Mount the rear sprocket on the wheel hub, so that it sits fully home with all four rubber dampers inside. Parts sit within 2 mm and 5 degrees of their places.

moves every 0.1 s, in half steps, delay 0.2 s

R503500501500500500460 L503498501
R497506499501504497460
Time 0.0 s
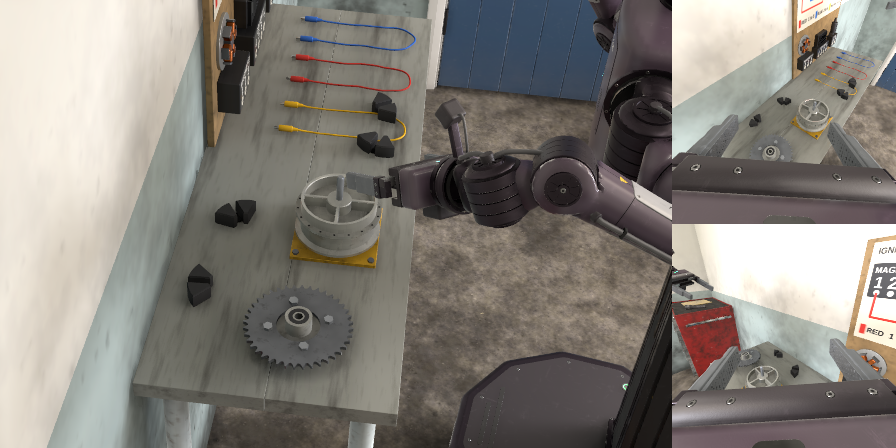C543 R549738656427507432431493573110e649786692 L527734521452550572586512549110e635726462

R487516499500510493460
R476528497498518487500
R468540496499524481460
R466548497500528478465
R466550499500530478500
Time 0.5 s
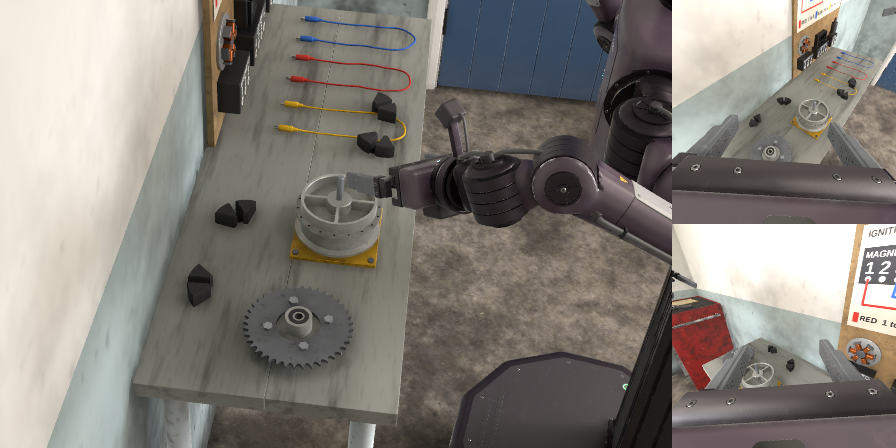C543 R544743655421513439439499579078e649787691 L527734521452550572586512549110e635726462

R468550500500530478500
R472548502500528478500
R476550504500528478500
R478548508500530478500e477496506
R482548510500530478500e471494508
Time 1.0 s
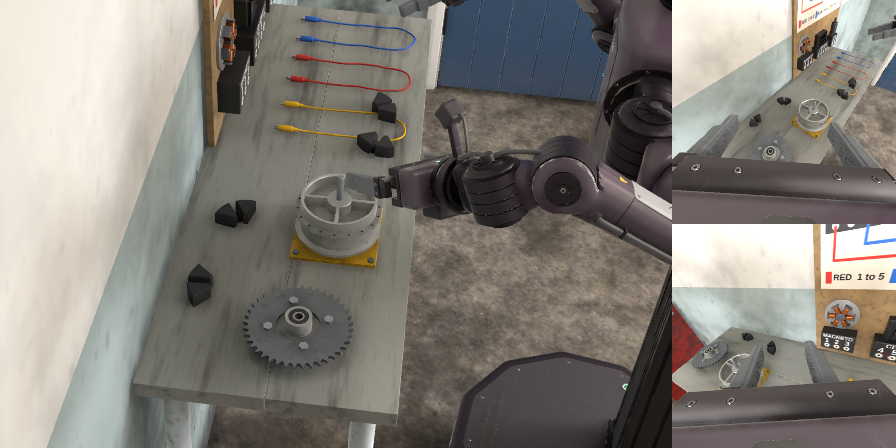C543 R535757655413530462464510593050e648787692 L527734521452550572586512549110e635726462

R486548512500530478500e470492509
R490550517498528477500e467490508
R494550519498528477500e467482516
R498550518501528477500e468464532
R502550520501528477500e466452538
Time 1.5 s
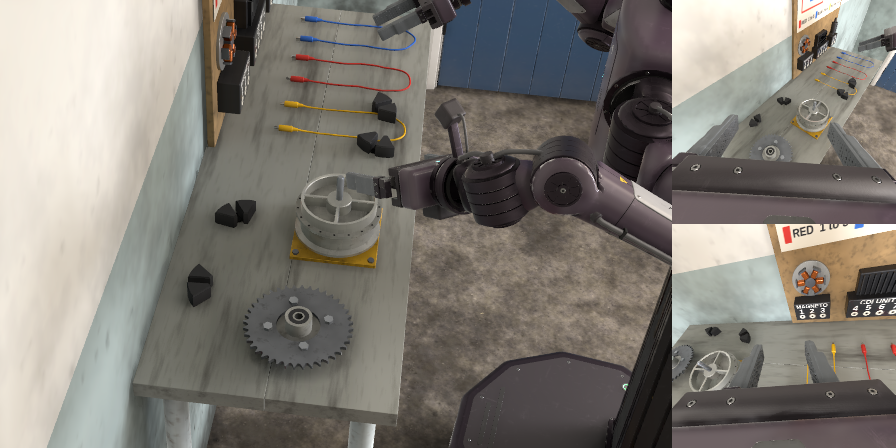C543 R530771658414549487494516599050e641785694 L527734521452550572586512549110e635726462

R505550525498530477500e459450536
R509550528498530477500e453454527
R512546528500528478500e453454523
R513542525499524481500e460432533
R515540526499524481500e464406542
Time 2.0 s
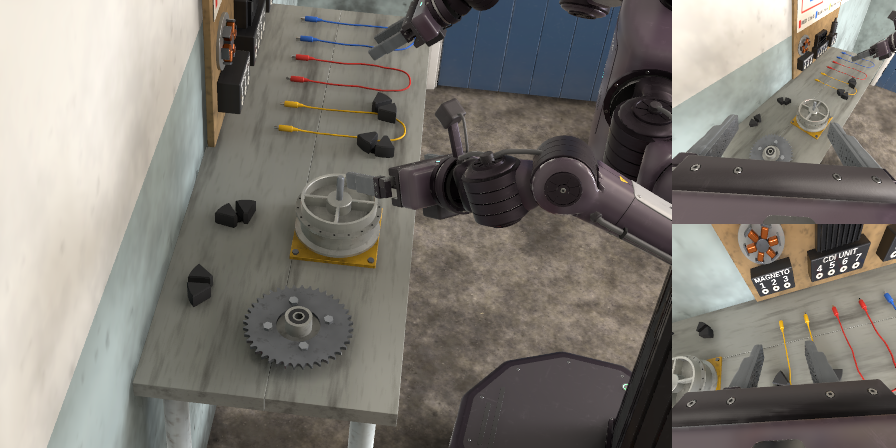C543 R530785664426567509524514596050e631773702 L527734521452550572586512549110e635726462

R520540532498526480500e463398535
R524544535498526480500e465402524
R527550535500526478500e466418514
R526554538500526478500e467438501
R519558535499522481500e473460497
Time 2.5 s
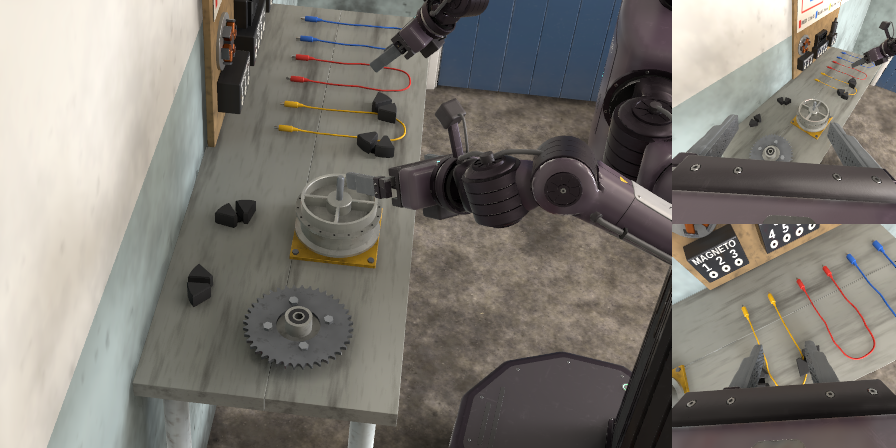C543 R535797673444579525549508587050e621750711 L527735521452550572586512549110e635726462

R513560530500518486500e478478496
R506560523499512491500e484488494
R499560516499506496500e488494496
R495552511
R496540508
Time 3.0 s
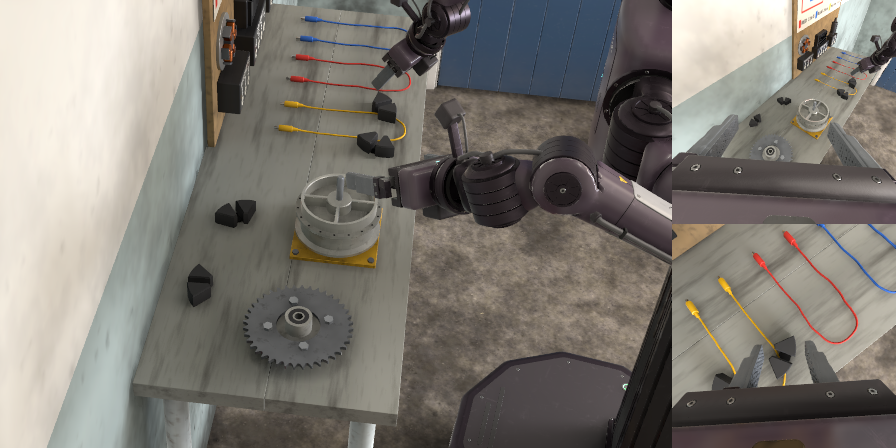C543 R538814681460586533564500577050e615739711 L527734521452550572586512549110e635726462

R499524506
hold
hold
R502498499
hold
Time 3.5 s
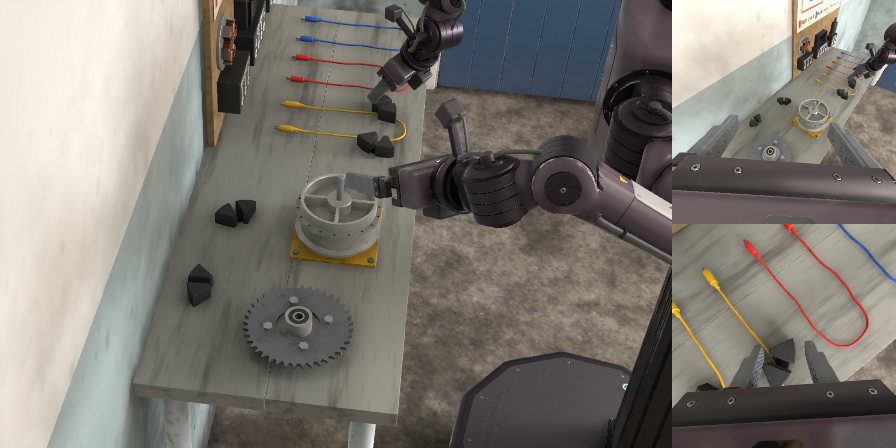C543 R536822682461586533564500577050e614741711 L527734521452550572586512549110e635726462

hold
hold
R503498501
hold
R503498501
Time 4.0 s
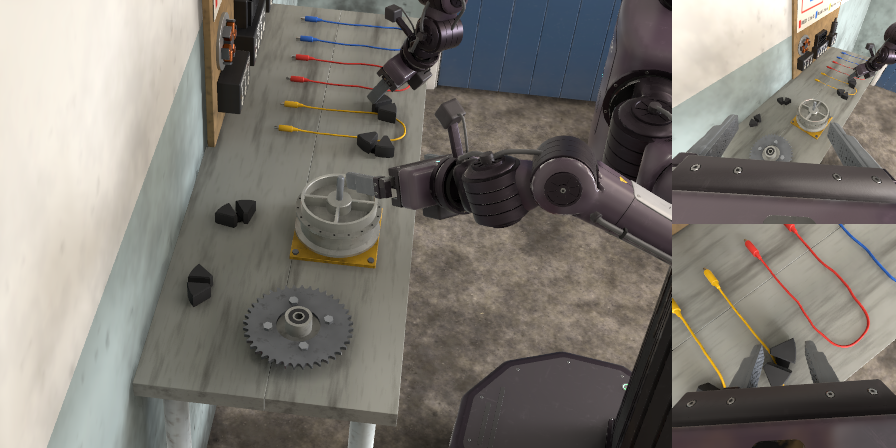C543 R536822682461586533564500577050e614741711 L527734521452550572586512549110e635726462

hold
hold
R500508500
R497516499499500498500
R498518501
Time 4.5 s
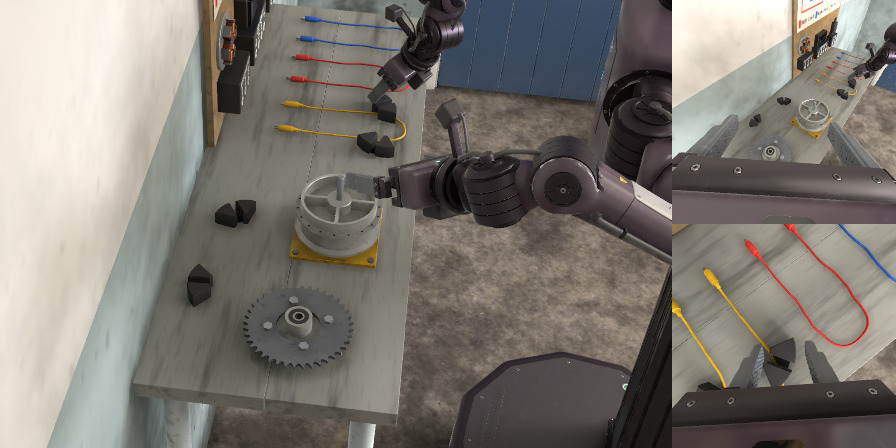C543 R536822682461586533564500577050e615741711 L527734521452550572586512549110e635726462

R499514503
hold
hold
R503500501500500500460
R503500501500500500460
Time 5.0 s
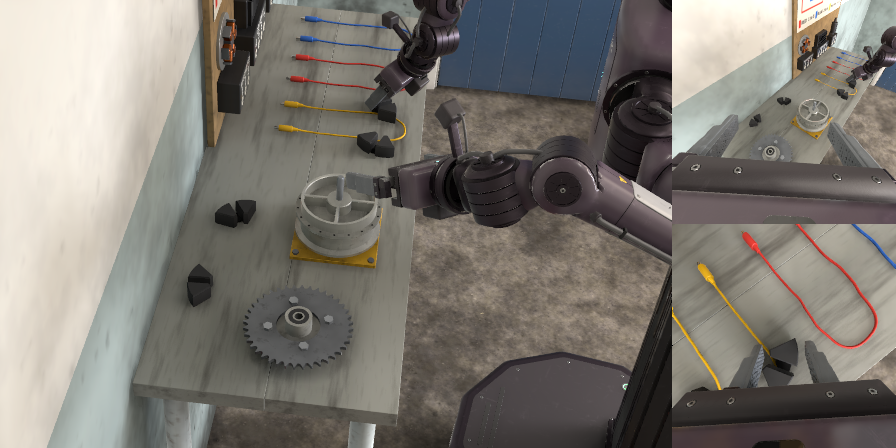C543 R536825682461586532564500577050e614742710 L527734521452550572586512549110e635726462

R502500499500500500460
R502498499500500500460
R501498502500500500465
hold
R503494501
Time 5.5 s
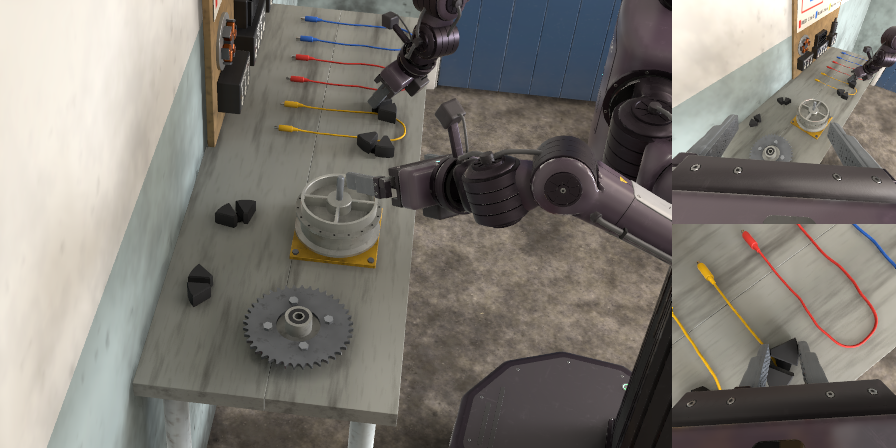C543 R536825682462586532564500577034e613742710 L527734521452550572586512549110e635726462

R503474501
R499452496
R491440480e474472494
R480440458500496500500e453460481
R468454432500494500500e430452466
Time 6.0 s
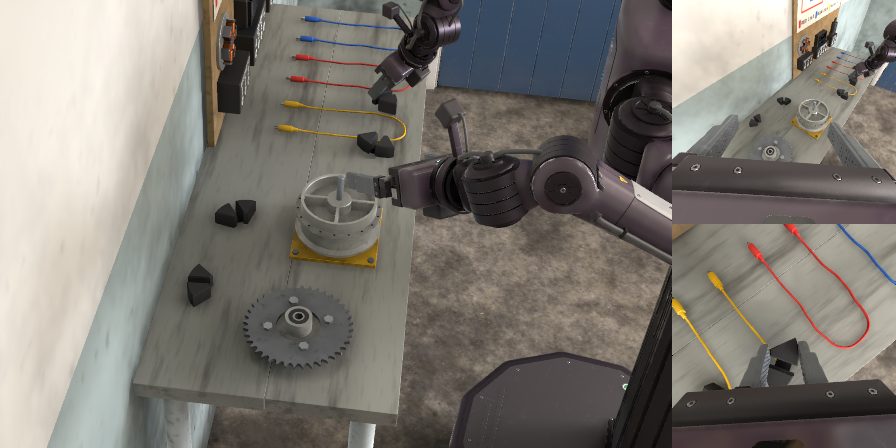C543 R535818681461586532564500577034e613741710 L527734521452550572586512549110e635726462

R460470414500492500500e415444447
R460476404502492499500e411440431
R465476400500492500500e417438422
R472478400500492500500e431436419
R477478399500490500500e439436408
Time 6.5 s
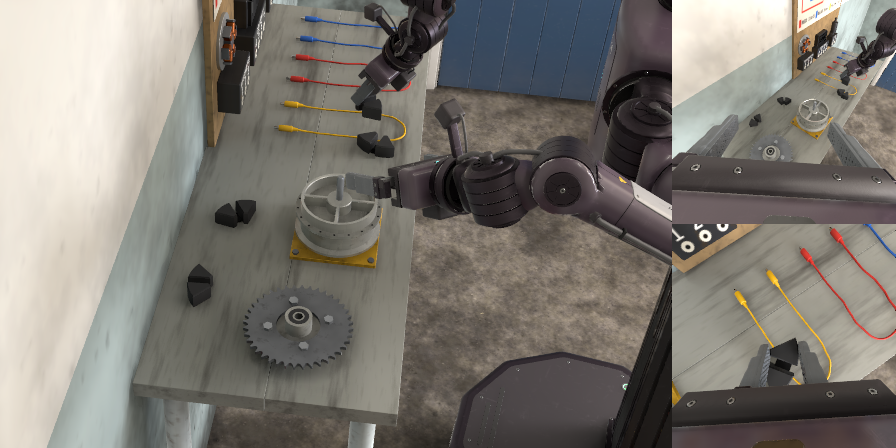C543 R525808659460586530559500581034e594727699 L527735521452550572586512549110e635726462

R481478399500490500500e450442406
R485476398498492501500e460450406
R490478398498492501500e468462408
R494478397500490500500e474468403
R502480397500490500500e482474408
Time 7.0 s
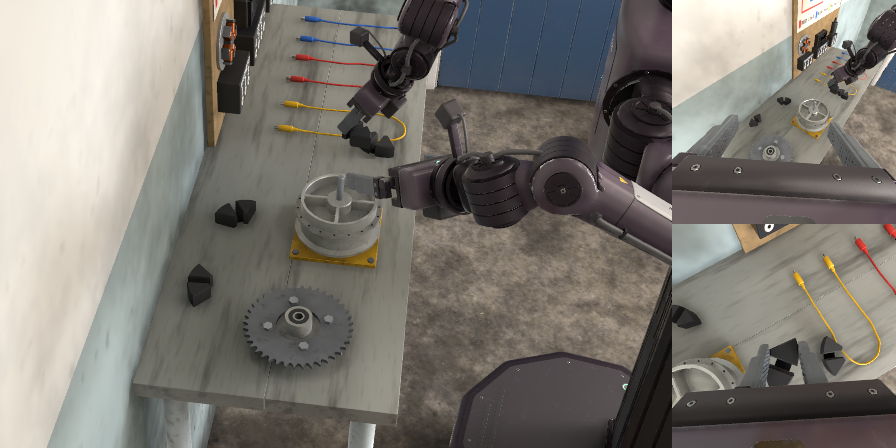C543 R519802631457586526552500585034e579710674 L527734521452550572586512549110e635726462

R505480402498492501500e486486417
R507488419498494501500
R508502441498494501500
R504516468
R502524489
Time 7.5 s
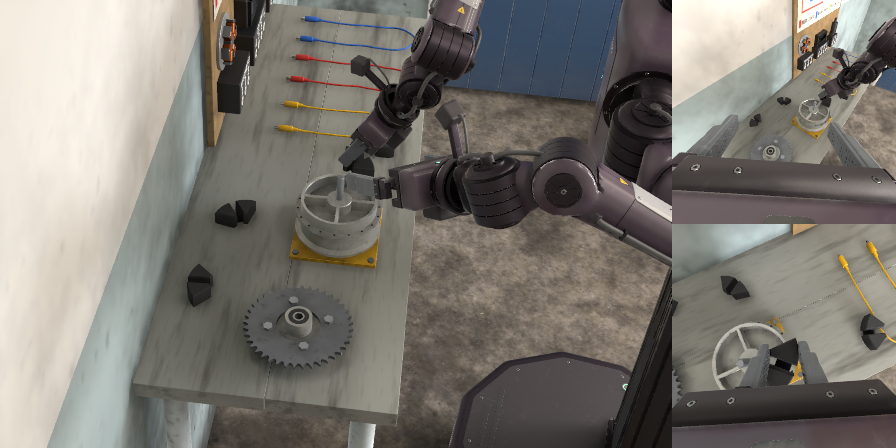C543 R519799605455586523545500589034e574704651 L527735521452550572586512549110e635726462

R502516499
R503504501
hold
hold
hold
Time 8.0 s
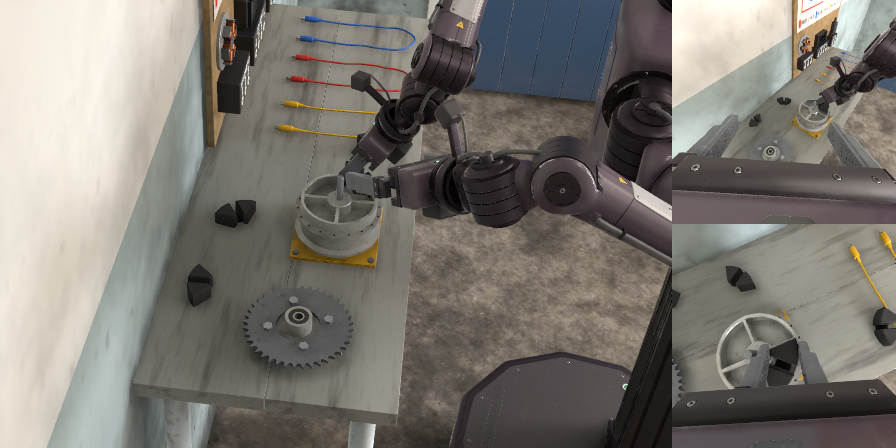C543 R519803602455586522545500589034e572707647 L527734521452550572586512549110e635726462

hold
R502498503
hold
hold
hold
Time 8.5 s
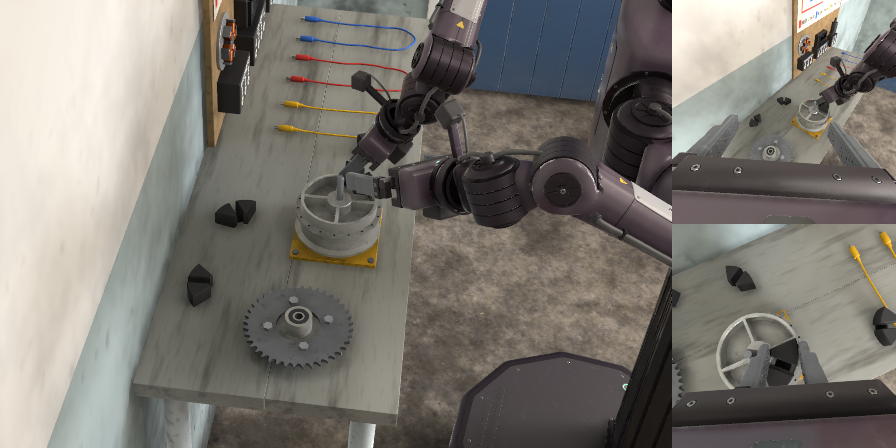C543 R519803602455586522545500590034e572707647 L527734521452550572586512549110e635726462

R503500501502500499500
R503506501
R503510501
R503508501
R503508501
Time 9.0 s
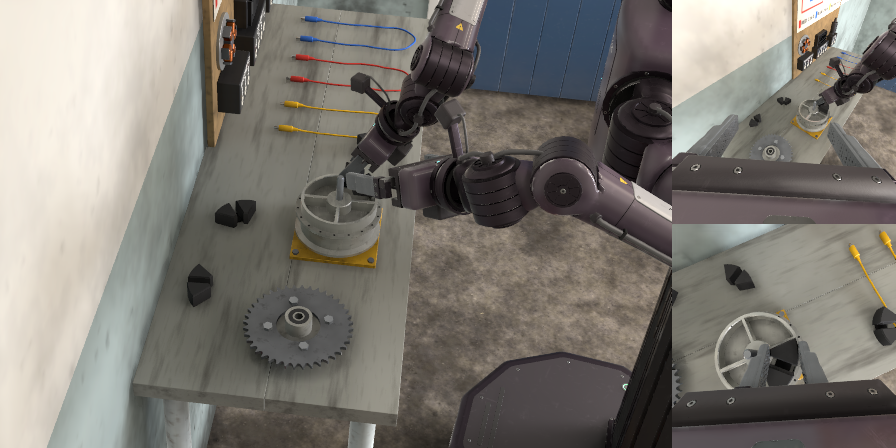C543 R519804602455586523545499589034e572708646 L527734521452550572586512549110e635726462

R504508502
R504508502
R503508501
R501510502
R502508503
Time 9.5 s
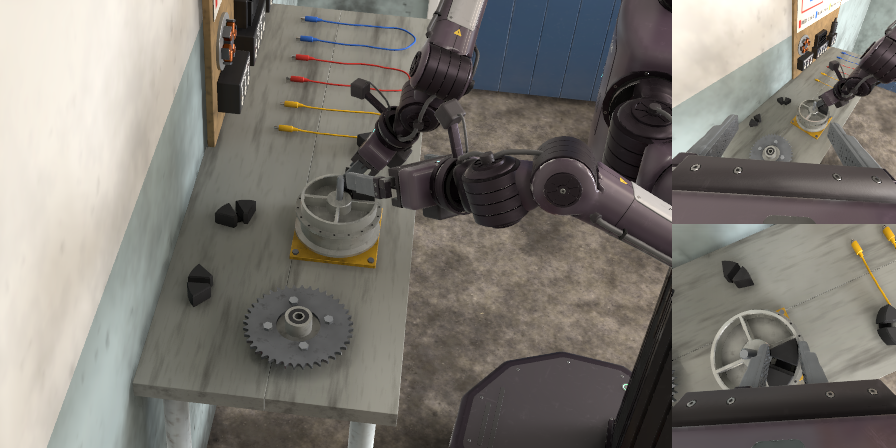C543 R519806602455586523545500590034e572709646 L527734521452550572586512549110e635726462

R504508502
R503508501
R501508502
hold
hold
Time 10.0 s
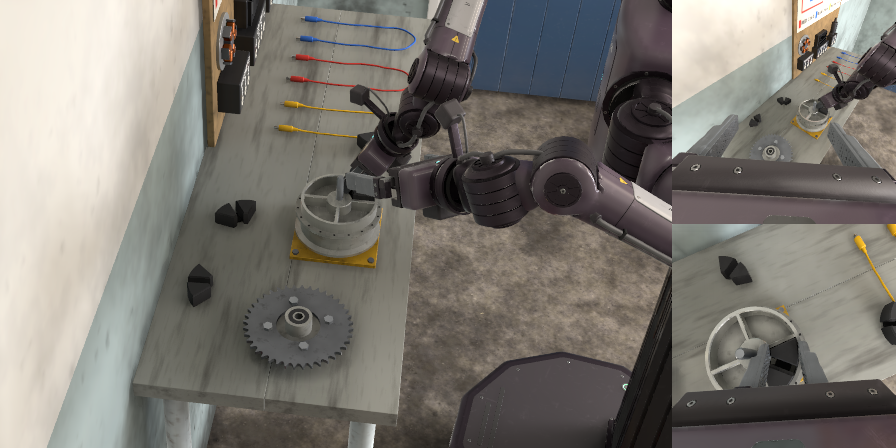C543 R519809602455586523545499590034e571711645 L527734521452550572586512549110e635726462

hold
R502502503500500500514
R502502503500500500505
hold
hold
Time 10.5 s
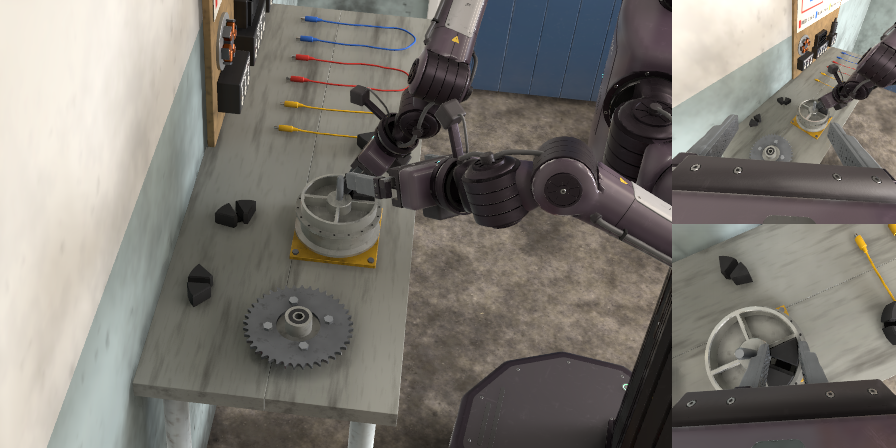C543 R519809602455586523544500590034e571711646 L527734521452550572586512549110e635726462

hold
hold
R504494502
R510480508500498500500
R521472527501492502500
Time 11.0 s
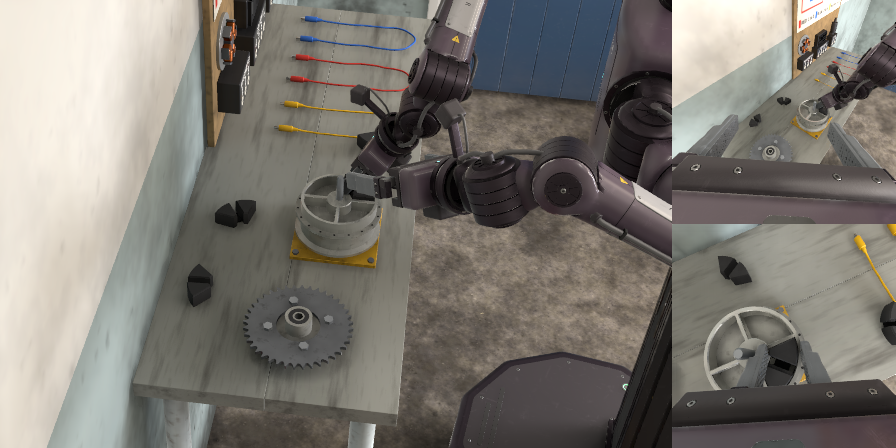C543 R519809602455586523544500590039e571711646 L527734521452550572586512549110e635726462

R529478556501486502500
R533492579500480500511e525472585
R538502593500476500500
R540510596500476500500
R539518595499476498500
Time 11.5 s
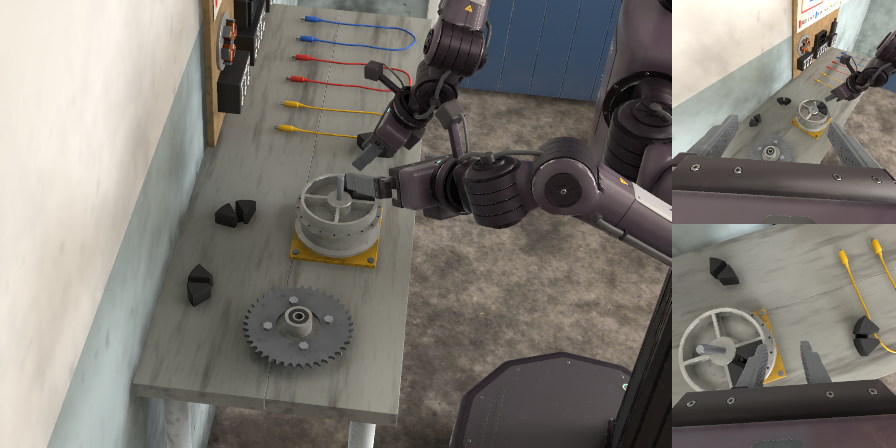C543 R525805615452586517533499595040e575705660 L527734521452550572586512549110e635726462

R539526592499476498500
R540534589500476500500e573532612
R537540581500480500500e580560612
R528544568500484500500e575574591
R516542547500488500500e559566561
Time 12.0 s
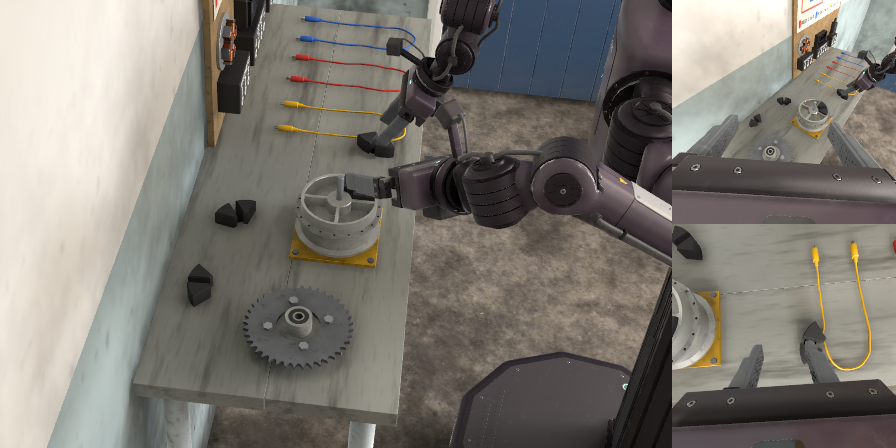C543 R536812641449586506510500599050e592707691 L527734521452550572586512549110e635726462

R504538524500492500500e532554532
R497528507e511536512
R497512502e499518503
R501502502
hold
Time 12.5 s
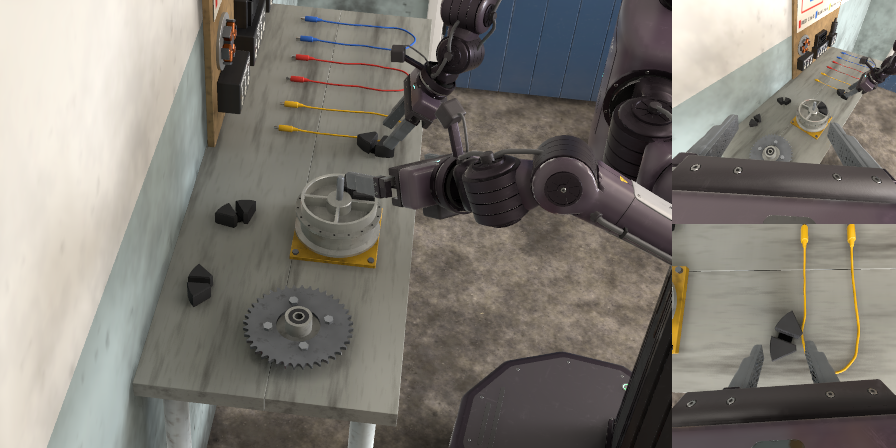C543 R538822649449586501502500600050e605722706 L527734521452550572586512549110e635726462

hold
R499510498
R495520496498502501460
R496516498498502501460
R502504499500500500460
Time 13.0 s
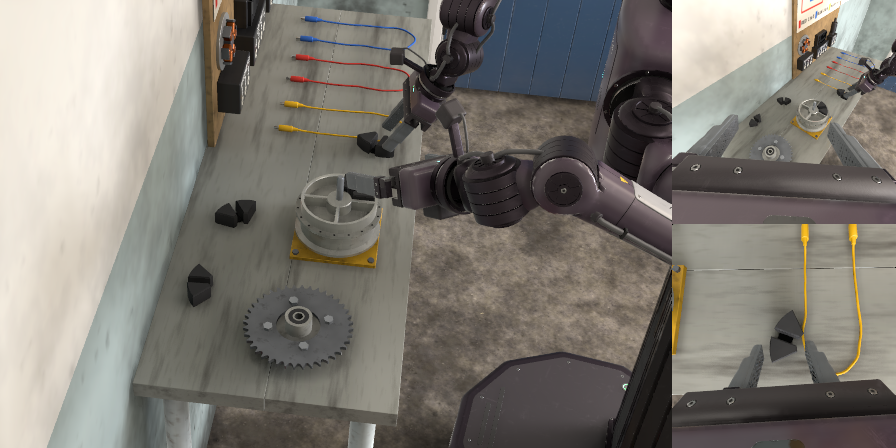C543 R537824649449586502503500600050e604724706 L527734521452550572586512549110e635726462

R504498502
R504498502501500502460
R501500502500500500465
R500496500500500500500
R499474498
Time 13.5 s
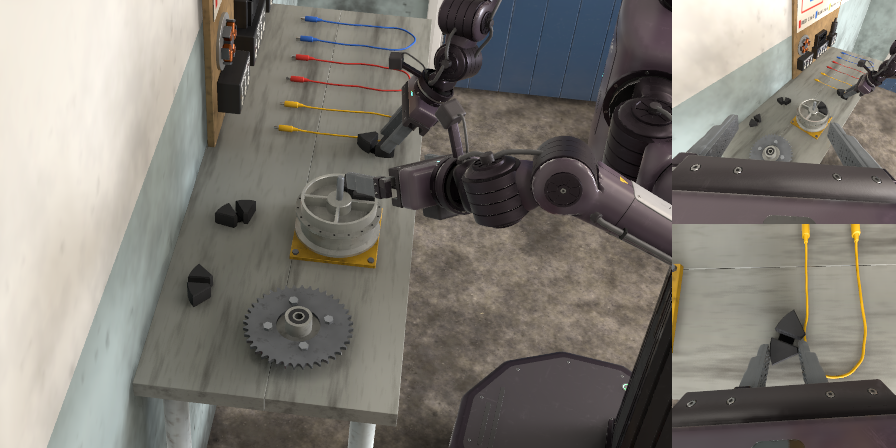C543 R537825649449586502503500600034e603725705 L527734521452550572586512549110e635726462

R497452492500496500500
R486438473500484500500
R471434454500472500500
R463438440500466500500e478462479
R461442437500464500500
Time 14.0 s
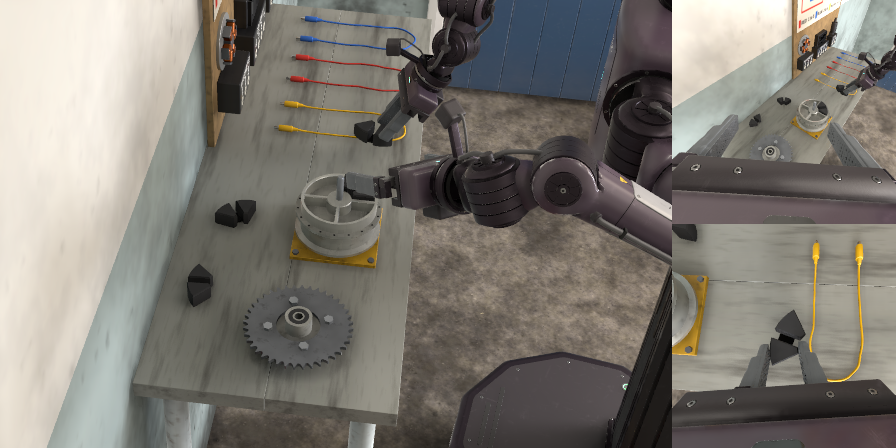C543 R534815645449586498495500600034e604721705 L527734521452550572586512549110e635726462

R464446435500462500500
R470450436498462501500
R477454435498462501500
R483458434500462500500
R488462430500464500500e472480466
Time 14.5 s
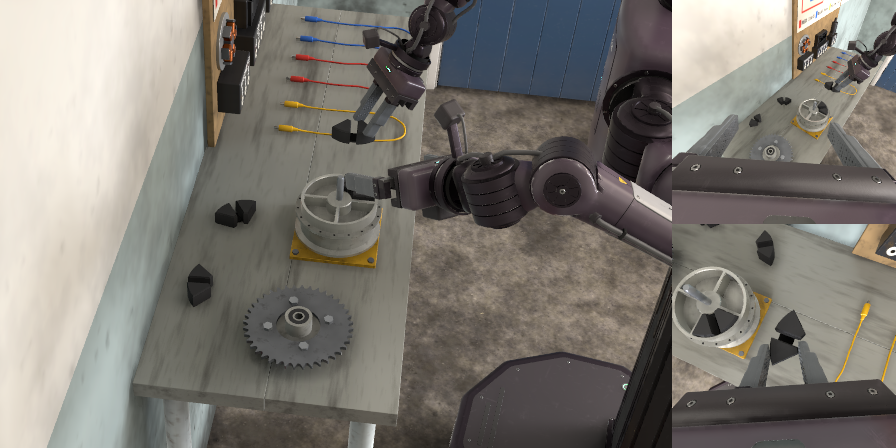C543 R524800627453586480460500592034e597713699 L527735521452550572586512549110e635726462

R493466430498464501500e473480465
R497470429498462501500
R503474430500462500500
R507478429500464500500
R512484429498464501500
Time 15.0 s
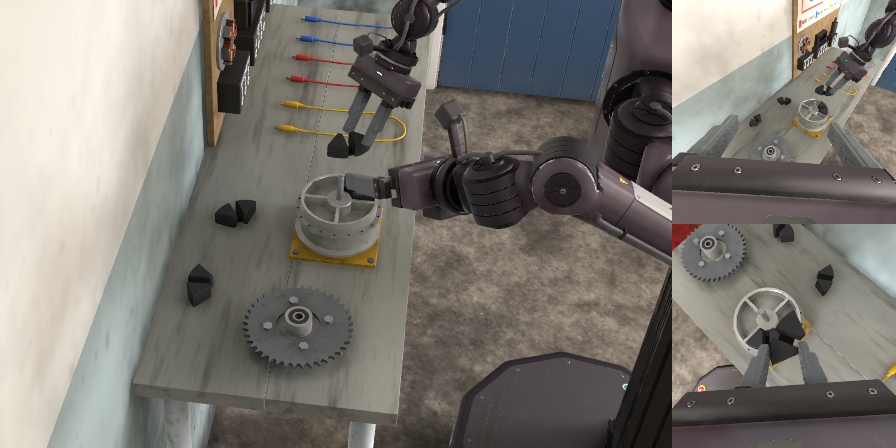C543 R521791607464586465430500571034e590708690 L527735521452550572586512549110e635726462

R512500433498466501500
R510518444500472500500
R508540465500482500500
R506554484498492501500
R503552498498496501500
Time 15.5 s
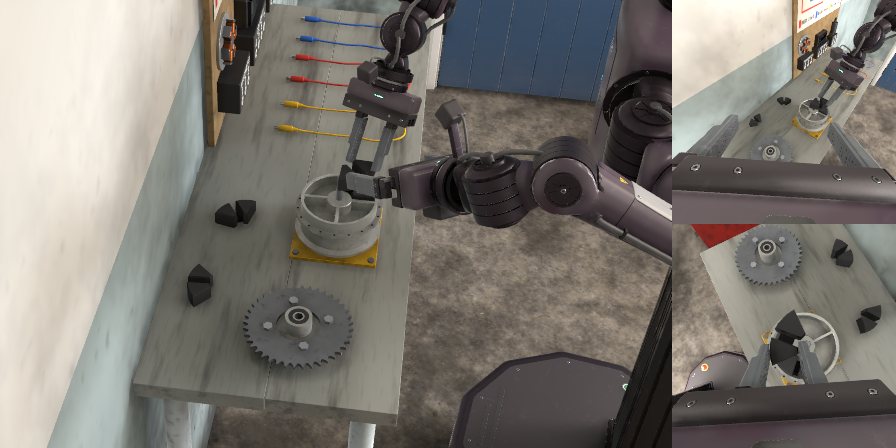C543 R523792589476586455412500547034e583707679 L527734521452550572586512549110e635726462

R503542501
R503522501
hold
hold
hold
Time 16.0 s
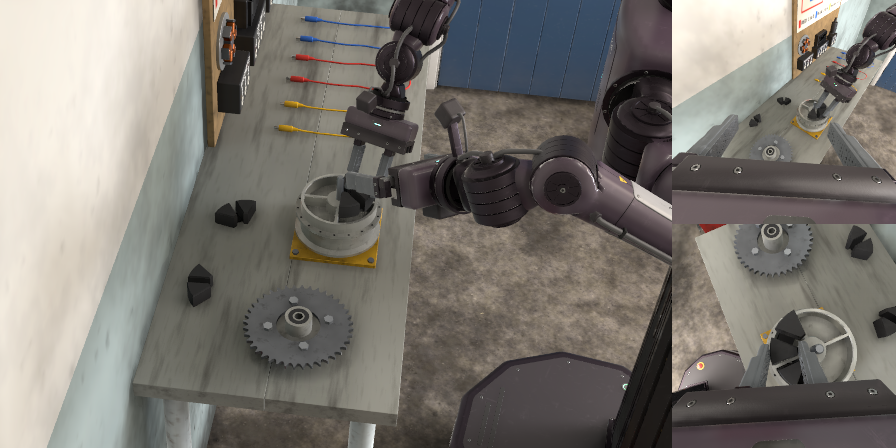C543 R524803587477586454410500544034e579714677 L527734521452550572586512549110e635726462

R502500503
R502504503
R502508503
R502508503
R503508501
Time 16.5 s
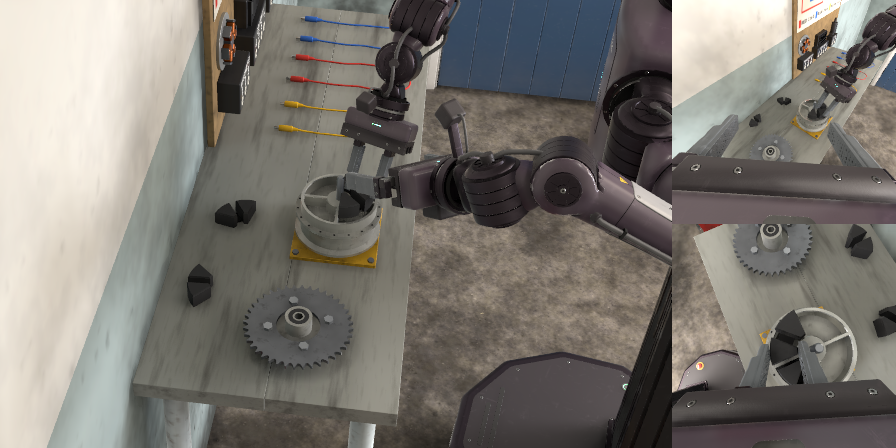C543 R524803588477586454410500544034e579715677 L527734521452550572586512549110e635726462

R503508501
R503508501
R503508501500500500500
R502508503
R502508503e496498491
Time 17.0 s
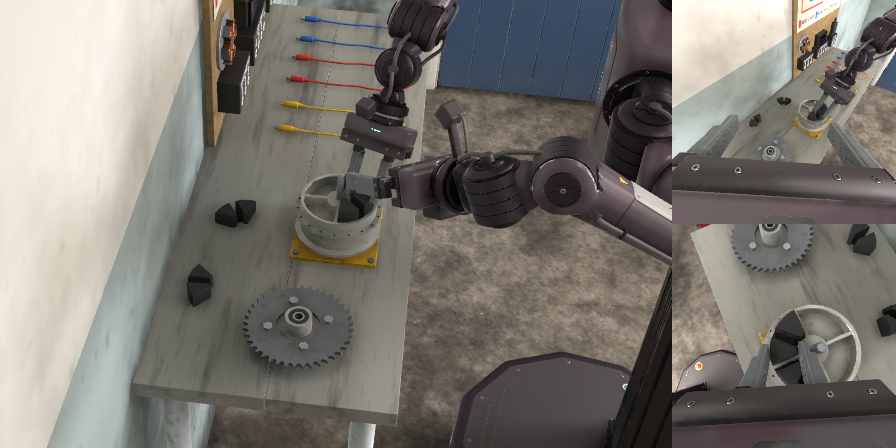C543 R524806588477586454410500544034e579716677 L527734521452550572586512549110e635726462

R502508503e496498491
R504508502e497506495
R504510502
R501506502
R501502502
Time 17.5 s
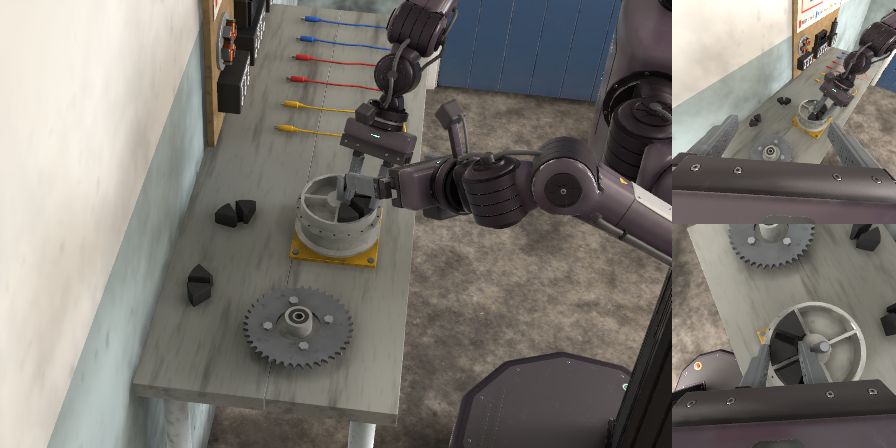C543 R524809588477586454410500544034e578717676 L527735521452550572586512549110e635726462

hold
hold
R501498502
hold
hold
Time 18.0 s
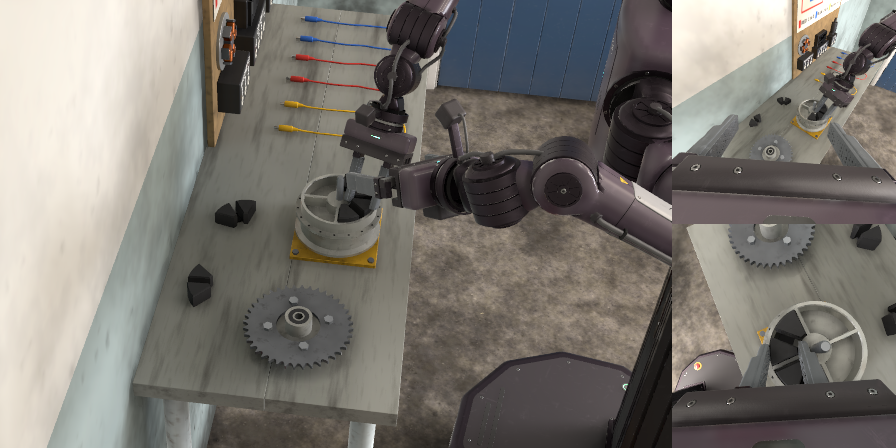C543 R524809588477586454410500544034e578717676 L527734521452550572586512549110e635726462

hold
hold
hold
hold
hold
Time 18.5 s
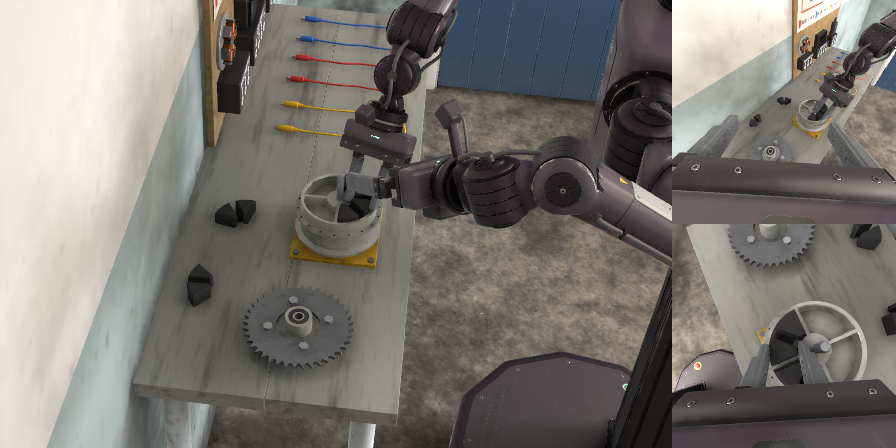C543 R524809588477586454410500544034e578717676 L527734521452550572586512549110e635726462

R503498501500500500514
R503498501500500500505
hold
hold
hold
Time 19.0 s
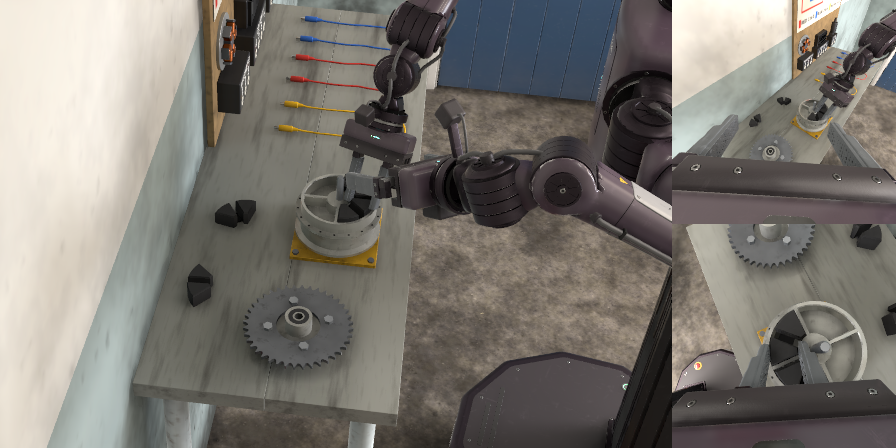C543 R524809588478586454410500544034e578717676 L527734521452550572586512549110e635726462

hold
R502496503 L498502504500500500460
R506478508 L488516508497500499460
R507456514 L473532514495502496460
R508434526500502500500 L457550522494502495500
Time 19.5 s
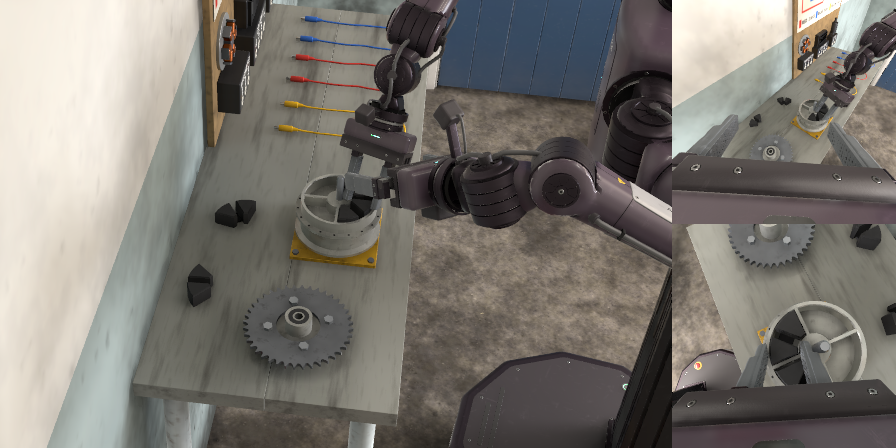C543 R524808588478586455410500544039e578717676 L526735521452550572586512549110e635726462

R507422541500506500500 L443564527493502493460
R497430566500514500500 L437570529492502491460
R490450587500522500500 L436572530490502492471
R485468598500526500500 L436572530490502492500
R483482602500528500500e544492543 L437572529490502492500
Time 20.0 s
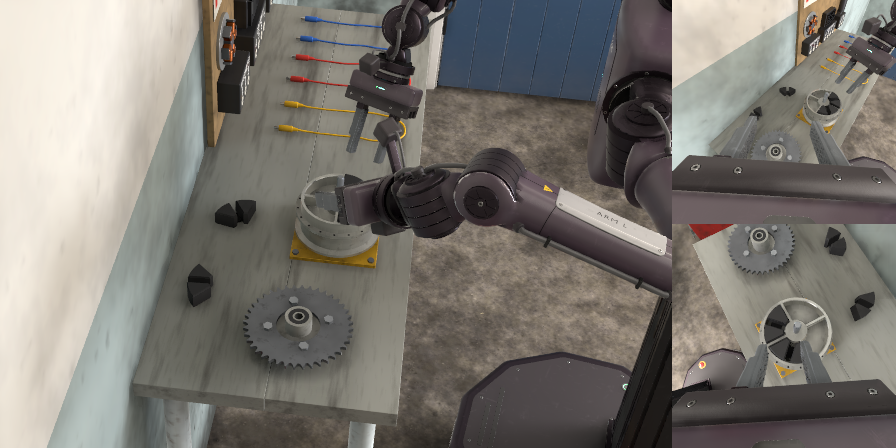C543 R524791600473586456414500551039e586708685 L511752527458558570588509546058e618723460

R481494606502530499500 L436572527490502492500
R482502605502530499500 L436572527491502494500
R482512605500530500500 L436572527490502492500
R482520605500530500500 L436572527490502492500
R483526599500528500500 L434570528490502492500
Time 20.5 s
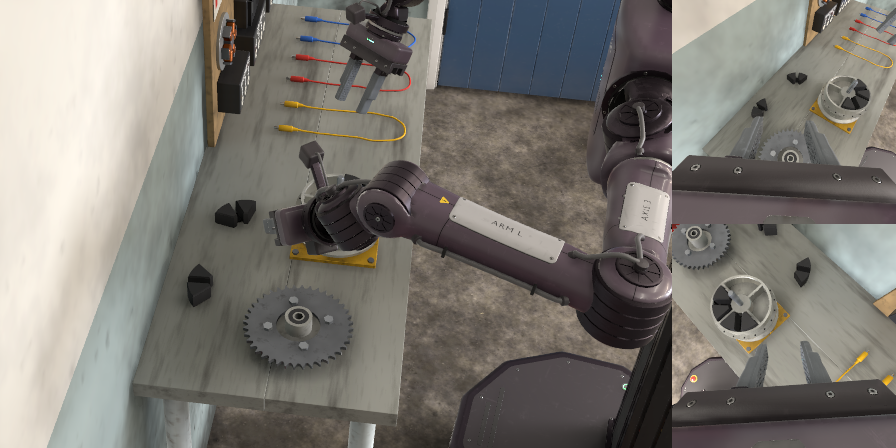C543 R518788629463586466432500573039e599707698 L492773535465567565590506543050e591728462

R485526591500526500500e520514518 L436572527490502492500e410530553
R490522570500520500500 L437570529490502492500
R495512545501512502500 L436568527491502494500
R500506522501506502500 L441572527491502494500
R502502506 L448572526492500496500
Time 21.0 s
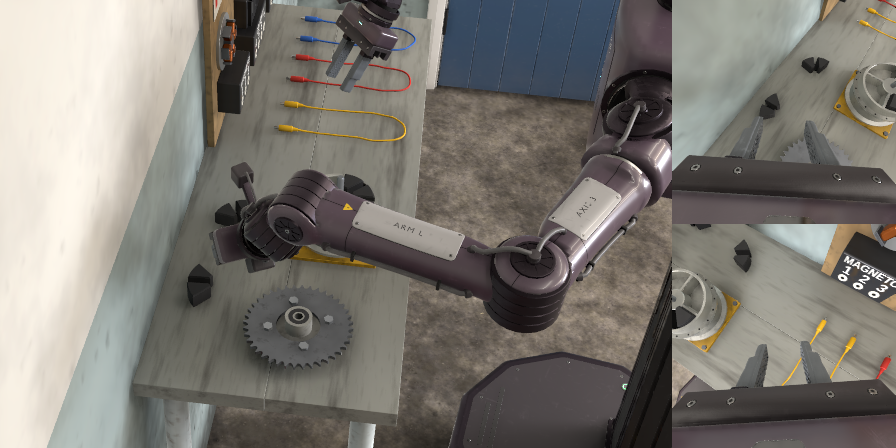C543 R514795652456586475451500587039e607711705 L474793543472575560592502539050e567737475

L461564525495500496500
R503498501 L474556518496500498500
L483552517497500499500
L488552518
L493544517
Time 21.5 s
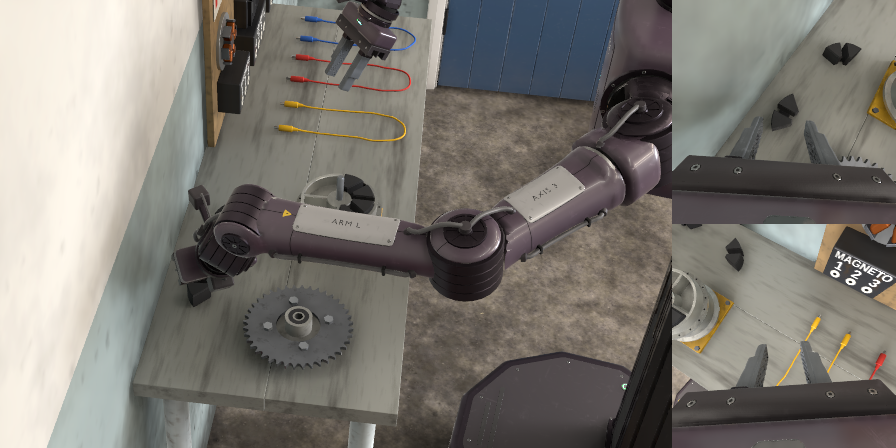C543 R513796654455586476452500588039e608712706 L462812549477579556592500538050e551743493

L496536512
L500520507
hold
hold
L504496499
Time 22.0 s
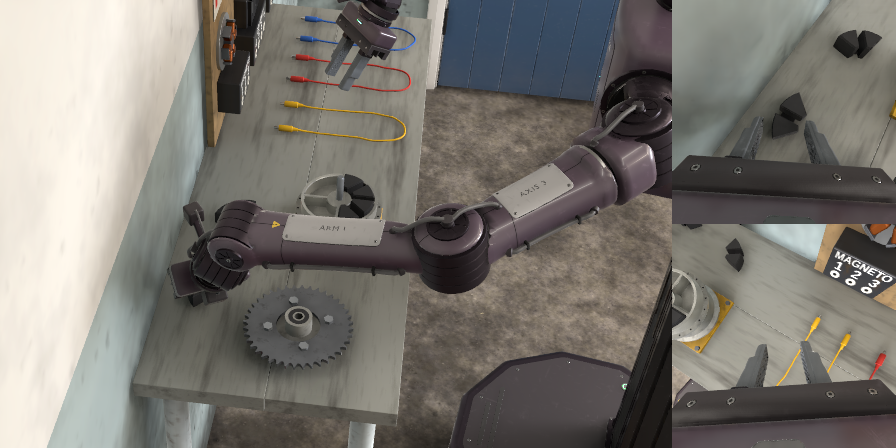C543 R513796654455586476452500588039e608712706 L459822553477579556592500538050e548747500

hold
hold
L506496501
hold
hold
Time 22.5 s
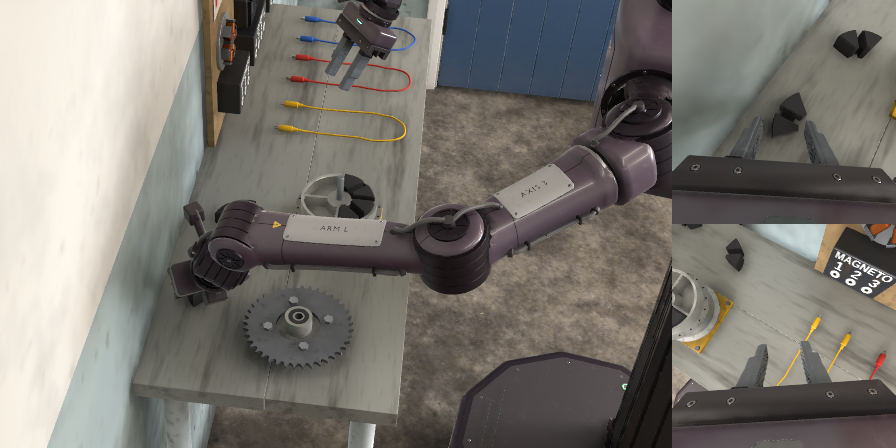C543 R513796654455586476452500588039e608712706 L460822553477579556592500538050e548747499

hold
L505506504
L505512507
L503514505
L502510503
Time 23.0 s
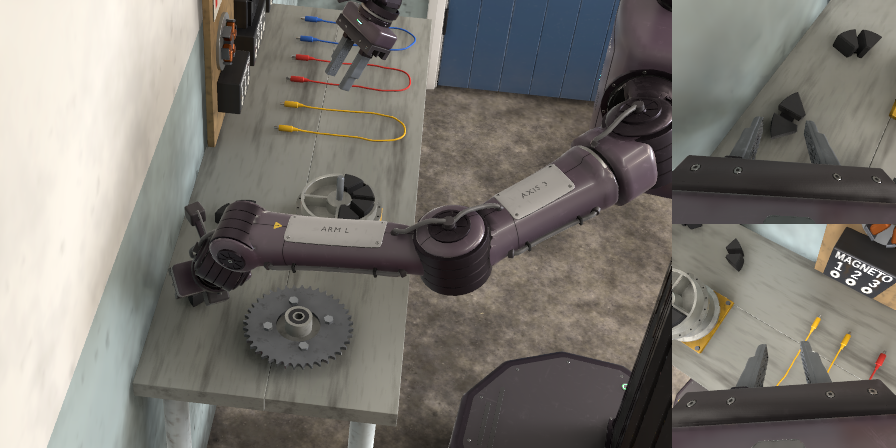C543 R513796654455586476452499588039e608712706 L460823553477579556592500538050e548748499

L502504503
hold
hold
L504498499499500498460
L504498499499500498460
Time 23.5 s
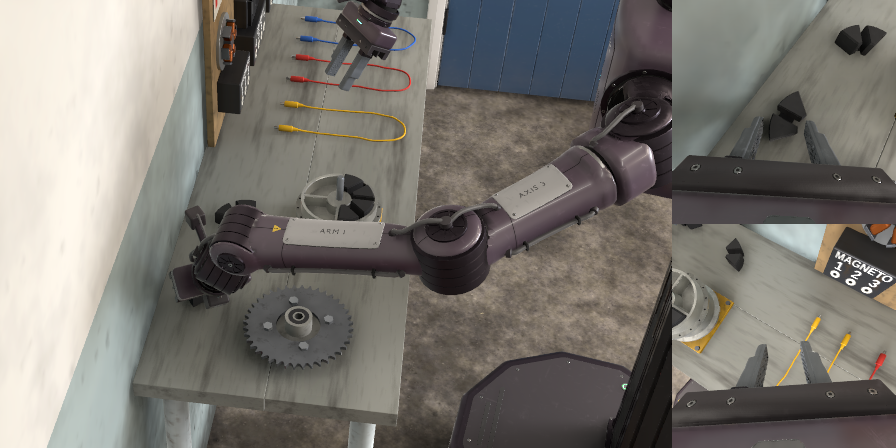C543 R513796654455586476452499588039e608712706 L460825554477579556592500538050e548749500

L503496501500500500460
hold
hold
L504498502498500501460
L504498502498500501490
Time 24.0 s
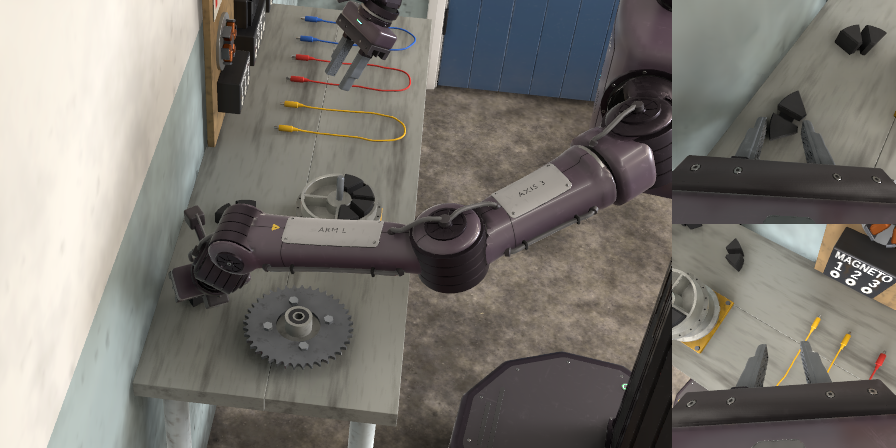C543 R513796654455586476452500588039e608712706 L460825554477580556592499538036e548748501

L504498502500500500490
L504496502500500500490
L508478509500498500500
L517456517500492500500
L532446536500484500500
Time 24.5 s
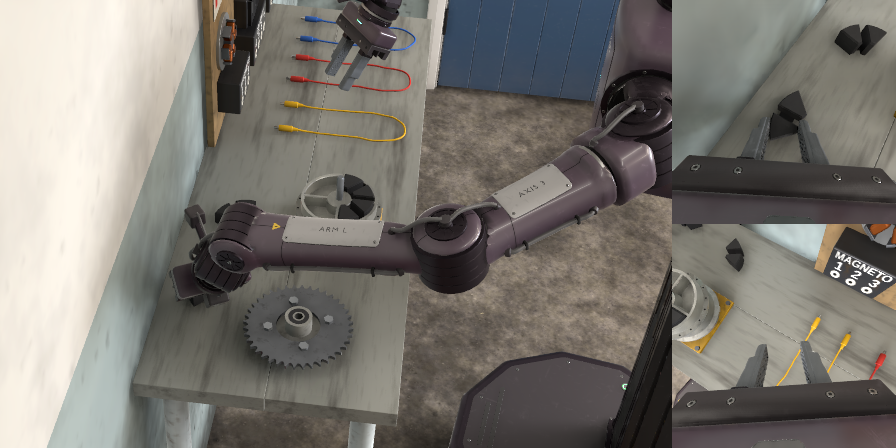C543 R513796654455586476452500588039e608712706 L460825554477580555592500538034e548748501

L549444556501478502500
L559444564501472502500
L564446565500470500500
L572450562502468499500
L579454555502468499500
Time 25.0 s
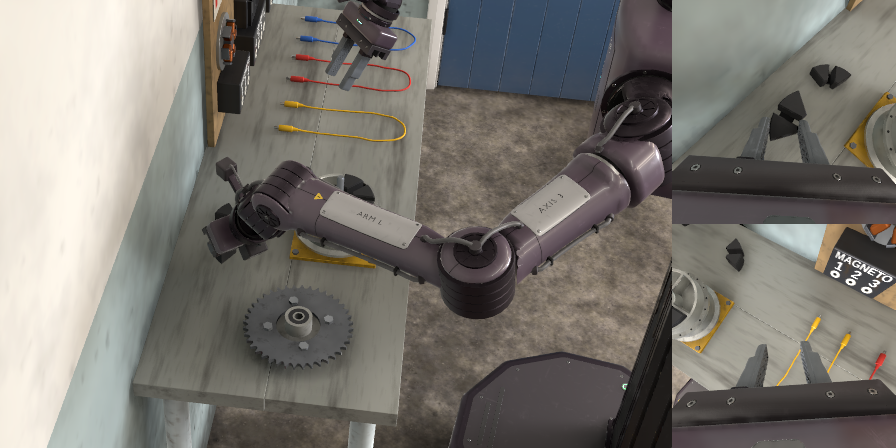C543 R514795654455586476452499588039e608712706 L471810567466580550583501556034e555747489

L586462547500468500500
L590466542500466500500
L595474536500466500500
L594482530500468500500
L579492519500474500500
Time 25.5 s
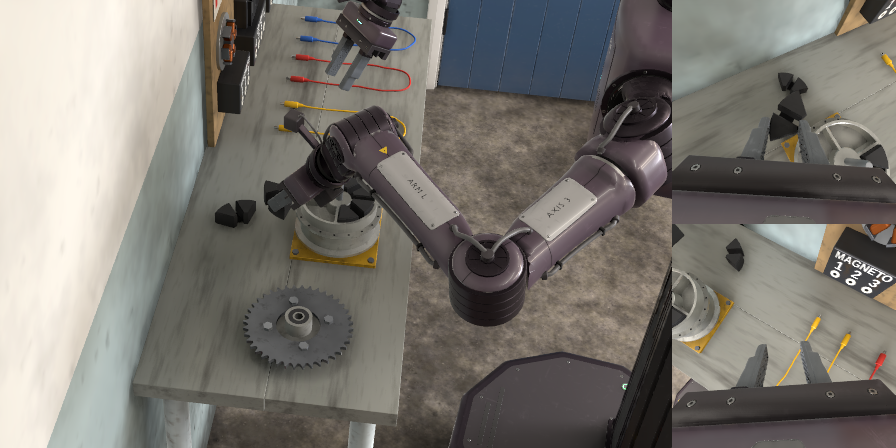C543 R514796654455586476452500588039e608712706 L494799580452580537561500579034e558747486

L558504511499480498500
L533520506499488498500
L514528503
L507520500
Le500496500
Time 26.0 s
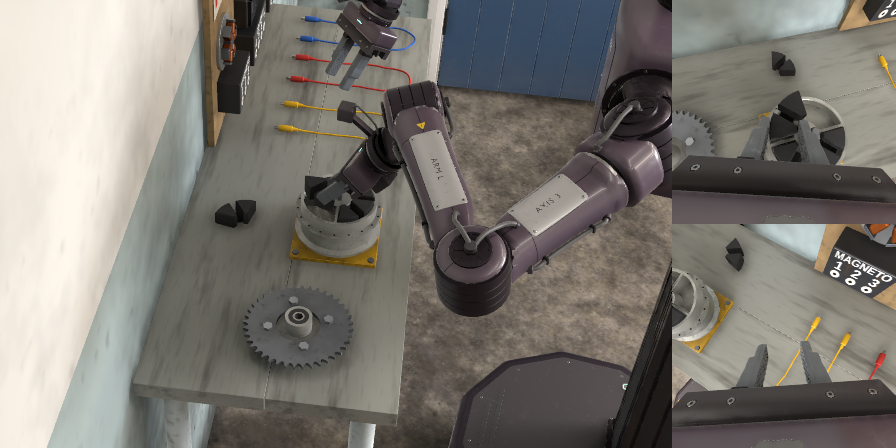C543 R513796654455586476452500588039e608712705 L510801584446580527545501590034e554749491

hold
hold
L500498500
hold
L502500499
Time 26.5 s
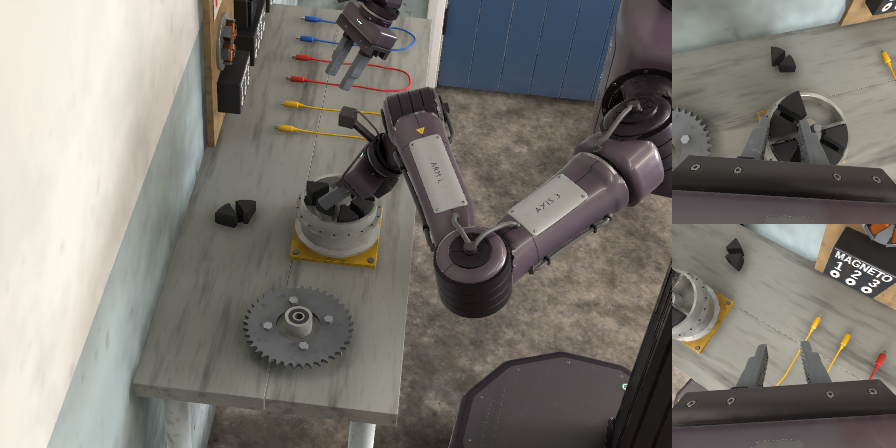C543 R514796654455586476452500588039e607712706 L510802584446580527545501589034e554749491

L501504497502498499500
L499508498
L500508500
L502508499
L503508501
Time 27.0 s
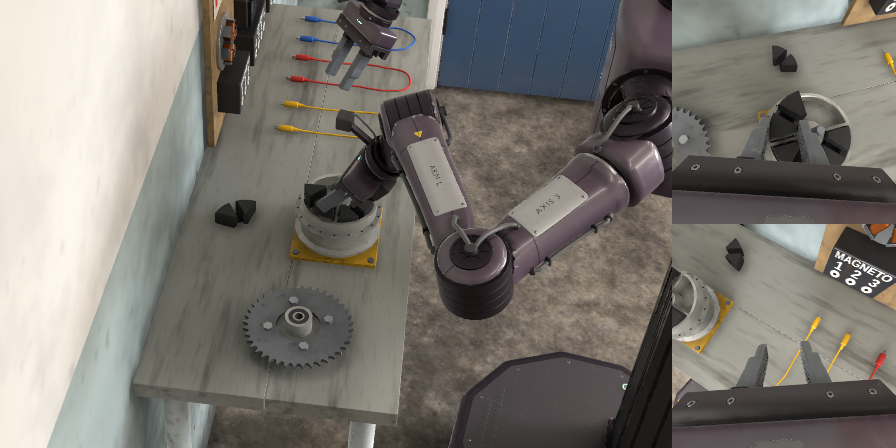C543 R514796654455586476452500588039e607712706 L510804584446580527544500590034e555750491

L503508501
L502510499
L502508499
L502508499
L502508499
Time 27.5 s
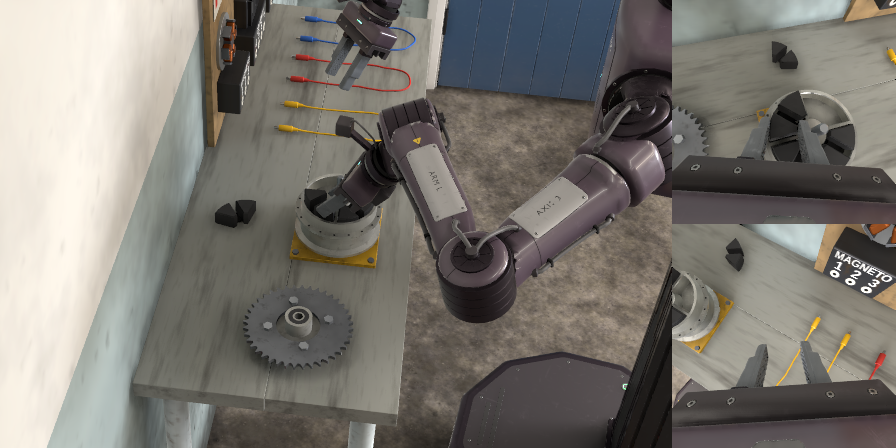C543 R513796654455586476452500588039e607712706 L510807584446580527544500590034e555751490

L500508500
L500508500
L502504499
hold
hold
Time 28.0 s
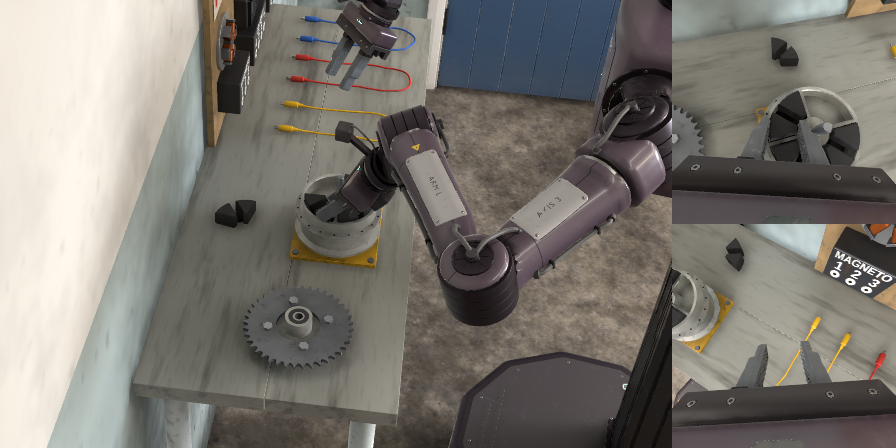C543 R514796654455586476452500588039e607712705 L510809584446580527544500590034e556752490

L502500499500500500515
L502500499500500500505
hold
hold
hold
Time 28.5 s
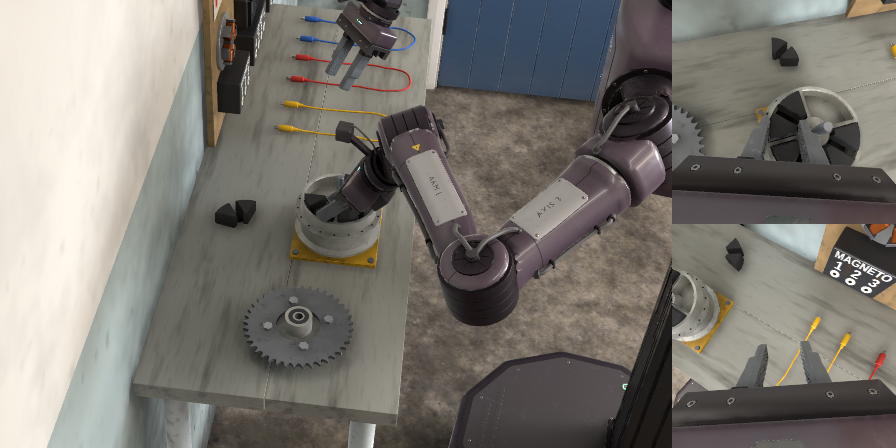C543 R514796654455586476452500588039e607712705 L510809584446580527544500590034e556752490

hold
hold
hold
L500494500
L499482498502498499500
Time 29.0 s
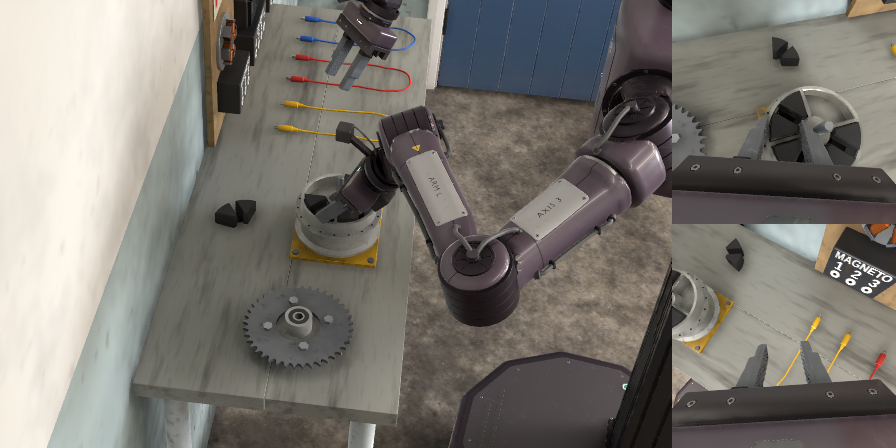C543 R513796654455586476452500588039e607712705 L510809584446580527544500590040e556752490

L486474497502492499500
L463478499499486498500
L440490505498480497500
L424498514498474494500
L419508524498470494511
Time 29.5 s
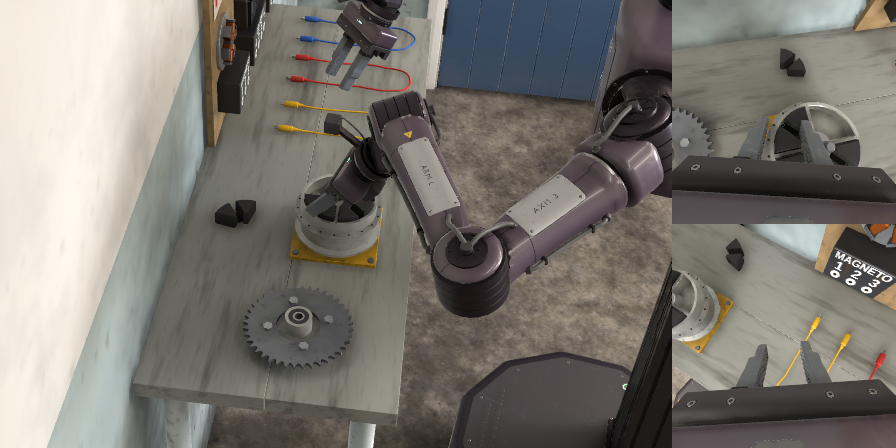C543 R514795654455586476452499588039e607712706 L504805584445581522537499593039e554751493

L423520536498470494500
L435530547499470496500
L448538555499472496500
L462542553498478497500
L474540543499484498500
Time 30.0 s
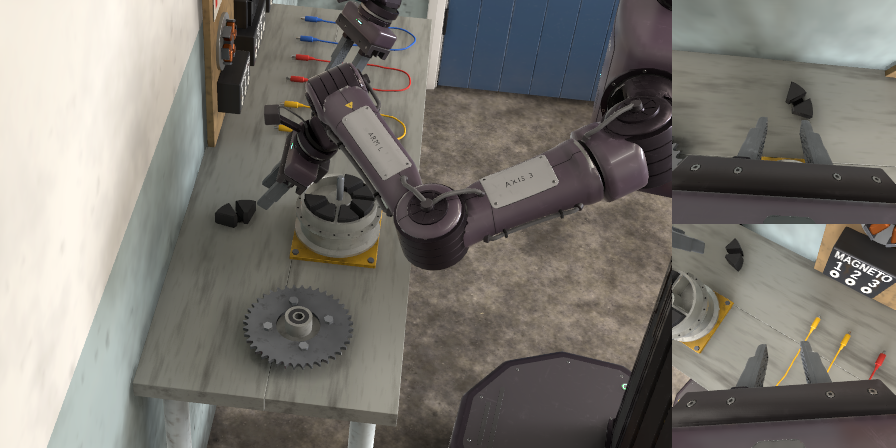C543 R513796654455586476452500588039e607712706 L483811593447584506510499600041e544753515

L483536524500490500500
L490534510
L494526502
hold
hold
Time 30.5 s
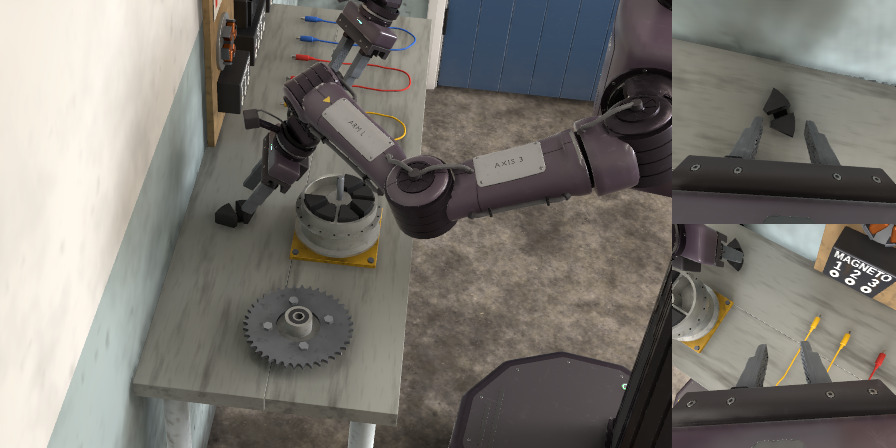C543 R514796654455586476452500588039e608712706 L476822602448585499499500600050e542755532

L502498499
hold
L501504497
L498516497500498500500
L498520497
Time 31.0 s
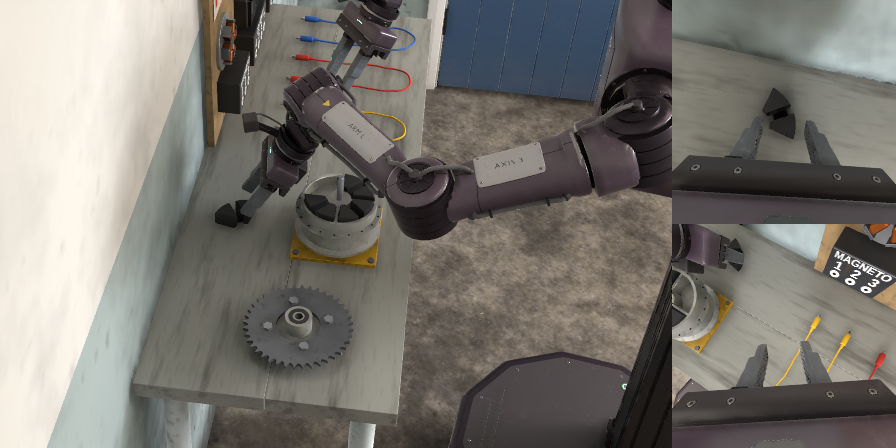C543 R514796654455586476452500588039e608712706 L476822602448585500499500600050e542755532

hold
hold
L503498498500500500460
L502498496500500500460
L502498499500500500460
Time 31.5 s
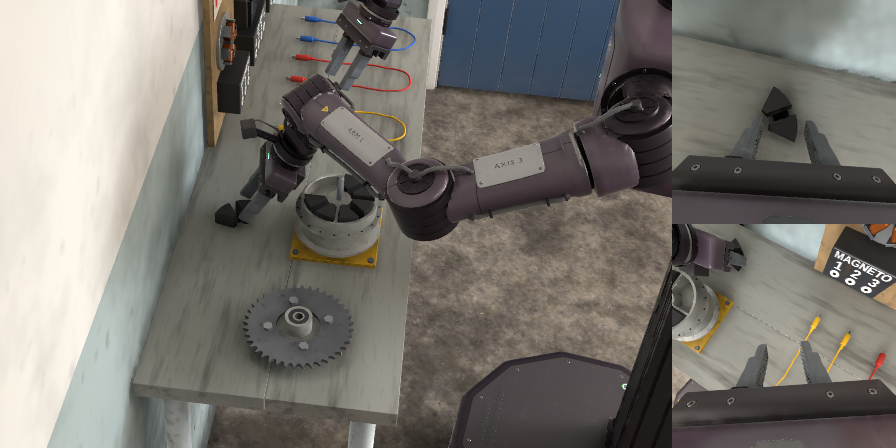C543 R513796654455586476452500588039e608712706 L475826602448585499498500600050e542756532

L502498499
L503498498500500500460
hold
L502496499
L502478499
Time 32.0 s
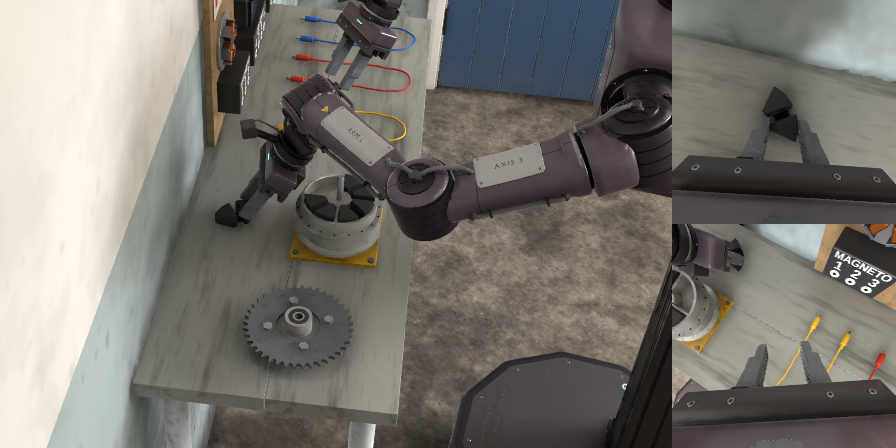C543 R513796654455586476452500588039e608712706 L475826601448585499498500600035e542756532

L504456499
L515434497500498500500
L528422498500496500500
L538430498500494500500e490468510
L543446502500492500500e485448510
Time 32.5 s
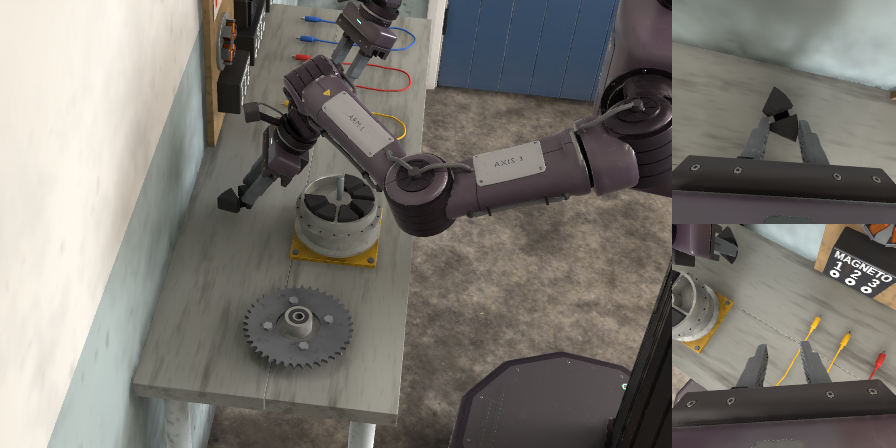C543 R513796654455586476452500588039e608712706 L477815601448585499497500600035e541754532

L546458503500492500500e482414513
L556460503500490500500e483386514
Re495498496 L574458498499486498500e493370525
L590464496499484498500e505376535
L594478496499484498500e514402544
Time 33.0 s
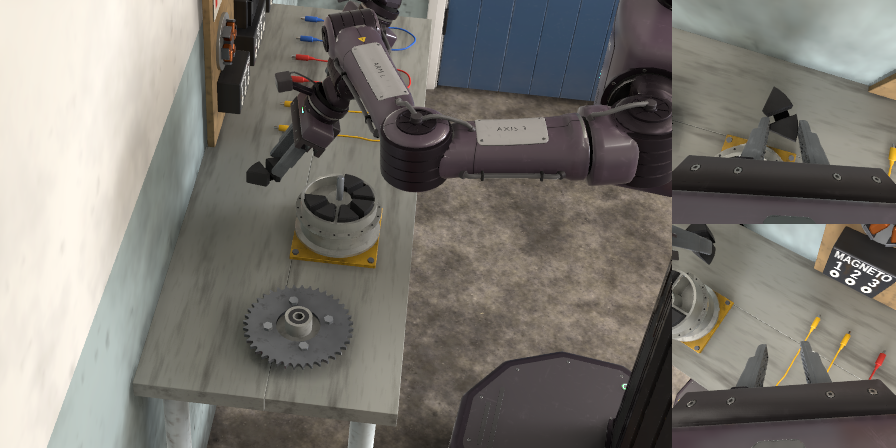C543 R513796654455586476452500588039e608712706 L490801603447585496490499599035e538735533

L583494496499484498500e516428545
L561510497499488498500e513460540
L539522497499494498500e509480530
L518528497e507488524
L506522498e504494517
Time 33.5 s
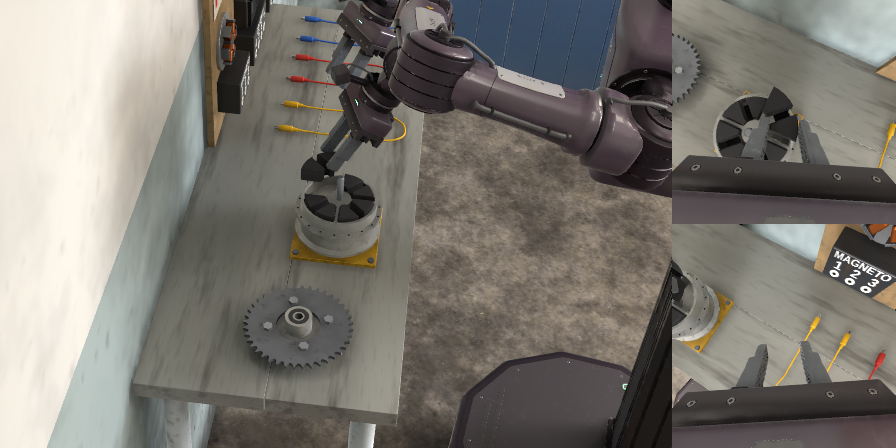C543 R514796654455586476452500588039e608712705 L511799602449585488477499597035e540711543

L503508498e502498506
L503500498500498500500
L503498498
hold
L502500496500502500500
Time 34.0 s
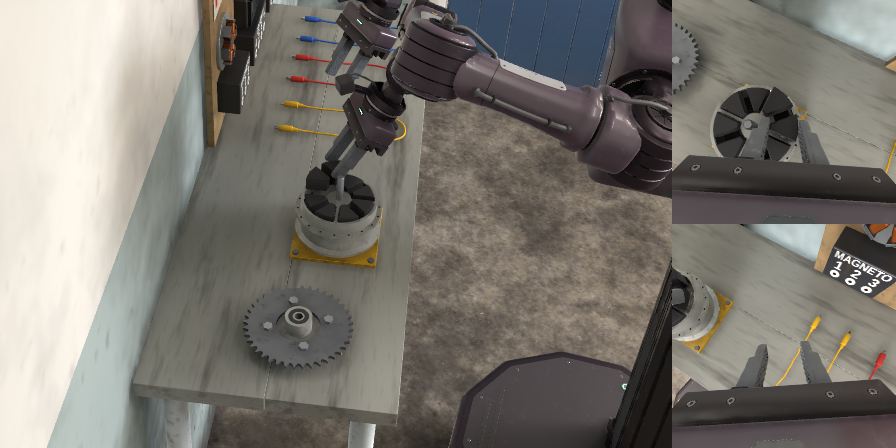C543 R514796654455586476452500588039e608712705 L512803602449585487476500597035e542709547

L502506496e500498500
L502510496502502499500e502494503
L501508497e502494503
L501506497500502500500e503494508
L501508497e505494514
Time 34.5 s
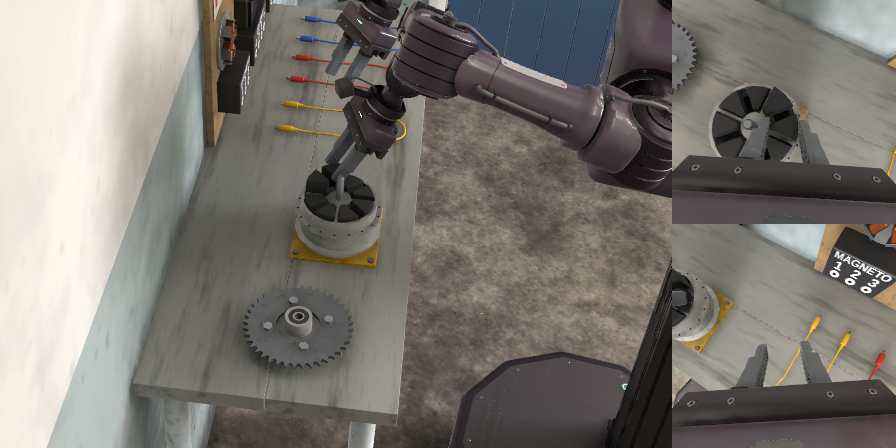C543 R514796654455586476452500588039e608712705 L512805602450586488477500597035e542708547

L503508498e505494511
L503508498e504496509
L502506499e504496512
L501508497
L501508497
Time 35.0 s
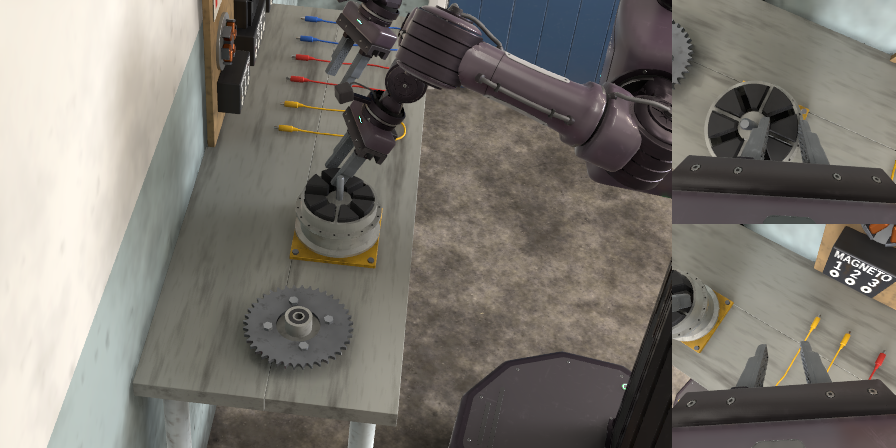C543 R513796654455586476452500588039e608712705 L512807602449585489478500598035e543706549

L502508496
L503506498
L503504498
hold
hold
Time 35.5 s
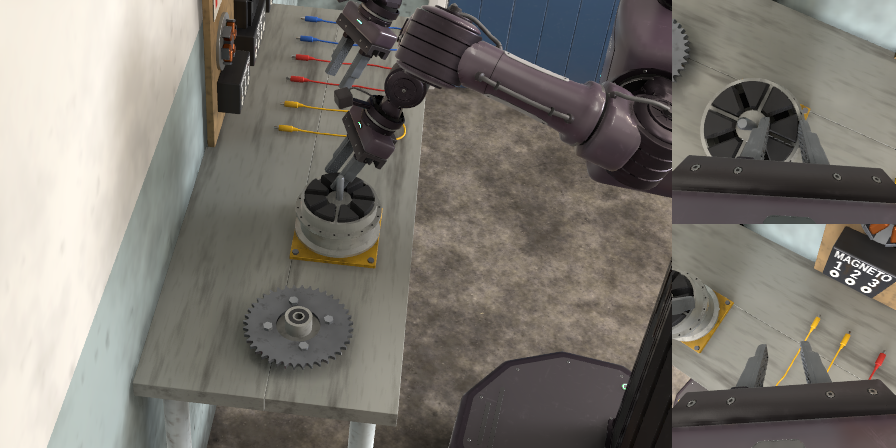C543 R513796654455586476452500588039e608712705 L512809602449585488478500598035e543706551

L501500497500500500514
L501500497500500500505
hold
hold
L503496491
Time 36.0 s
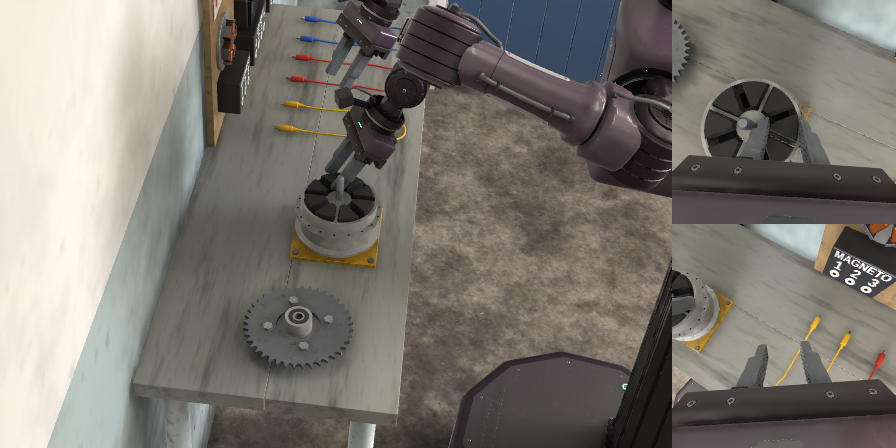C543 R514796654455586476452500588039e608712705 L512809602449585489478500598042e543707551

L508478494
L513454498
L518432495e515454487
L517426483e525436480
L508442455502498499500e519448458
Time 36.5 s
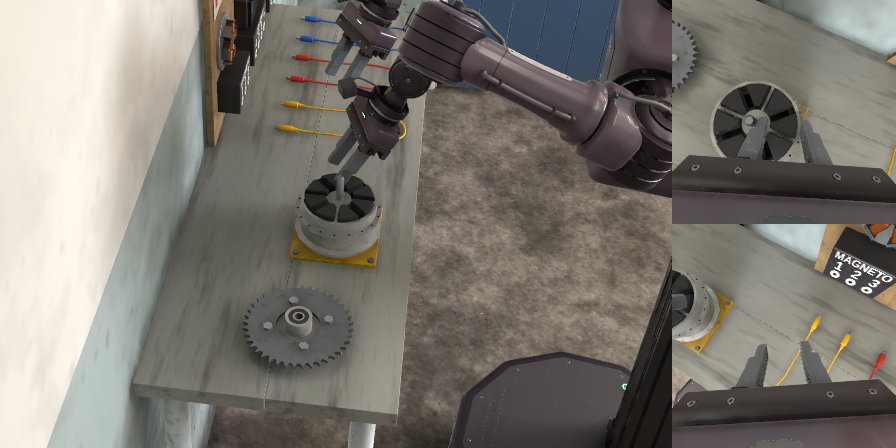C543 R513796654455586476452500588039e607712705 L514803602449585488478500598040e544704549

L495468430501498497513
L483490409
L478504398
L478512398e505504409
L481516402e510508413
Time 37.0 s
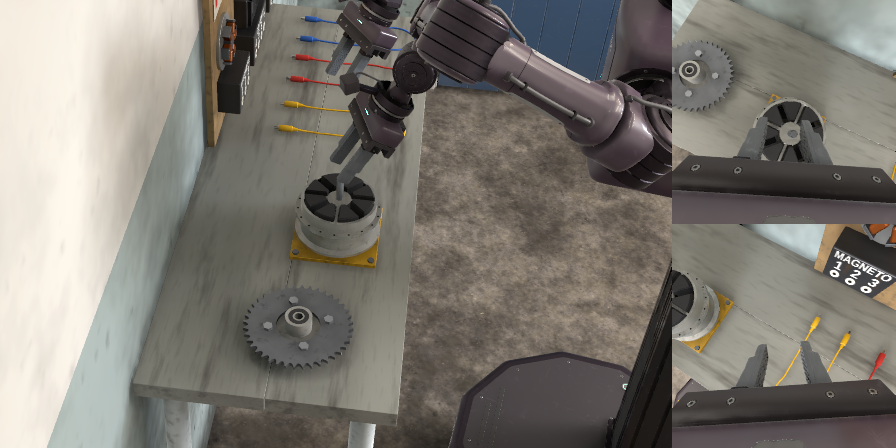C543 R513796654455586476452500588039e607712705 L513792585450586489477500597044e548692534

L482522403502498499500e508532402
L482528403e509554397
L480536404e515570395
L482540408499500498500e523584396
L483542409e533588404
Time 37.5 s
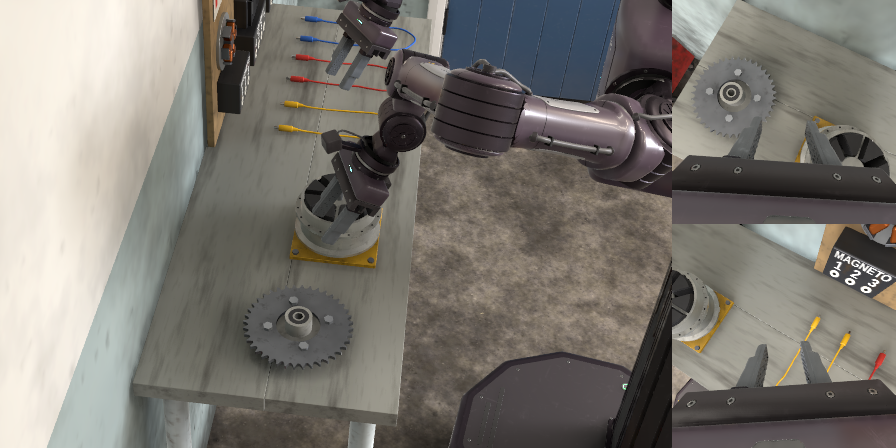C543 R514796654455586476452500588039e608712705 L507799558451586489477499597053e550699506

L482544415500498500500e542578417
L484542431e536560443
L487538450e525542466
L491534472500500500500e510526486
L492530488e496516501
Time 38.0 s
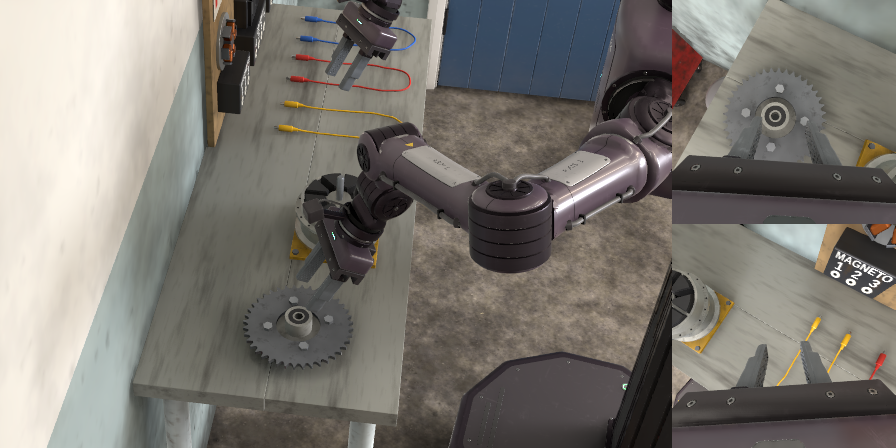C543 R514795654455586476452499588039e608712705 L502811536452587488476500597053e560720481

L496516498
hold
hold
hold
L500508500
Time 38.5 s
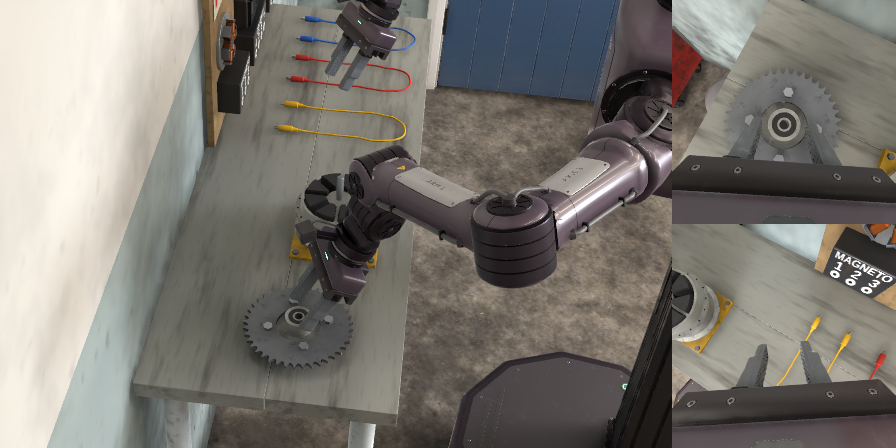C543 R513796654455586476452500588039e607712705 L500817533452587488476500597053e562724479

L497518499498500501500
L497518499
L498514501
L500508500
hold
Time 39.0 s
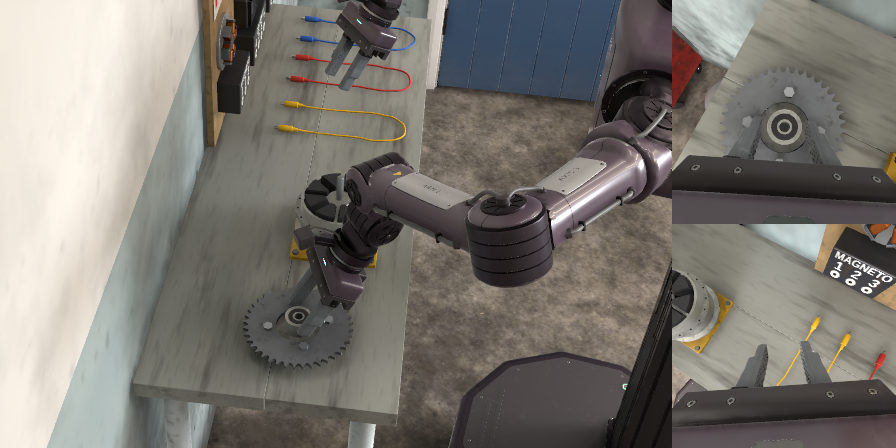C543 R513796654455586476452500588039e607712705 L499820533452587488476500597053e561725480

hold
L503498501500500500460
L501498502500500500460
L501498502500500500460
hold
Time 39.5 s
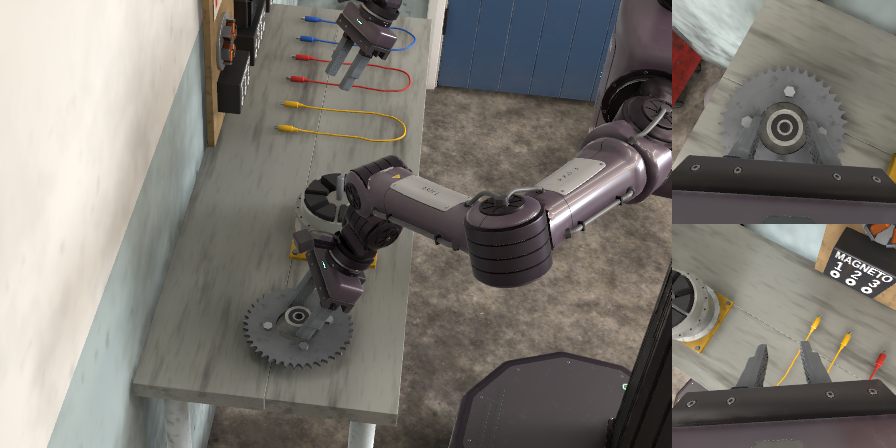C543 R513796654455586476452499588039e607712705 L499821533452587488476500597053e560725480

hold
L503498501500500500460
L503494501500500500490
L503474501500500500490
L503448501500500500490
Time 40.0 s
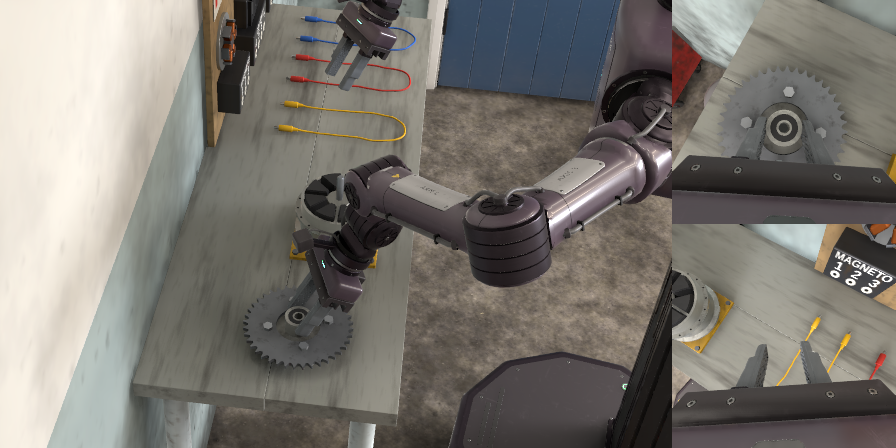C543 R513796654455586476452500588039e607712705 L499821533452587488476500597042e560725481

L499416513501502504500
L501392526501504504500
L497394548499506503500e481460525
L493408571499508503500e464454547
L494426587499510503500e456462560
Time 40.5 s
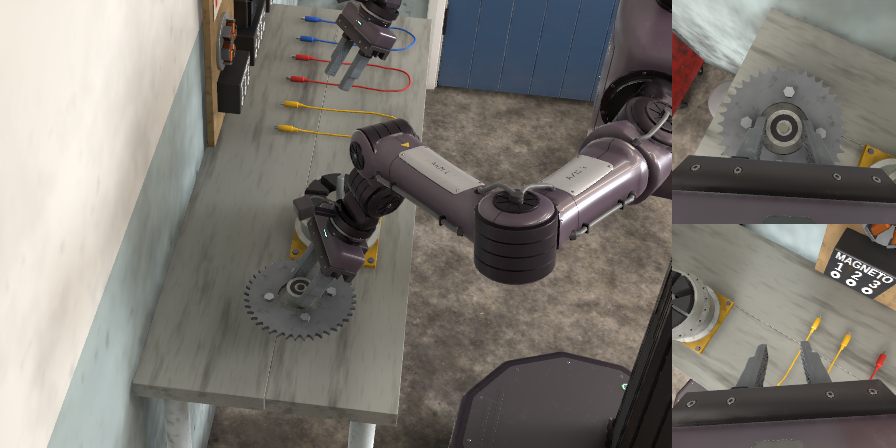C543 R513795653455586476452499588039e608712705 L499804536453587489478500597042e562722479

L498436596499512503500e460454565
L509444601502514503500e465442576
L519450598501514504500e474436579
L530456596499514503500e477446579
L540464596501514502500e484452582
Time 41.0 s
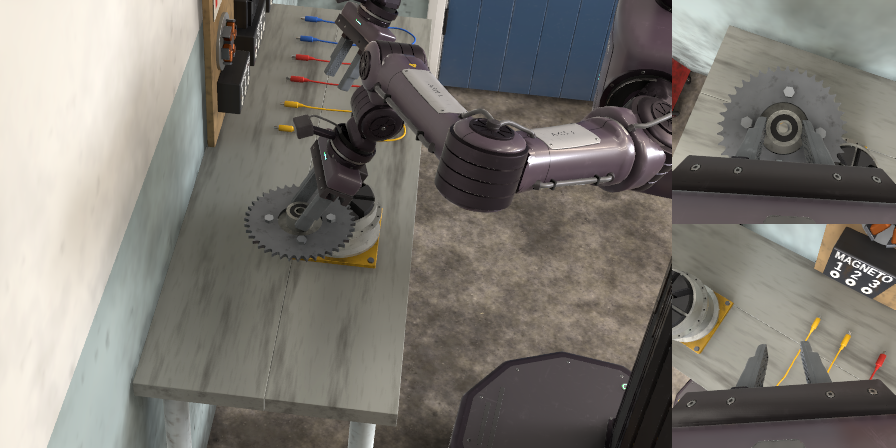C543 R513796654455586476452500588039e608712705 L499788561451587494488500599042e552709495

L546472595501514502500e490454580
L552482586498514501500e490468577
L547494572501512502500e490486563
L539508553501508502500e488500550
L526518531501506502500e489510537
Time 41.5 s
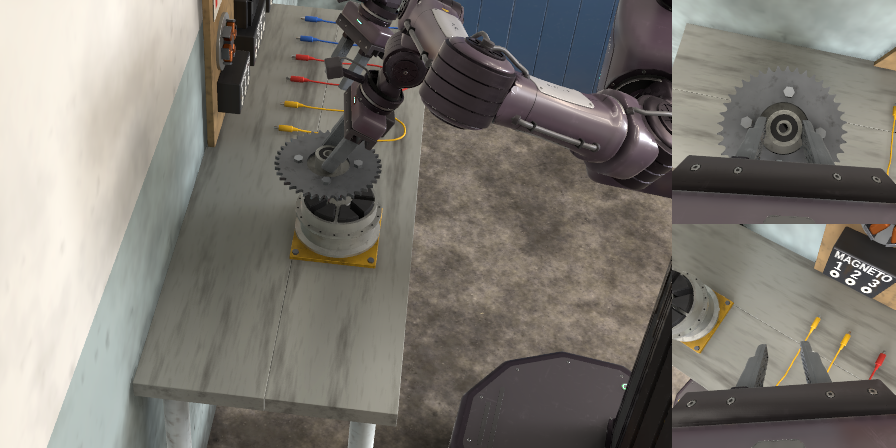C543 R513796654455586476452500588039e608712705 L510783586451587500501501600042e548696516

L515524514e490514524
L507528503e490516514
L503522498500500500500e492514513
L505510497e496508508
Le498504504
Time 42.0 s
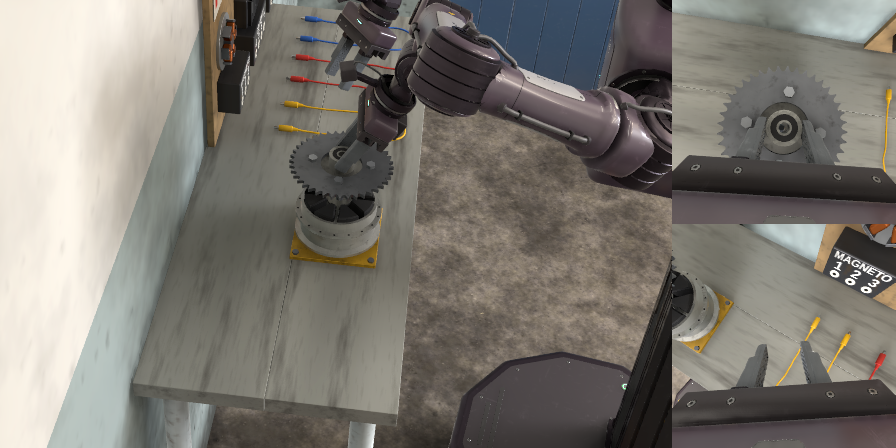C543 R513796654455586476452500588039e608712705 L514791593451587502505500600042e545698525

hold
hold
hold
hold
L502492496
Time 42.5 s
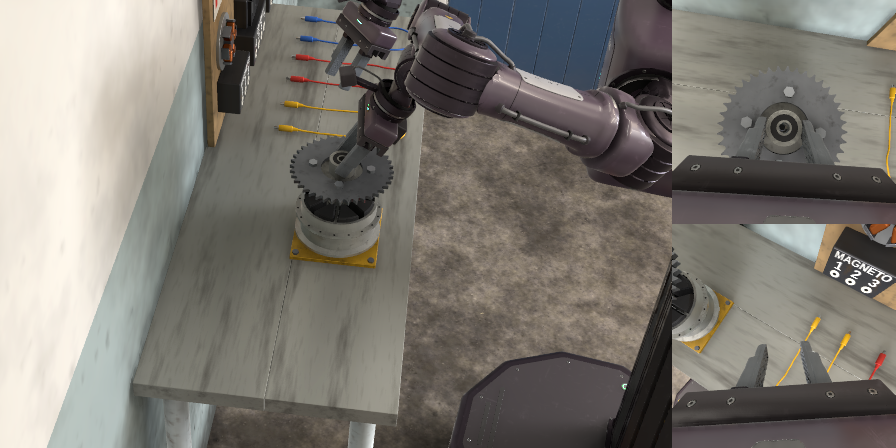C543 R513796654455586476452500588039e608712705 L515792593451587502505500600042e545699526

L502492496
hold
hold
L503494498
L504500499
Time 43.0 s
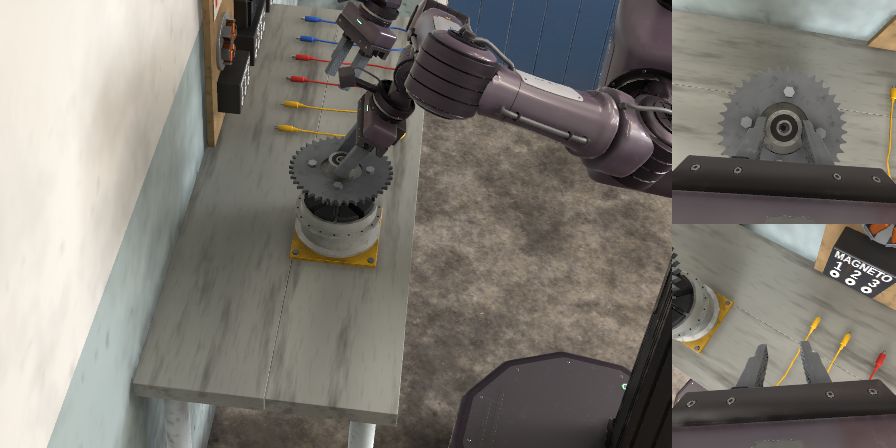C543 R513796654455586476452500588039e608712705 L514792592451587502505500600042e545699525

L504502499501498502500
L503502501
L502502499
L503504498
L503504498
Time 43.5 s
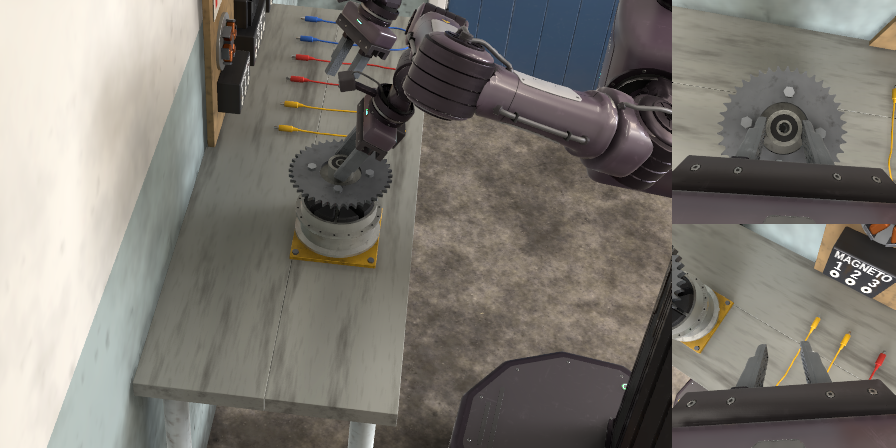C543 R513796654455586476452500588039e608712705 L514794593451587502504500600042e544700526

L503502498
L504502499
L504502499
L503504498
L503502498
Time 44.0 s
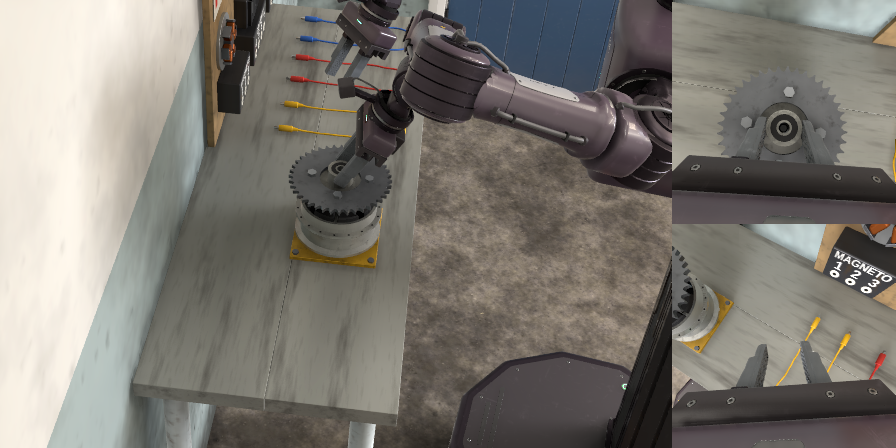C543 R513796654455586476452500588039e608712705 L514797593451587502504500600042e543702526

L503502498
L504502499
L504502499
L502502499
L502502499
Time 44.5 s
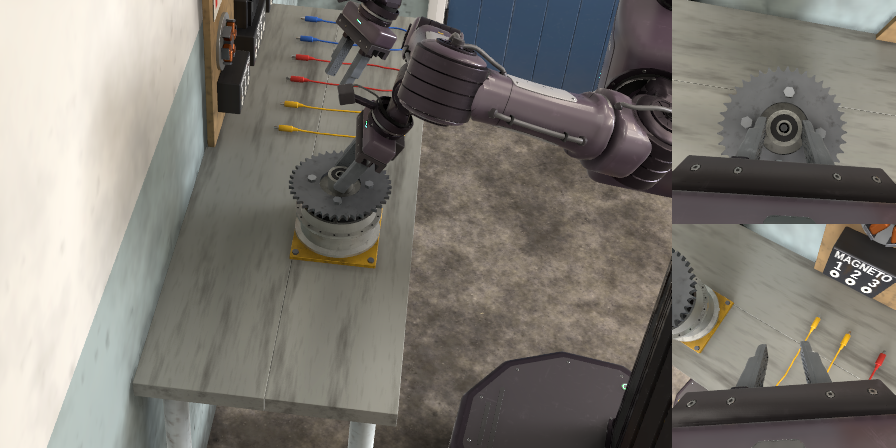C543 R513796654455586476452500588039e608712705 L514800592451587502504500600042e543703527

L503502498e500500507
L503502498e500500507
L504502499e497506507
L503504498e497508507
L503504498e498508508
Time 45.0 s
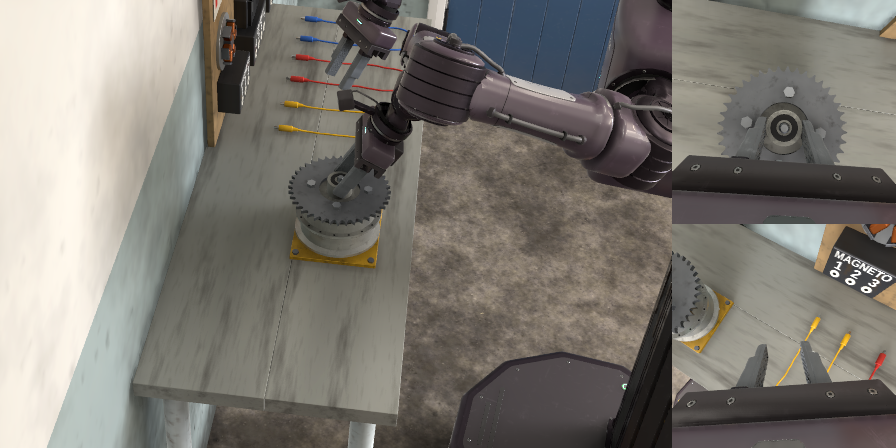C543 R513796654455586476452500588039e608712705 L514803592451587502504500600042e542704528

L503508498e498508504
L503510498e497510507
Le498508504
L502494499500500500500
hold
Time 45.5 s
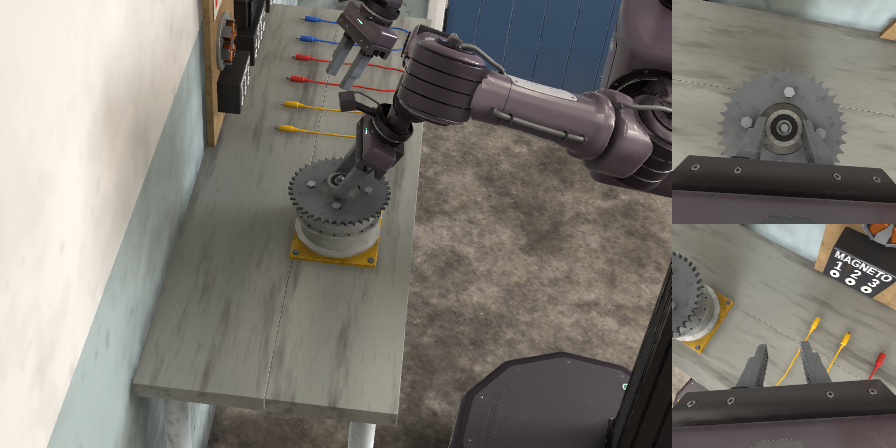C543 R514795654455586476452499588039e607712705 L514803592449586502504500600042e542705529

hold
hold
hold
hold
L503490498500502500515
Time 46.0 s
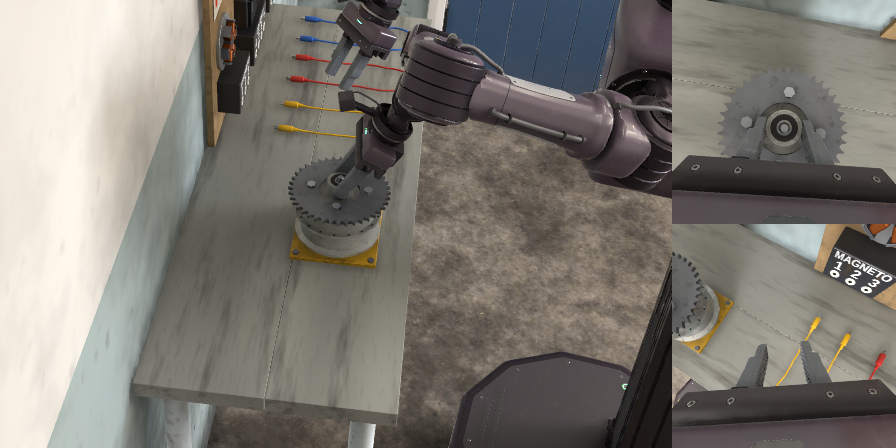C543 R513796654455586476452500588039e608712705 L514803592450587502504500600042e542705529

L503490498500502500510
L507476500500500500500
L514456500
L525434497
L534428496e523450491
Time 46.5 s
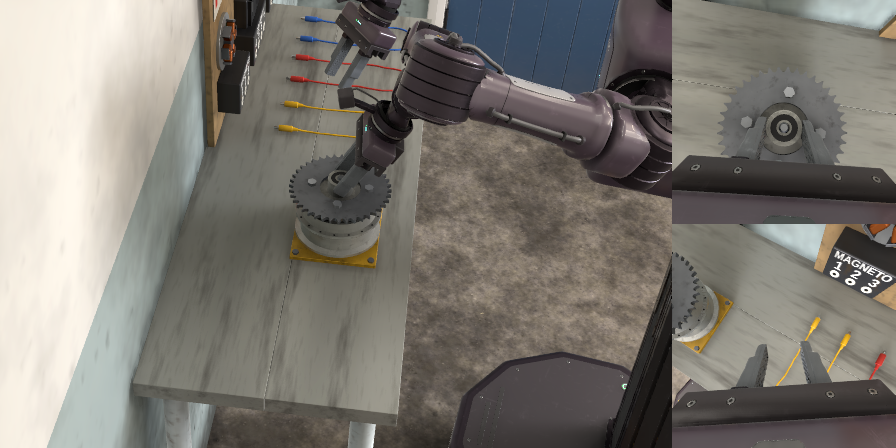C543 R513796654455586476452500588039e608712705 L515801593451587502504500600045e543704528

L531428496e532438497
L528436495e535440498
L522450497e532450500
L516466499e520470501
L509484499e507488500
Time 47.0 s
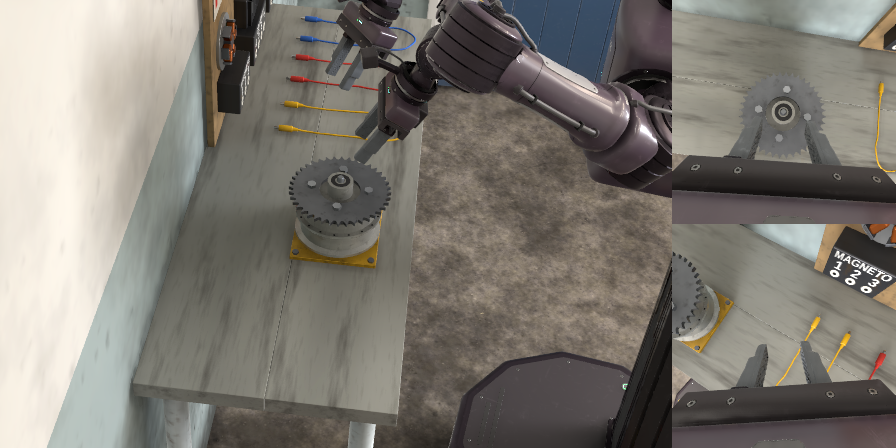C543 R514796654455586476452500588039e608712705 L522782592450587502504500600052e550689526

hold
L501498497
hold
hold
hold
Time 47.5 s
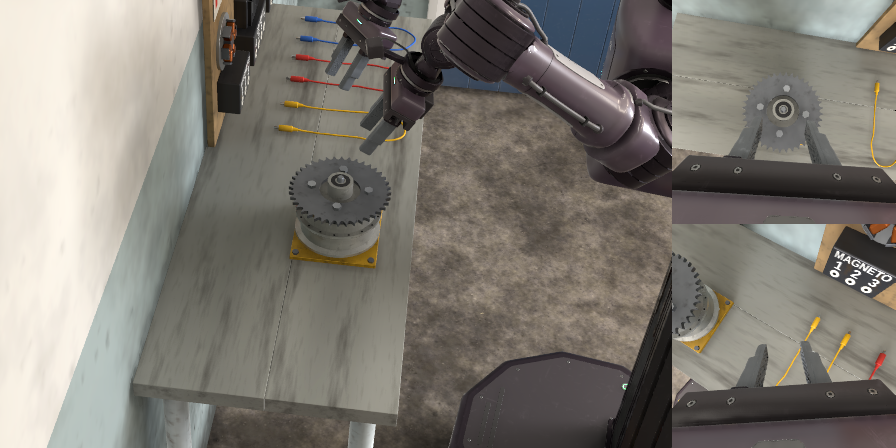C543 R513796654455586476452500588039e607712705 L523778592450587502504500600052e553685526

hold
hold
hold
hold
hold
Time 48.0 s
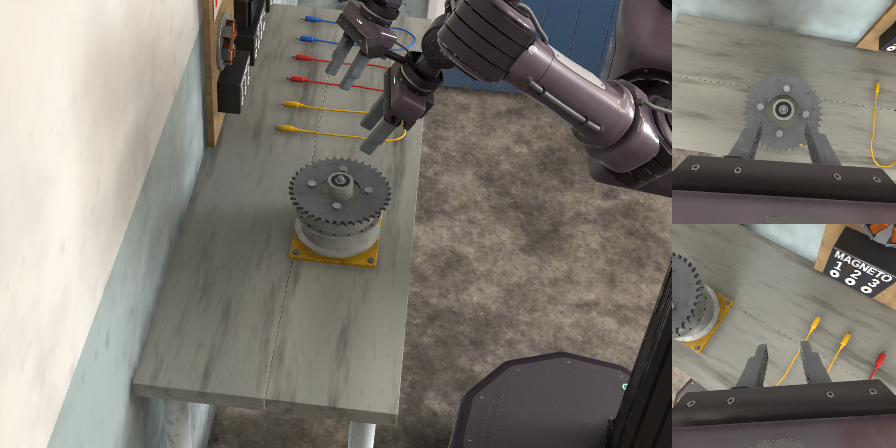C543 R514796654455586476452500588039e607712705 L524778592450587502504500600052e553685526

hold
hold
hold
hold
hold
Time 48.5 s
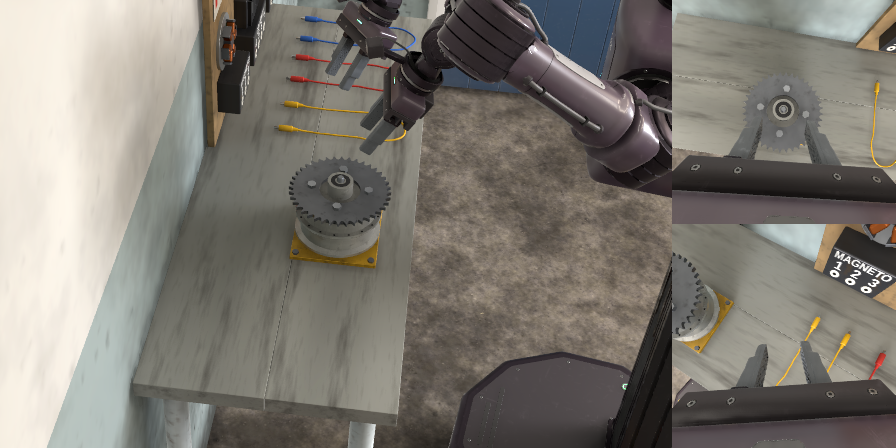C543 R514796654455586476452500588039e607712705 L524778592450587502504500600052e553685526

hold
hold
hold
hold
hold
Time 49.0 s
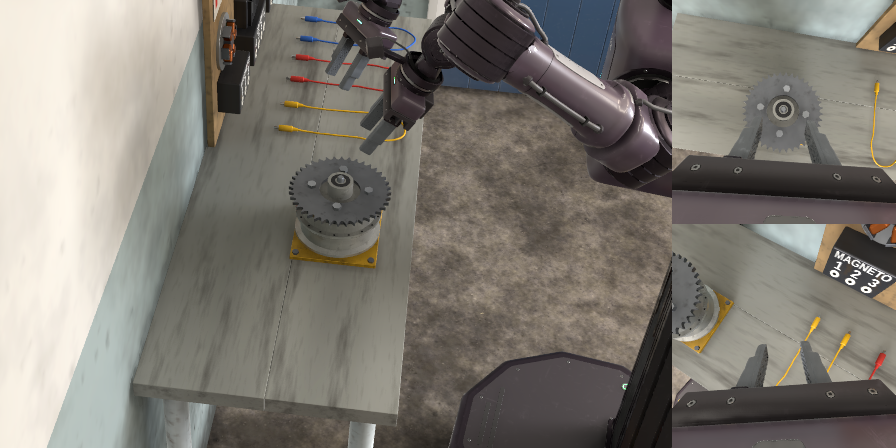C543 R514796654455586476452500588039e607712705 L524778592450587502504500600052e553685526

done
